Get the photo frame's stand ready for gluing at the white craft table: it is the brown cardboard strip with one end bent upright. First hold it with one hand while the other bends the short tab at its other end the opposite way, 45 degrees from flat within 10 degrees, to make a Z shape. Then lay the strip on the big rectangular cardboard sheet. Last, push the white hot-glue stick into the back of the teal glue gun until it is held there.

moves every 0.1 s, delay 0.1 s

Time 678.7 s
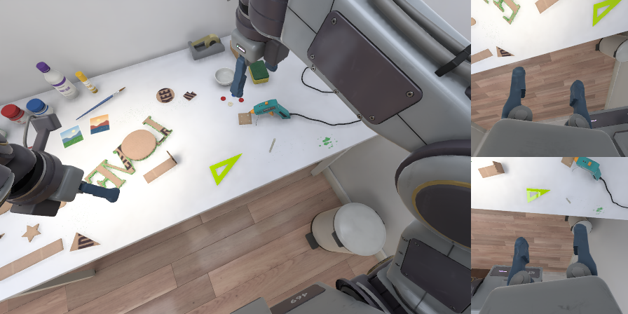C568 R508574315499600500574501568072e541532257 L435592268504600503599496488072e432533208

hold
B500505502
B500517507
B500532513
B500545518
B501553521
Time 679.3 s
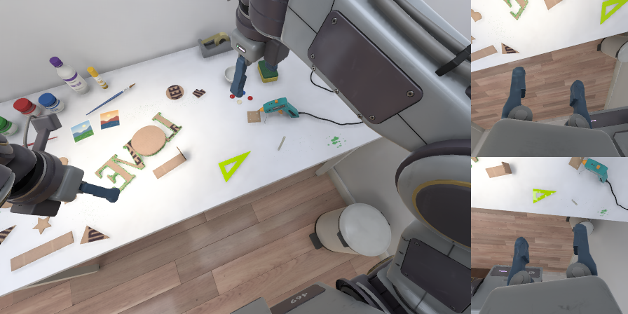C568 R508574315499600500574501568072e544532258 L435592268504600503599496488072e434533209

B502555521
B503550520
B502541516
B501527511
hold
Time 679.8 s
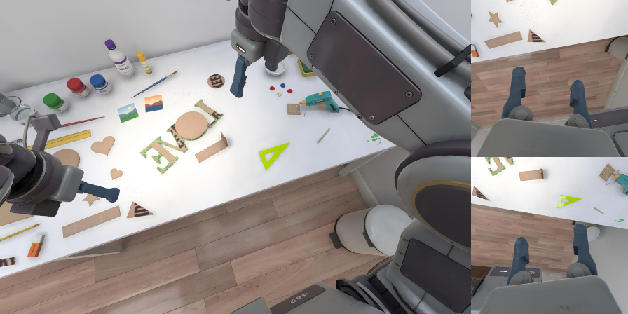C568 R508574315499600500574501568072e543532258 L435592268504600503599497488072e434533209

hold
hold
hold
hold
hold
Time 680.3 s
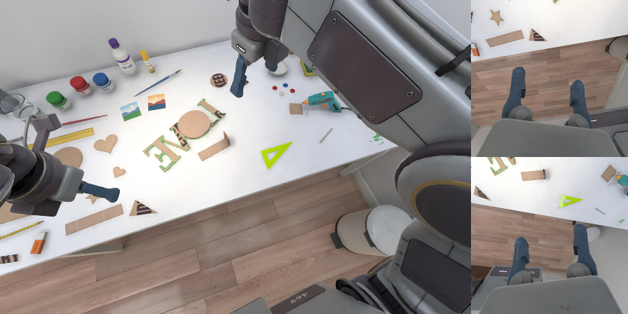C568 R508574315499600500574501568072e542532257 L435592268504600503599496488072e432533208

hold
R500502500 L500502500
R500509500e500509500 L500509500e500509500
R500518500e500518500 L500518500e500518500
R500526500e500525500 L500526500e499525500
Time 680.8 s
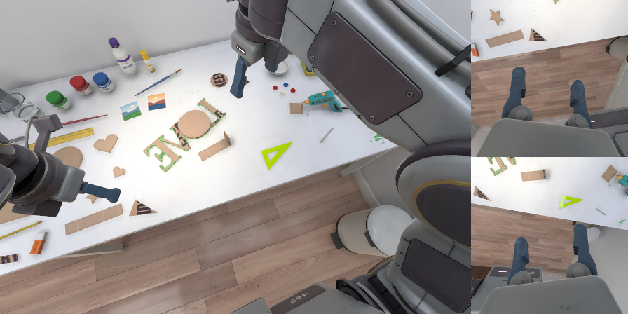C568 R508574315499600500574501568072e542531257 L435593268504600503599497488072e432532208

R500529500e501525500 L500529500e498527500
R500529500e501525500 L500529500e497527500
R500526500e500525500 L500526500e499525500
R500518499e499524499 L500518500e504522499
R500509500 L500509500
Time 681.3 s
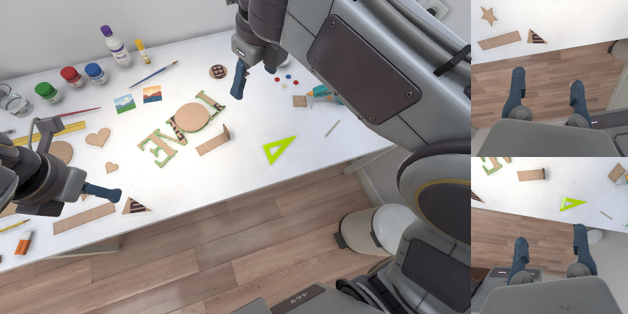C568 R508575315499600500574501568072e542531257 L435594268504600503599496488072e431532208

hold
hold
hold
hold
R499505500501494500462 L500502500501506500480
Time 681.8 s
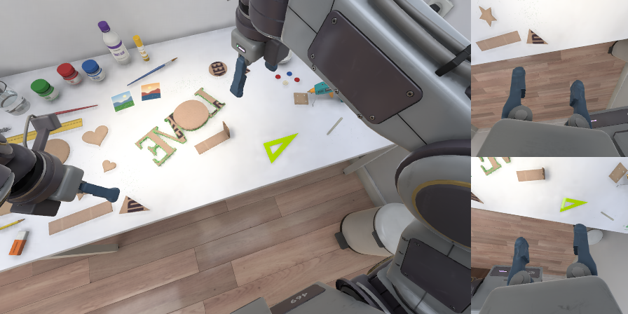C568 R508574315499600500574501568072e541532257 L435592268504600503599496488072e432533208

R498510501502486500500 L501503502501514500500
R497518502503474500500 L501505503503526500500
R496524504505463501500 L502506505504536500500
R495529504506456501500 L502508506505544500500
R494532504506453501500 L502508506505547501500
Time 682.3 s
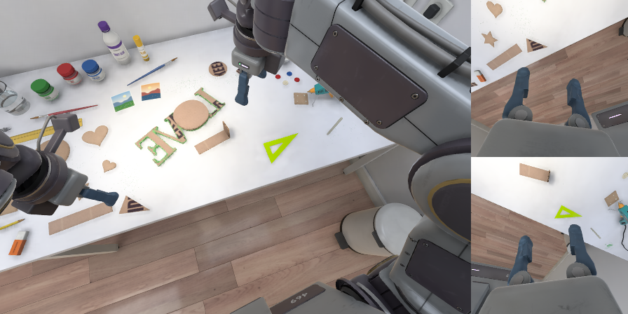C568 R507580316499600503552498586058e543532257 L436594269505600505592497461060e432533207

R493533504506452500500 L502508506506548501500
R494533505507452499500 L502508506506549501500
R494533505508451498500 L502509506506549501500
R494533504508451498500 L502509506507549502500
R494532504508452497500 L502509506507548502500
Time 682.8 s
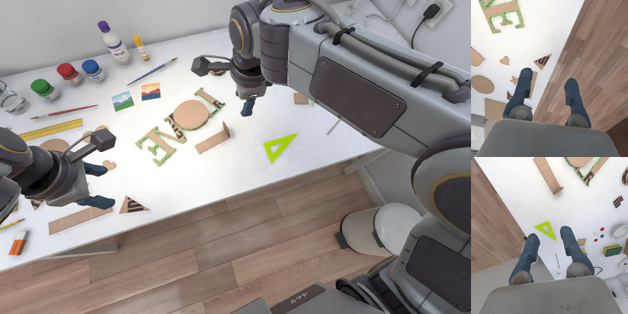C568 R504596319494599512471487595034e544532258 L437598273509599508533505406052e432533207

R494532504509452497500 L502509506508548503500
R494532505510452496500 L502508506508548503500
R494533505510453495500 L503508506508548503500
R494533505511453493500e478510499 L503508506508548504500
R493533505511453493500 L502509506509548504500
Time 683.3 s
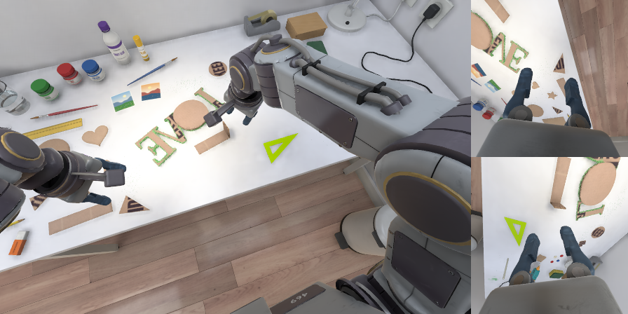C568 R501611321489597519414481547034e539534258 L438602275513598512458516411052e432532207

R493535504511453493500e484512506 L502509506510548504500
R493538505511454492500e491513513 L502508506510548504500
R493542505512455491500e493516517 L502508507510548505500
R492544506512458491500e493519520 L502509506510547506500
R493537504509467493500e493518517 L502509506511547506500
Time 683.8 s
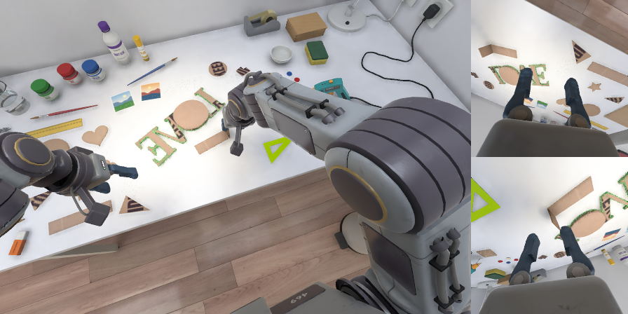C568 R498628323484595526404491474034e532540262 L439606278517597516408521467052e433532208

R495527503507477495500e496514513 L502509506511547506500
R498514502504487497500 L502509506511547507500
R499506501502495499500 L503508506512547507500
L503508506512547508500
L502508506513547508500
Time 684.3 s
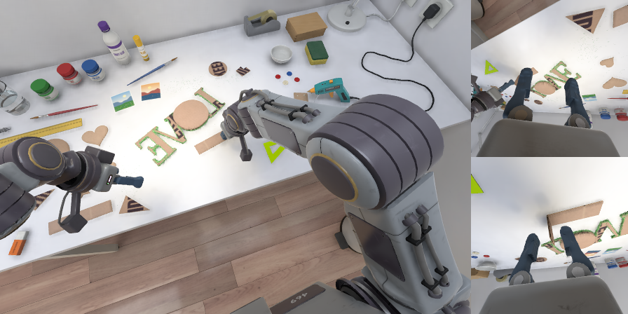C568 R496637324482594529415500448034e530546267 L440610281520596520410510542052e435533211

L502508506513545508500
L502508506512543507500
L502506505509534506500
L501504503507524504500
L501502501504513502500
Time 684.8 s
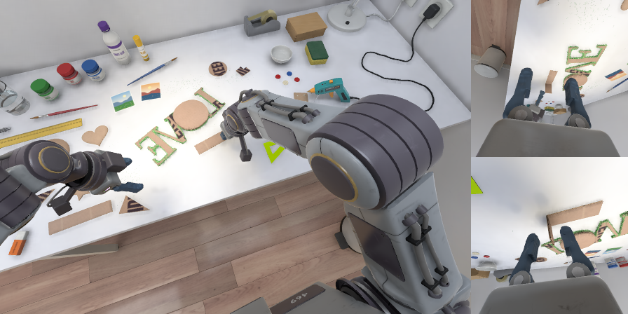C568 R496637324482594529414500448034e530546267 L441613283523595522453491588052e438533214

hold
hold
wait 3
R499503503
R497508507
R494514512
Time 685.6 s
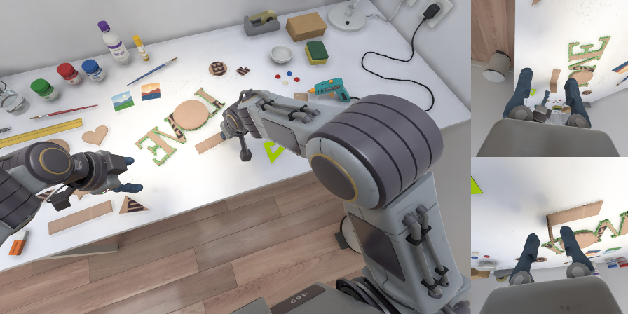C568 R496638324482594529414500448034e530546268 L441614284524594523460488591052e438533214

R492518515
R491520514
R492520512
R495515509
R497511506
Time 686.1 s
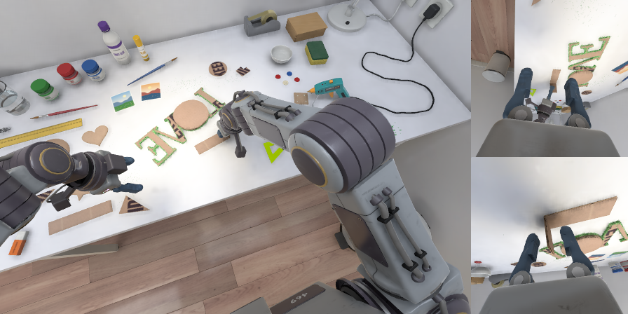C568 R493645330482594529414500448034e528554273 L441614284524594523460488591052e438533214

hold
R499502502
hold
R500500500500499500466
hold
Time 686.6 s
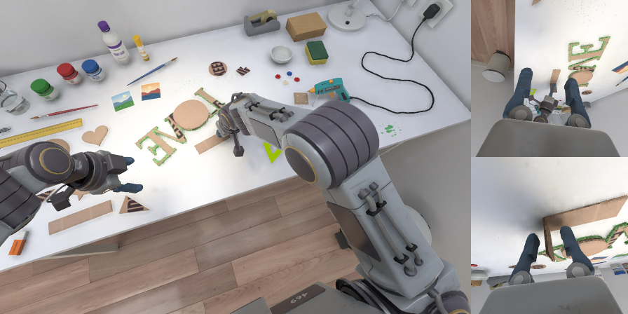C568 R492648332482594529414500448034e527557275 L441614284524594523460488591052e438533214

hold
hold
hold
hold
hold
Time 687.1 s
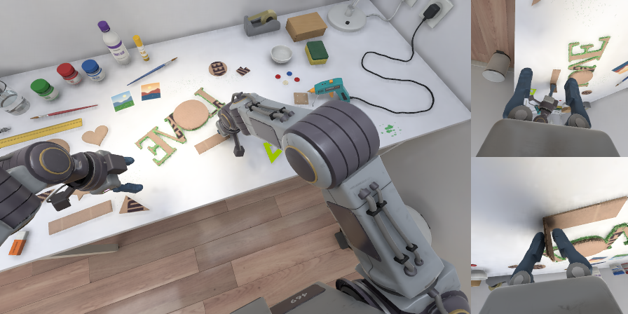C568 R492648332482594529415500448005e527557275 L441614284524594523460488591052e438533214

hold
hold
hold
hold
hold
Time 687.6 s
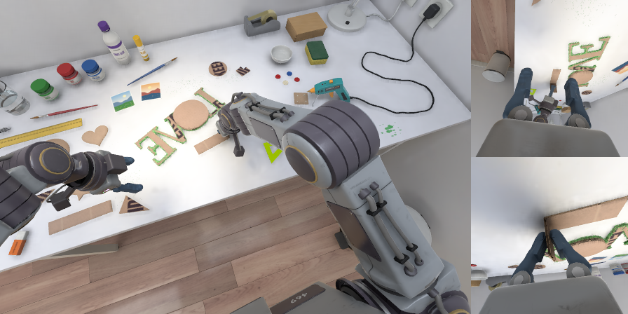C568 R492648332482594529415500448002e527557275 L441614284524594523460488591052e438533214

R500495500
R499488499
R497478494501501500500 L502501501
R495470486501502500500 L505502502
R491466473503504501500e504469476 L511505503
R486465462504505501500e507467473 L516507504
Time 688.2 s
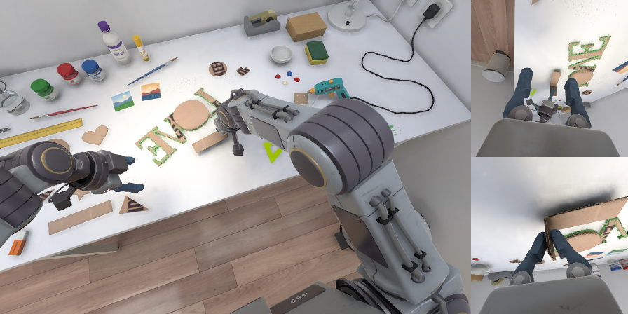C568 R491641330482594530414500449002e527552271 L442614284524594523460488591052e438534215

R484465454505506501500e509467470 L521509505
R482465450504506500500e510471472 L521508506
R482466450504506500500e512476476 L517507505
R483467453505505501500e510481478 L512505503
R487474462504504501500e508487483
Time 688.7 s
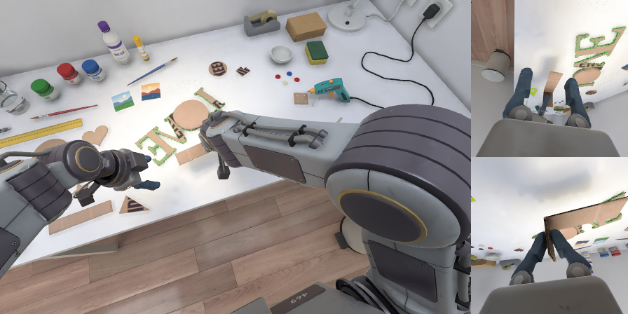C568 R484626310484591538410502457002e531538259 L450618286524594523460488591052e441535218

R491482473503503500500e505492490 L503501500
R494490485
hold
R499499499
hold
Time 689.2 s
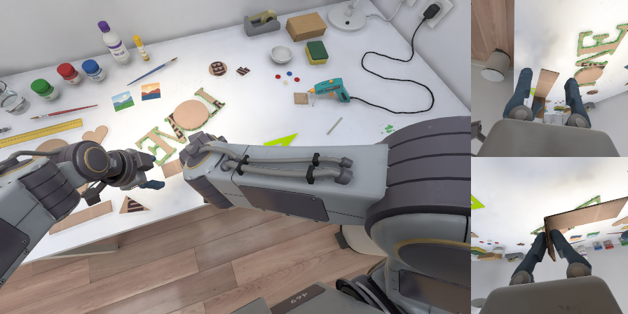C568 R480618299485589543408504460002e534534254 L452618286524594523460488591052e442535219

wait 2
L502503502
L504506504501500499500
L507512506501501498500
L509515508501501498500
L510518508501501498500
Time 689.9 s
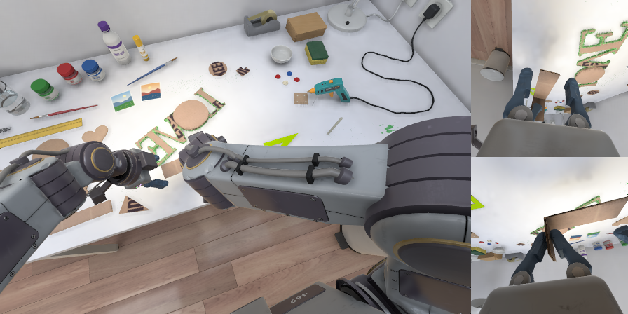C568 R480618299485589543408504460002e534534254 L454621288526594523461488591052e442536220

L509516508
L507513505
L505509503
hold
hold
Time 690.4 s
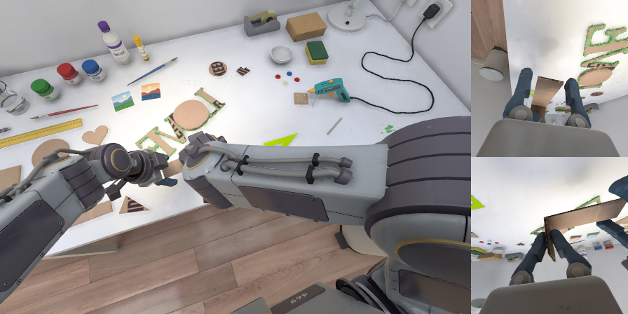C568 R480618299485589543408504460002e534534254 L457627290527593524461488591052e442540226

hold
L500500500500500500476
hold
hold
hold
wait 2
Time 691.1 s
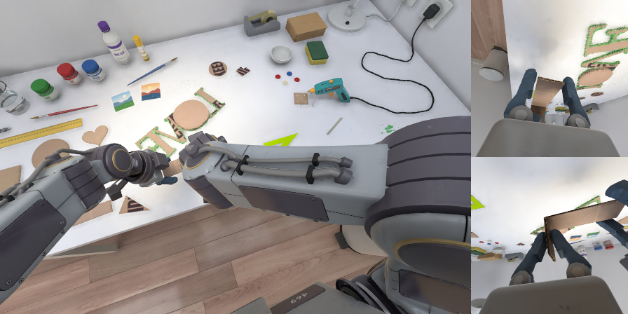C568 R480618299485589543408504460002e534534254 L457627290527593524461488591036e442540226

hold
L500500500500500500493
hold
hold
hold
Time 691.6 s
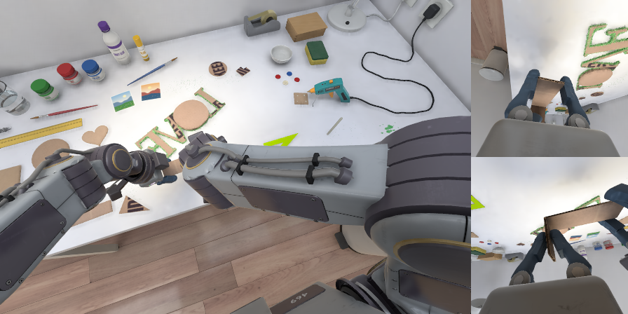C568 R480618299485589543408504460002e534534254 L457627290527593524461488591031e442540226

hold
R500500500499500501500 L500500501501500498500
R500501500499500502500 L500500501502501496500
R500503500498500504500 L501501501503501493500
R501504500498499505500 L502502501504501490500
R501505501497499506500 L502502501505501488500
R501505501497499507500 L502502501506501487500
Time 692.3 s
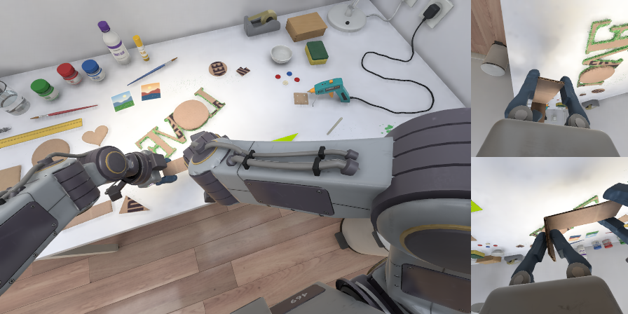C568 R480618299481589542408499460002e535534256 L457628291534590527461488591031e438541225

R500505501497499507500 L502501501506501486500
R501505500497499507500 L502502501506502486500
R500505500497499507500 L502501501506502486500
R500505501497499506500 L503502502506502486500
R500505501497499506500 L503501502506501487500
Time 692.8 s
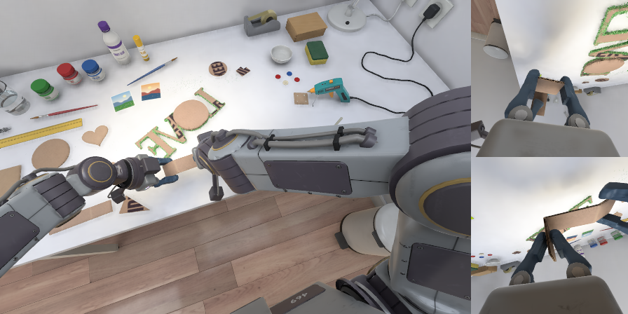C568 R480621300471588537410487459002e541535261 L458629291553578533462488592031e427547224

R500505501497499506500 L502501501506501488500
R500504500498499505500 L502501501505501490500
R500502500499500503500 L501501501503501493500
R500501500499500501500
L500500500
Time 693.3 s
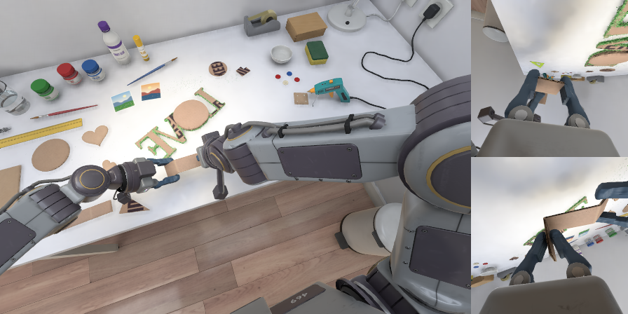C568 R480623300463587534412479459002e544536265 L459629292567564537461488591031e419554224

hold
hold
hold
L500500500500500500522
hold
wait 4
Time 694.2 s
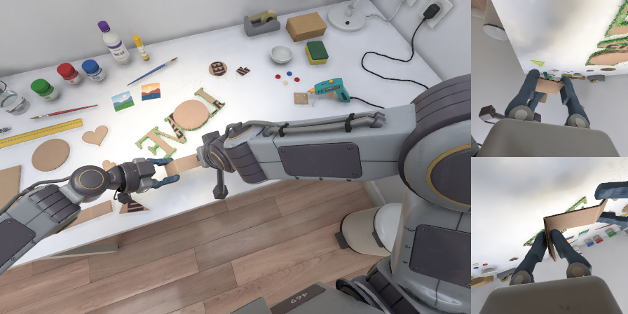C568 R480623300463587533412478459002e544536265 L459629292568564537461488591032e419555224

hold
hold
hold
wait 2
L497497498
L493493496
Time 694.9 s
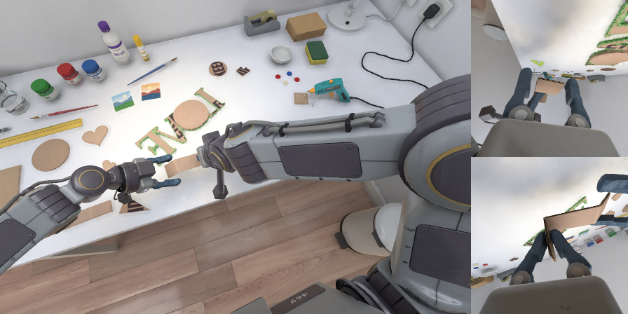C568 R480623300463587533412478459002e544536265 L459629292568564537461488591053e419555224

L486485492499499502500
L481478490498499505500
L479472489496499509500
L481469490495499512500e512471478
L485474492495498512500
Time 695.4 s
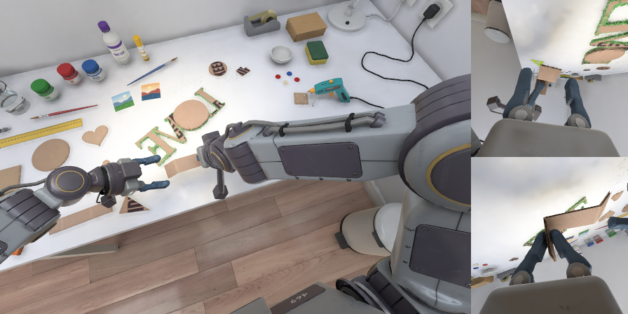C568 R480623300463587533412478459002e544536265 L453622288564568536461488591053e419548218

L490481495495498510500
L495490497497499506500
L498495499
hold
hold
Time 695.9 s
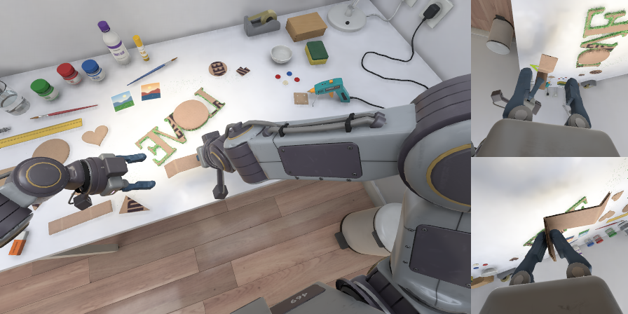C568 R480623300463587533412478459002e544536265 L449614286553578534461488591053e424540212

hold
hold
hold
L501501500
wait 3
B500500501
B502507507
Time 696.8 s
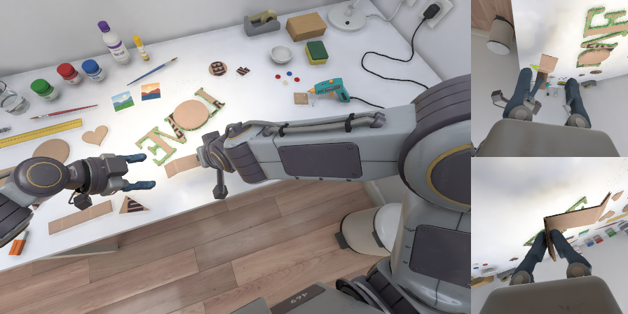C568 R480623300463587533412478459002e544536265 L449614286553578533461488591053e424540213

B503520519
B505535533
B506547544
B508555551
B511558554
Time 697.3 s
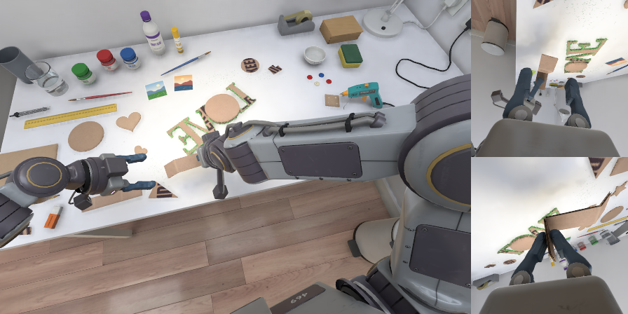C568 R480623300463587533412478459002e549536265 L449614286553578534461487591053e427540215

L500500500 B512555552
B511549547
B509539538
B506526526
B503512512
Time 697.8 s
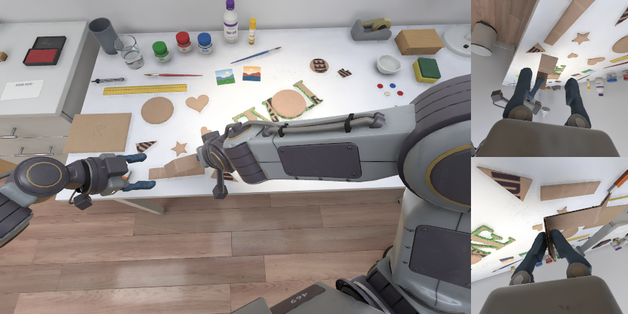C568 R480623300463587533412478459002e547536265 L448614286553578533461487591053e426540214

B503507507
R504500501 B509514515
R499500500500500501500 B516527529
R493499500 B522540542
B525549550
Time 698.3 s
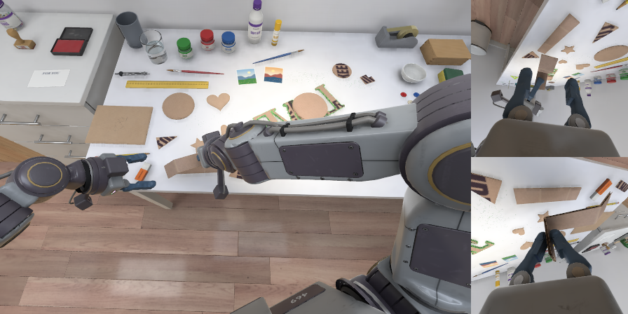C568 R481623300463587533412478458002e548536264 L449614286553578534461487591053e426540214

B528553554
B528552553
B526547549
B522539542
B516528531
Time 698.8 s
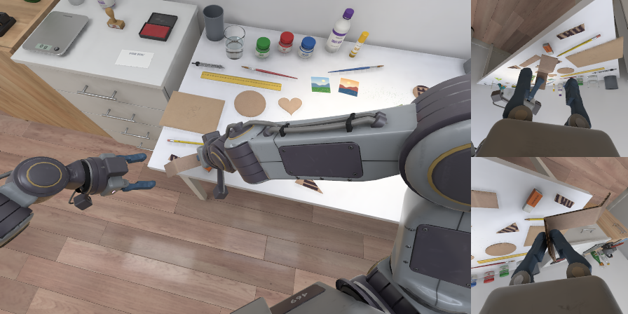C568 R480623300462587533412478459002e549536264 L448614286553578534461487591053e427541214

B509515517
hold
hold
hold
hold
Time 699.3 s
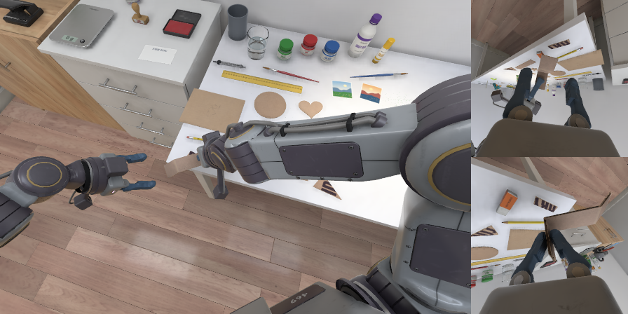C568 R481623300463587533412478459002e544536265 L449614286553578533461488591053e423540213

hold
hold
hold
R502502506
R503505515499501500500
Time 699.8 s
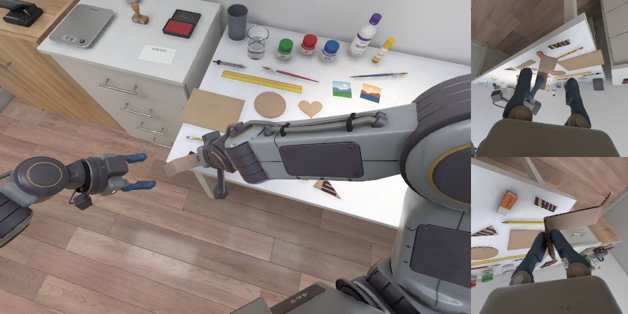C568 R480623300462587533412478459002e545536265 L449614286553578533461488591053e424540213

R507509529498503499500
R509513540497504499500
R512515549497504498500
R513517553497504498500
R514517555497505498500
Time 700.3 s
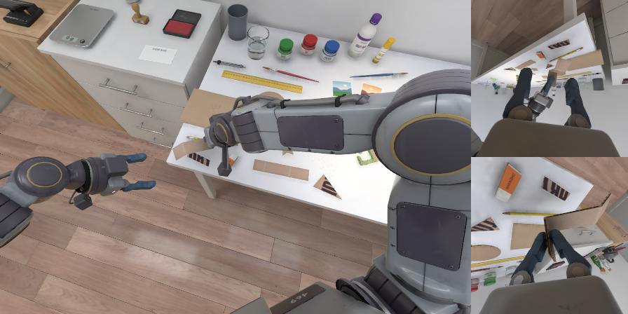C568 R484628316466589531410478464002e545542272 L449614286553578534461487591053e424540213

R513518556497505499500
R513518556497505499500
R513517555497505498500
R513517554498505498500
R512518550498504498500
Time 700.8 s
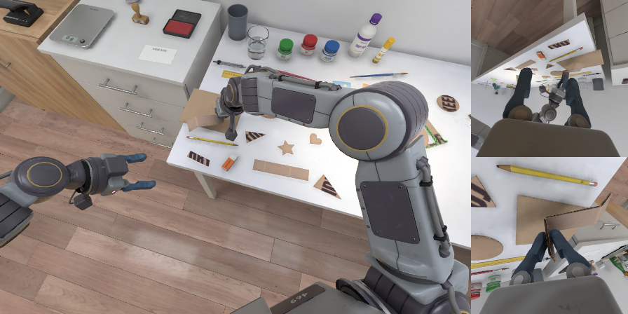C568 R490636341470591528407478472002e543556282 L449614286553578534461487591053e424540213

R509519539499503499500
R506520527499503500500
R503518515
R501516507500501500500
R500511502
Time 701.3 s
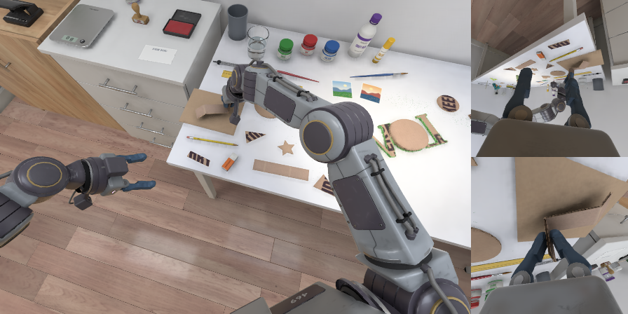C568 R494644355472592527405479477002e539573288 L449614286553578533461487591053e424540213

hold
R500502500
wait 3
R499500500500500500520
hold
hold
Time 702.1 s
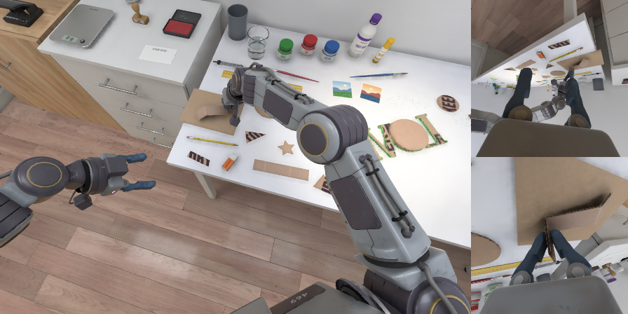C568 R494647355473592527405479477002e538575288 L449614286553578533461488591053e424540213

hold
hold
hold
hold
hold
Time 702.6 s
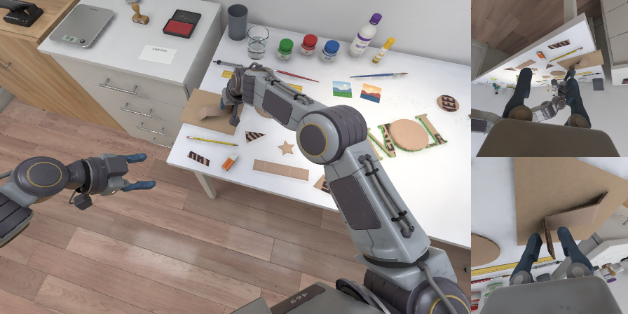C568 R494647355473592527405479477026e538575288 L449614286553578533461488591053e424540213

R501498499 L499500500498498499496
R503493497 L498499499495493498500
R505485494 L497499499489485495500
R507477490500499499500 L495498498483476492500
R507472482500496498506 L493498498478469489500
R505472472500493497500 L491497498475465488500
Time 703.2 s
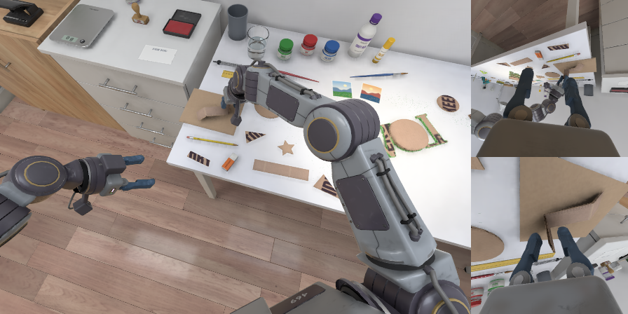C568 R495642353473592528405479476026e540569287 L448614286552579533446501584049e423541212

R502475460499489495500 L491497497473463487500
R500478451499487493500 L491497497473462488500
R498480445499485492500 L491497497474461488500
R498481443499484492500 L491497497474461489500
R497482443499483492500 L491496497474461489500
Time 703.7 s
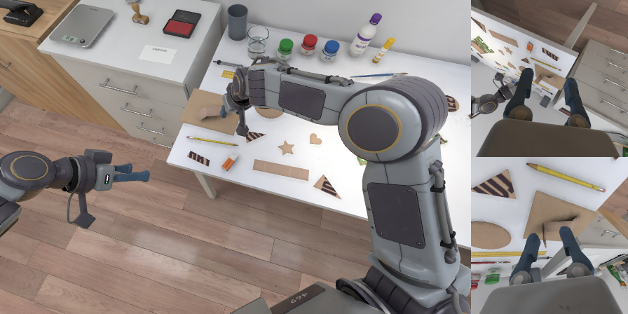C568 R496631335476594524409486461032e544550279 L444612285549582529414540533049e420542210

R497482443499483491500 L491496497474461489500
R497483444499483491500 L491497497475460490500
R498483446499484492500 L491497497475460490500
R499486454499486493500 L491497498476460491500
R499489466498490495500 L491497498476460491500
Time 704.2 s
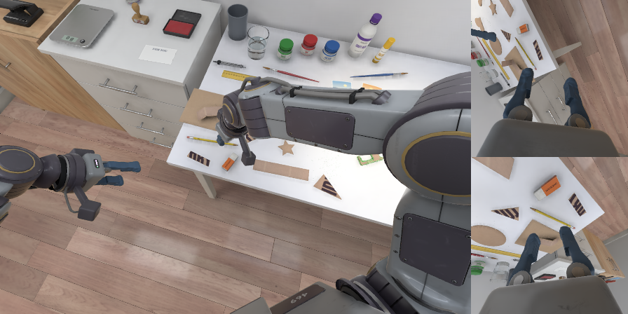C568 R494623310482597518421497439032e544536265 L439611283546585525425552460049e418543208

R499494479499494496500 L491497498476459492500
R499497490499497498500 L491497497476458492500
L491497497477458492500
L491497497478458493500
L491497498478459493500
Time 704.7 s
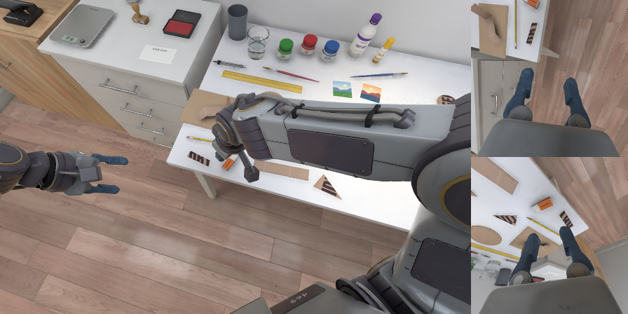C568 R494620301486598515427500432032e544533260 L435609282543588521475534409049e417544208

L492497498479460494500
L493497498482466495500
L495498498486474496500
L497499499491484497500
hold
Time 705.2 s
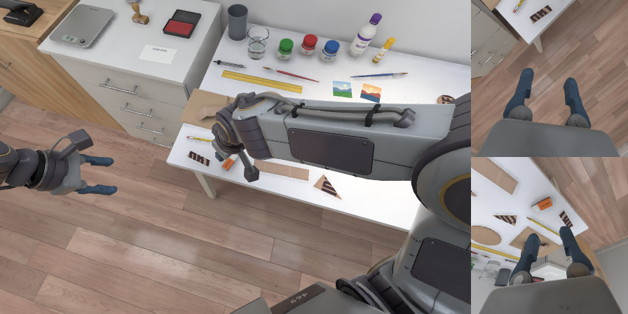C568 R494620301486598515427500432032e544533260 L432608281540590517532504406049e416545209

hold
hold
B499499499
B496493495
B490483486
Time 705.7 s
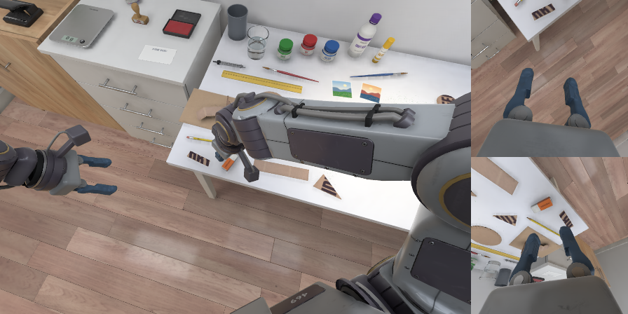C568 R494620301486598515427500432032e544533260 L431608281540590516538500408049e416545210

B482472476
L504501500 B474462468
B468455462
B465452458
B465450456
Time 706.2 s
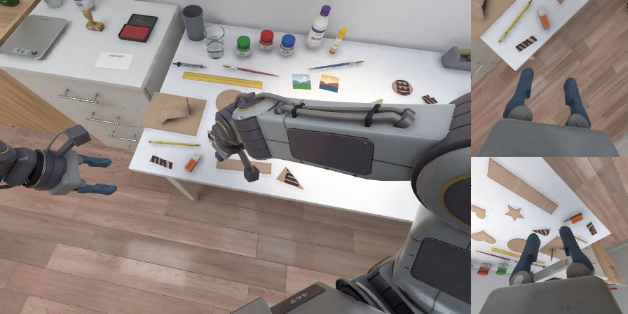C568 R494620301486598515427500432032e540533261 L431608281540590516538500408049e413545209

B467451458
B471456462
B476464469
B483473477
B490485487
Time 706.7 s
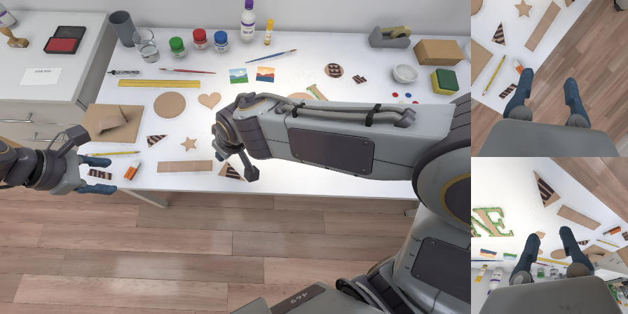C568 R494620301486598515427500431032e542533260 L432608281540590516538500408049e414545209

B496493494
B497491492
B494479484
B489464474
B484453466
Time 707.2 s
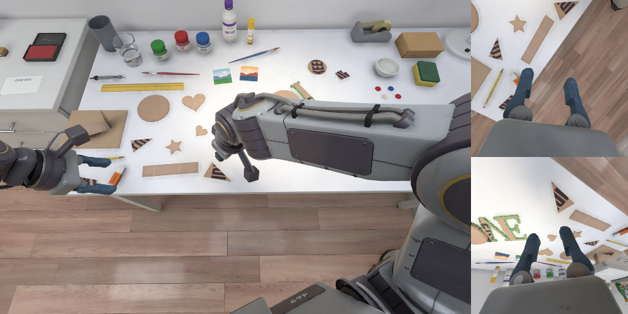C568 R493620300486598515427500432032e542533260 L431608281540590516538500408049e415545209

B480447460
B479443458
B480443458
B482446460
B484453465
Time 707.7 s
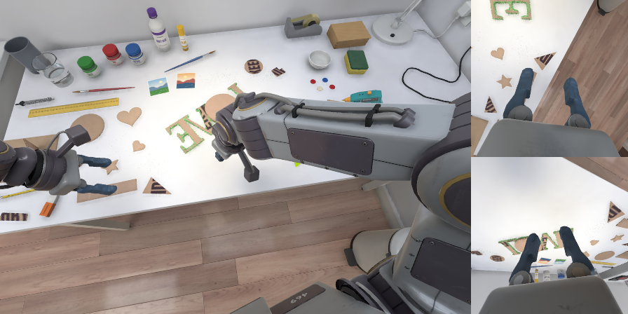C568 R494620301486598515427500432032e540533260 L431608281540590516538500408049e413545208

B488463472
B492475481
B496488490
B499493494
B500486490
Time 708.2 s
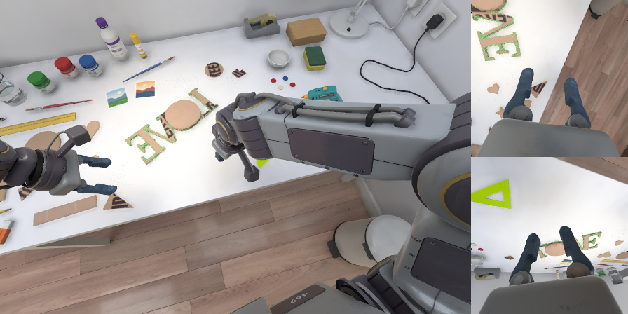C568 R494620301486598515427500431032e544533260 L431608281540590516538500408049e416545210

B499472481
B498458471
B496448464
B495441460
B495439458
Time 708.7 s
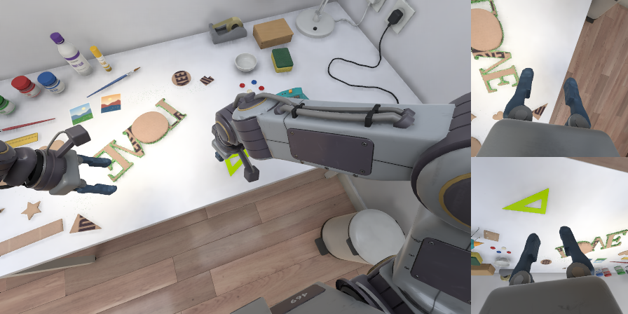C568 R494620301486598515427500432032e540533259 L431608281540590516538500408049e413545207

B495440459
B496445462
B497453467
B498464474
B499476483
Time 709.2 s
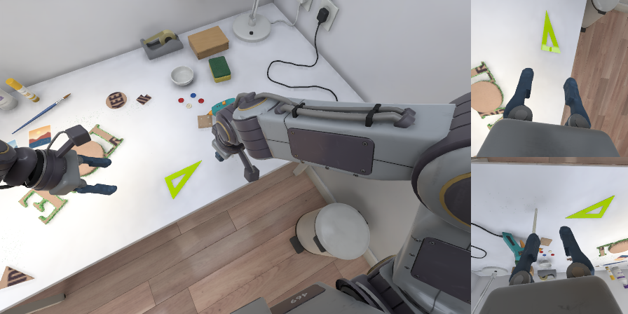C568 R494620301486598515427500431032e542533259 L432608281540590516538500408049e414545208

B500490493
hold
hold
R497503501 B500499500
R496507505
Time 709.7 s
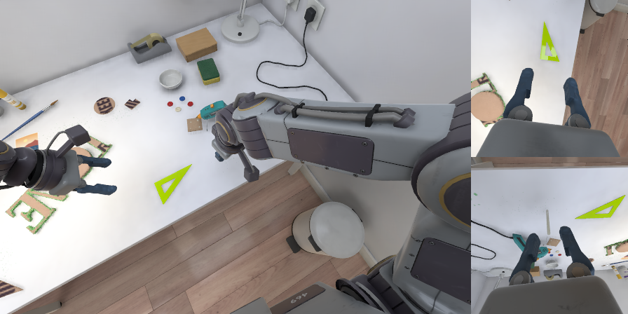C568 R494620300486598515427500431032e545533260 L431608281540590516538500408049e417545210

R490514509
R483520511
R482524511
R486525510
R491524508
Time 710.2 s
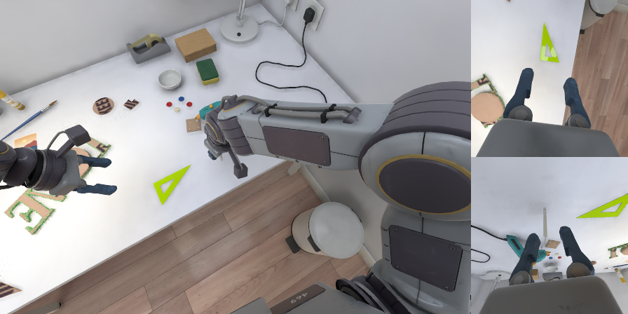C568 R488627305486598515427500432032e538538264 L431608281540590516538500408049e416545210

R494521505
R496517503
R498511502
R499506501
hold
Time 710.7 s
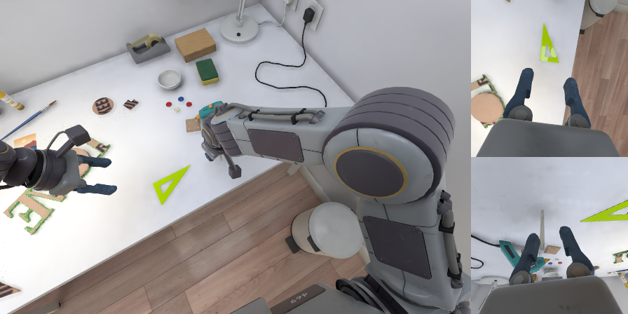C568 R486635307486598515427500432032e534544268 L431608281540590516538500408049e416545210

hold
R500500500500500500468
hold
hold
hold
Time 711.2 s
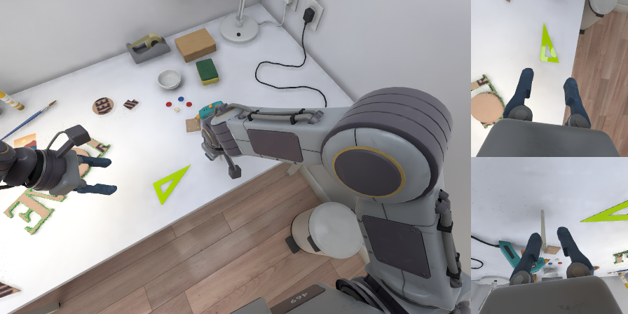C568 R486636307486598515427500432021e533544268 L431608281540590516538500408049e416545210

hold
hold
hold
hold
hold
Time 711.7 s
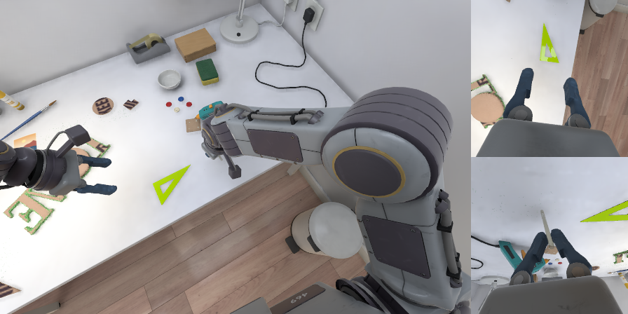C568 R486636307486598515427500432006e533544268 L431608281540590516538500408049e416545210

hold
R500496500
R500490500
R500480500
R500471500
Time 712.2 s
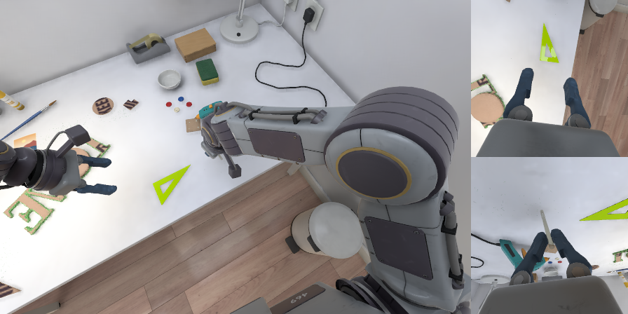C568 R486633307486598515427500432006e534544268 L431608281540590516538500408049e416545210

R500464500
R500461500
R500466500
R500475500
R500487500
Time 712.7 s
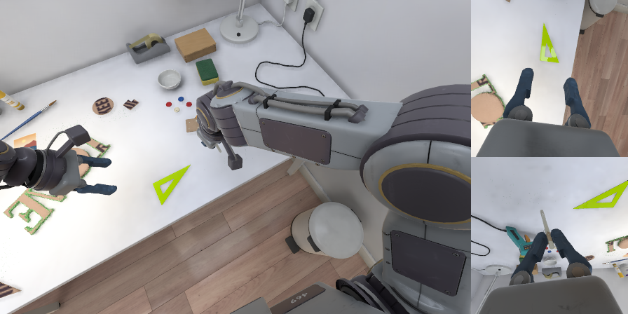C568 R486618307486598515427500431006e538537263 L431608281540590516538500408049e416545210

hold
R500499500
hold
hold
B501496495
B504485482
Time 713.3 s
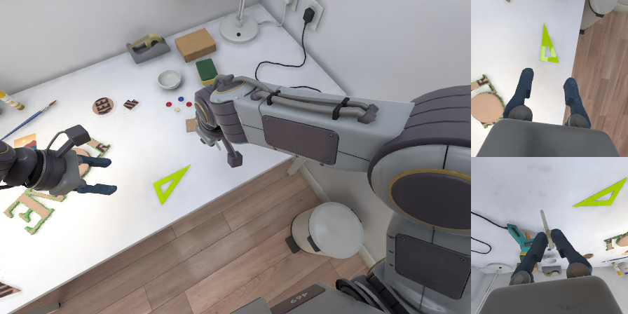C568 R486616307486598515427500432006e538536262 L431608281540590516538500408049e416545210

B507470466
B509456452
B511448443
B511448442
B510454449
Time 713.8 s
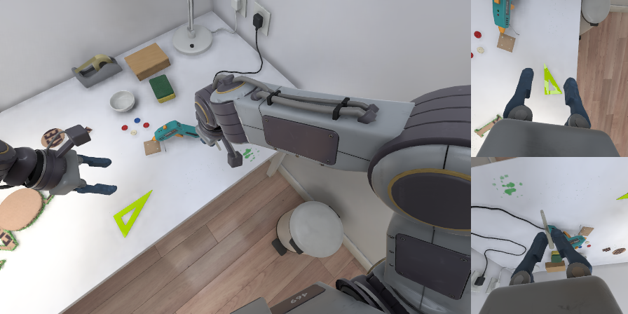C568 R486616307486598515427500432006e535536260 L431608281540590516538500408049e414545205

B508466462
B504482479
hold
hold
hold
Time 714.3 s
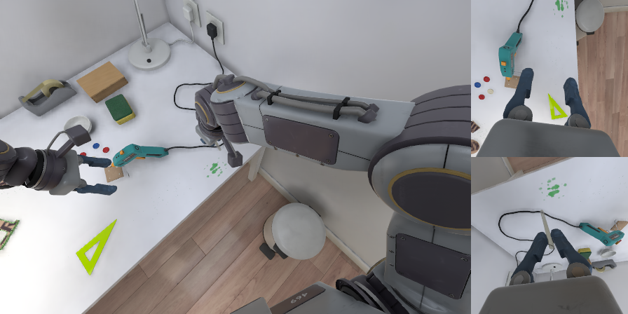C568 R486616307486598515427500431006e539536262 L431608281540590516538500408049e417545210

hold
hold
hold
hold
R497500501498501503500 L498503505
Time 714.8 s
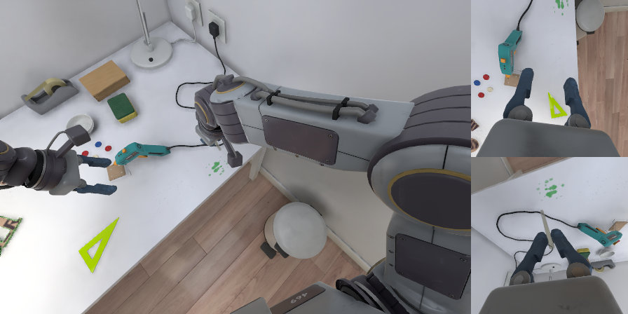C568 R486616307486598515427500432006e539536262 L431608281540590516538500408049e416545210

R494501502496502506500 L496506511
R487501503492503512500 L492512521
R481501504489504517500 L488516530
R478502505487505521500 L486521538
R476502505486505523500 L485523541
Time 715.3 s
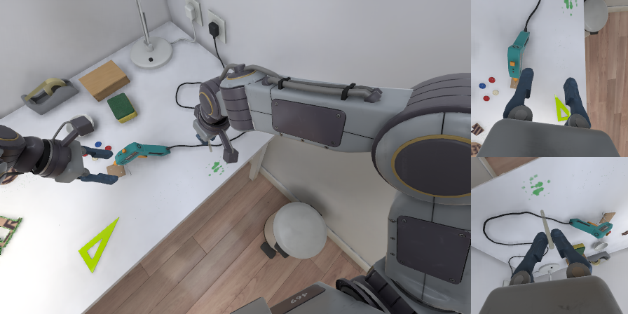C568 R481616308471596506426481436006e542539267 L428612289540590516538500408049e418549217

R475502504485506523500 L485523541
R475501505485506524500 L485521538
R475501505485506524500 L488517530501499501500
R476500506485506524500 L492512520
R476500506485506524500 L496507510
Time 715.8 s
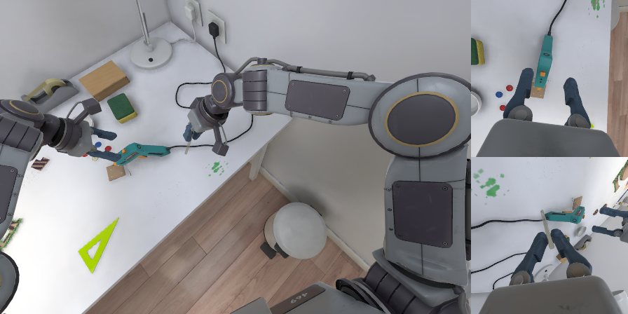C568 R469617310439579490434443451006e551550280 L422621305540590516538500408049e425564235

R475500506485506524500 L498503504
R475500506485506524500
R476500506485506523500
R478500507486506523500
R479500506487506522500
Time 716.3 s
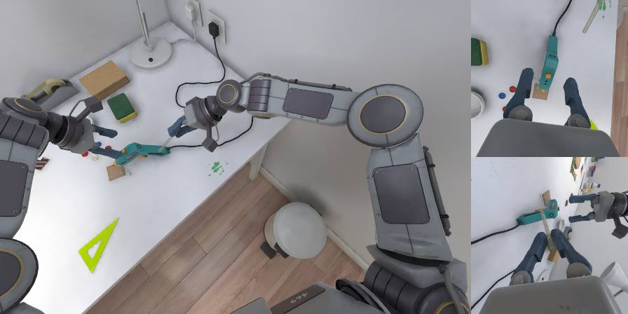C568 R458617313415549481457414472006e554567290 L421622307539590517539500408049e426567237

R484499505489505518500
R489499504492503513500
R494500502
hold
R499500500
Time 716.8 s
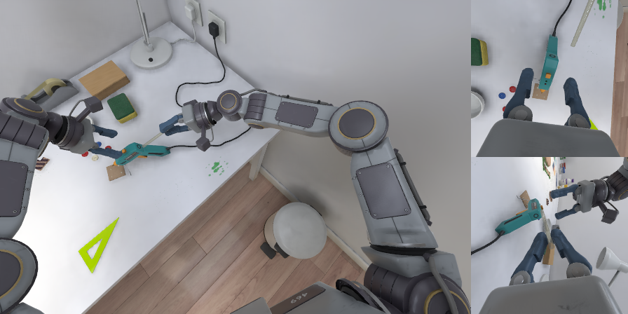C568 R453617314406527481475404486006e554581293 L421622307539590517539500408049e426567237

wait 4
L499500500
hold
L499500499
hold
hold
hold
R500502502 L501504501
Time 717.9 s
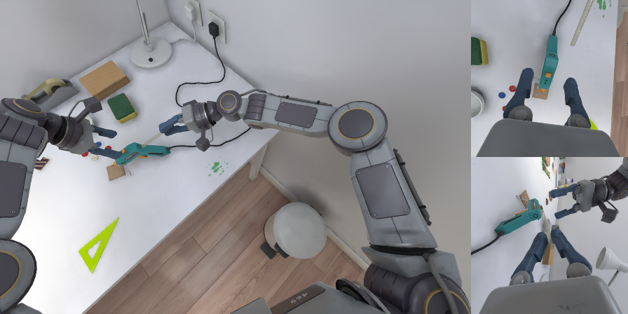C568 R452617314406527481475404486006e554581293 L421622307539590517539500408049e426567237

R499504504 L502508501
R498508508 L505516501
R497510511 L507522502500499501500
R495512511499500501500 L508525502
R494512510 L508525502
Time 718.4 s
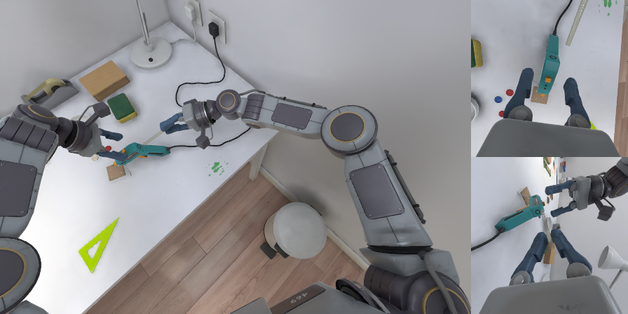C568 R452620318406527481475404486006e552584293 L423629307539591517539500408049e426569237

R494511506 L506523502
R493507502500500500500 L505520502
R494504499 L503515502
R495503499 L502509501
L501505501
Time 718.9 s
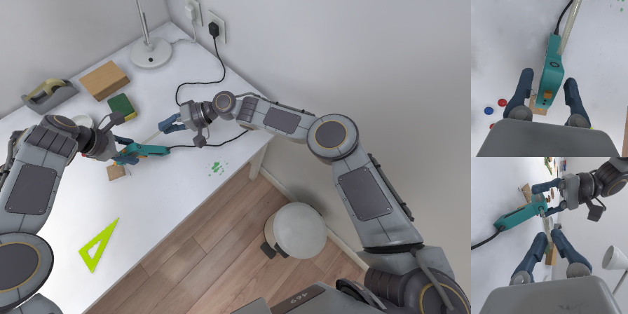C568 R449623319405526481476404487006e547589292 L425638308538591517540500408049e426573239

hold
hold
L500500500500500500460
L500500500499500500460
L500500500499500500460
L500500500500500500460
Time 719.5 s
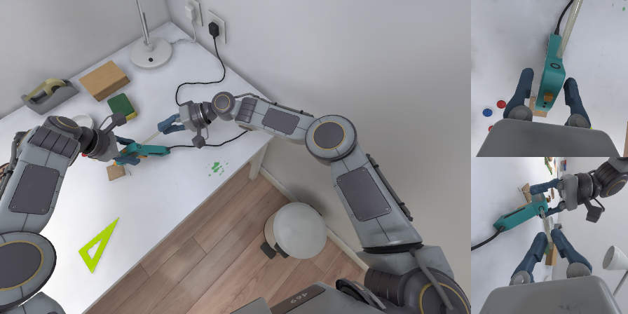C568 R448624319405526481476404487006e546590292 L426639308538591517540500408047e426574239

L500500500500500500460
hold
hold
hold
hold
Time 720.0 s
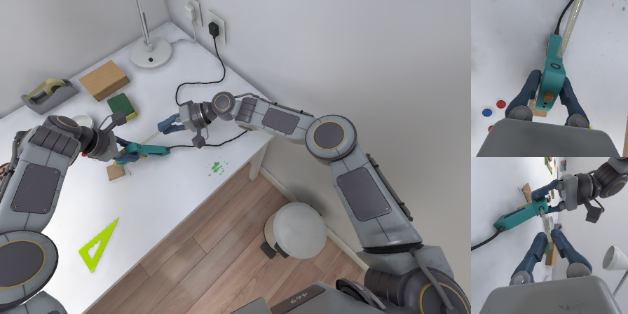C568 R448624319405526481476404487006e546590292 L426639308538591516540500408025e426574239

hold
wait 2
R500500499
R499501499
R497501499
R495502498
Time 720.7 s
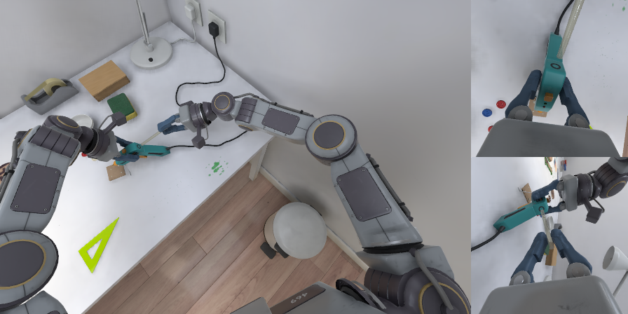C568 R448624319405526481476404487006e546590292 L426639308538591516540500408025e426574239

R494503498
R493504498
R493504497
R493504497
R495503498
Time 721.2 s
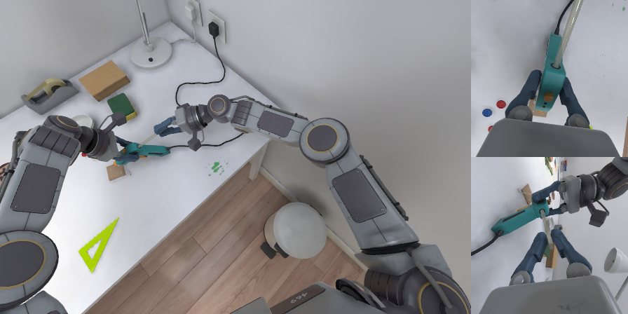C568 R445625318405526481476404487006e544591291 L426639308538591516540500408025e426574239

R497502499
R498501499
hold
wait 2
R498501499
R495502498
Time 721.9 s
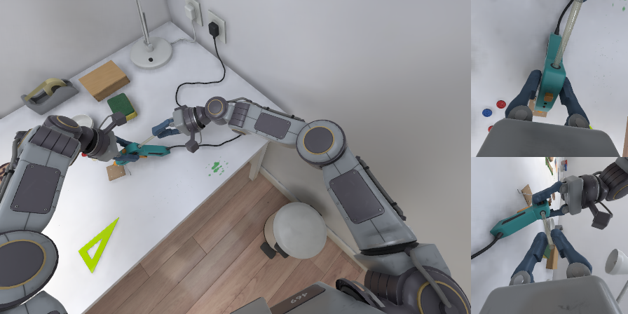C568 R444626317405526481476404487006e542592291 L426639308538591516540500408025e426574239

R491505496
R487506494
R486507493
R486507494
R487506494
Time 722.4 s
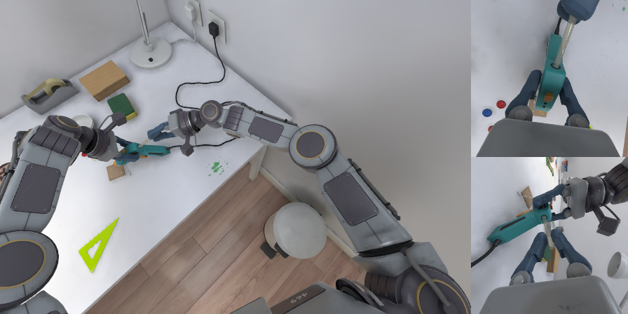C568 R440628315406526480476404487006e538594289 L426639308538591516540500408025e426574239

R487506494
R487507494
R487507494
R487507493
R488506493
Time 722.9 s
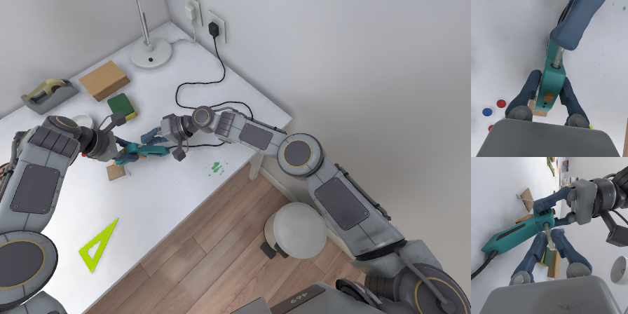C568 R435631313405526481476404487006e533598286 L425639308538591517540500408025e426574239

R488507493
R489508492
hold
R491508491
hold
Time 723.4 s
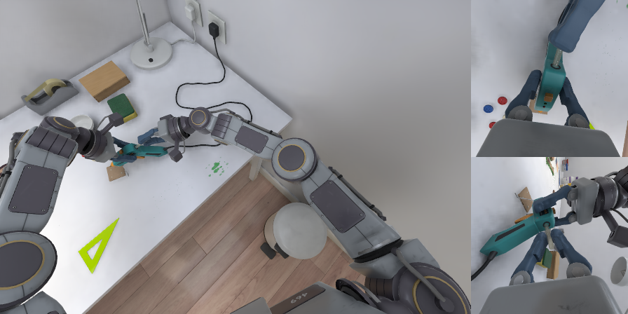C568 R433631314405526481477404486005e531599285 L424639308537591517541500409025e426574239

hold
R494507491
R497506492
R501503495
R506501497
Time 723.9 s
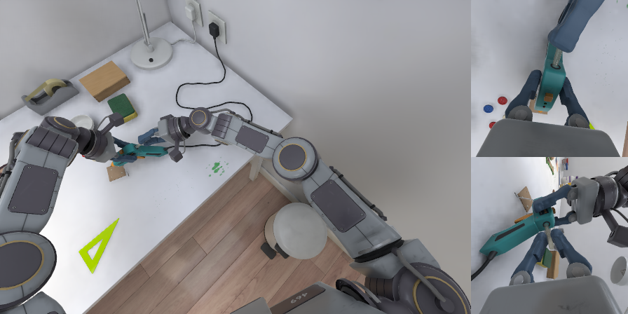C568 R433631314405526482477404486005e531599285 L424639308537591517541500409025e426574239

R508499498
R507498500
hold
hold
L499500500
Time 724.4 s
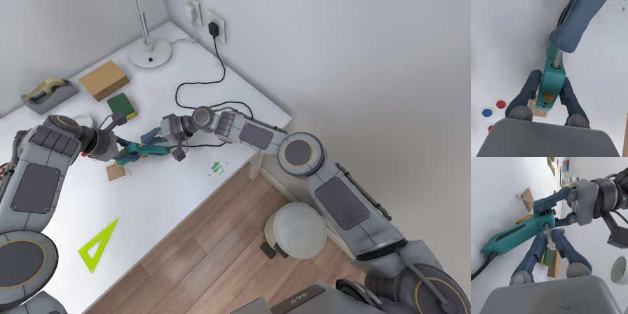C568 R435631314406527481476404486005e534597287 L426638308538591516539500408025e427574239

hold
hold
R501499501500500501522 L499500500500500500524
hold
hold
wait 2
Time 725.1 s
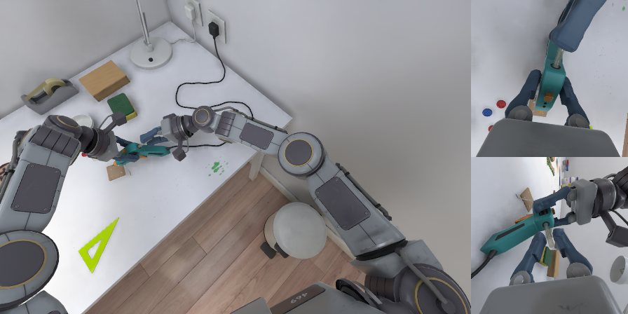C568 R435630314405526481476404486015e534597287 L426638308538591516540500408029e427574239

hold
hold
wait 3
R501500500
L500499500
R505497502 L498494499
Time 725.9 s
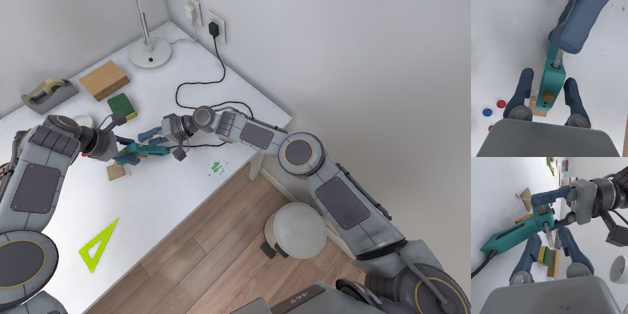C568 R435630314405526481476404486028e534597287 L426638308538591516540500408049e427574239

R511494504 L495487497
R519490507 L492478495
R525486508 L490470491
R530481504500499500512 L491464486
R531477497 L494461480
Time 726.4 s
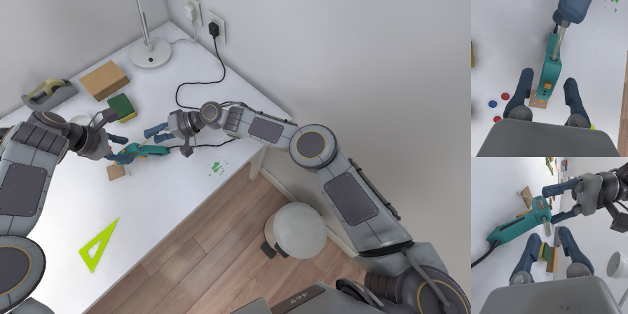C568 R441627316405526481476404486028e540593290 L423631307538591517540500408049e425570237

R528477492 L497464479
R521482491 L499472482
R513488493 L500482488
R506494496 L500491494
hold
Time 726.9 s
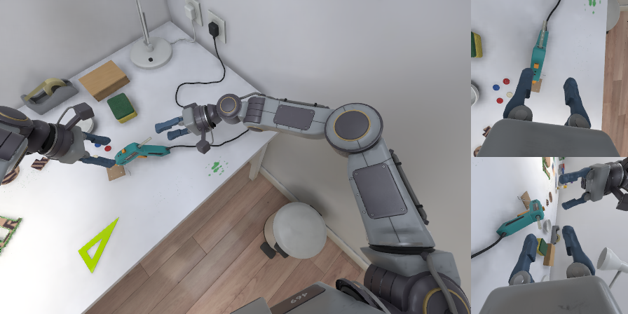C568 R453619313405526481477404486040e553582293 L421617299538591517540500408049e422557229

hold
R500500500
hold
hold
hold
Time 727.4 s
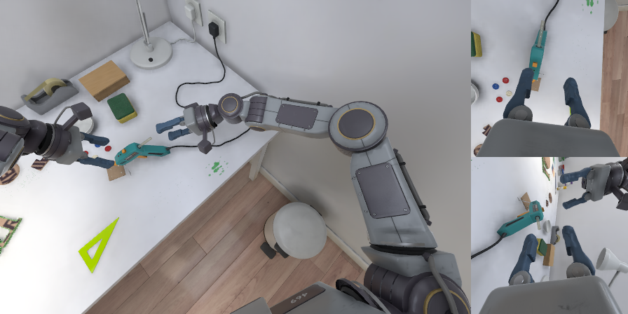C568 R453618313405526480477404486040e554581293 L421616298538591516540500408049e422557228

hold
hold
hold
hold
hold
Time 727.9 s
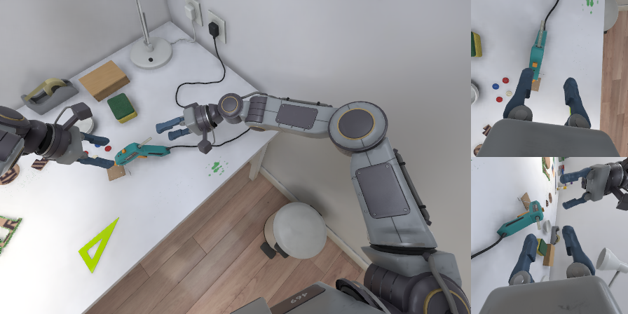C568 R453618313405526480477404486040e554581293 L421616298538591516539500408049e422557228

done
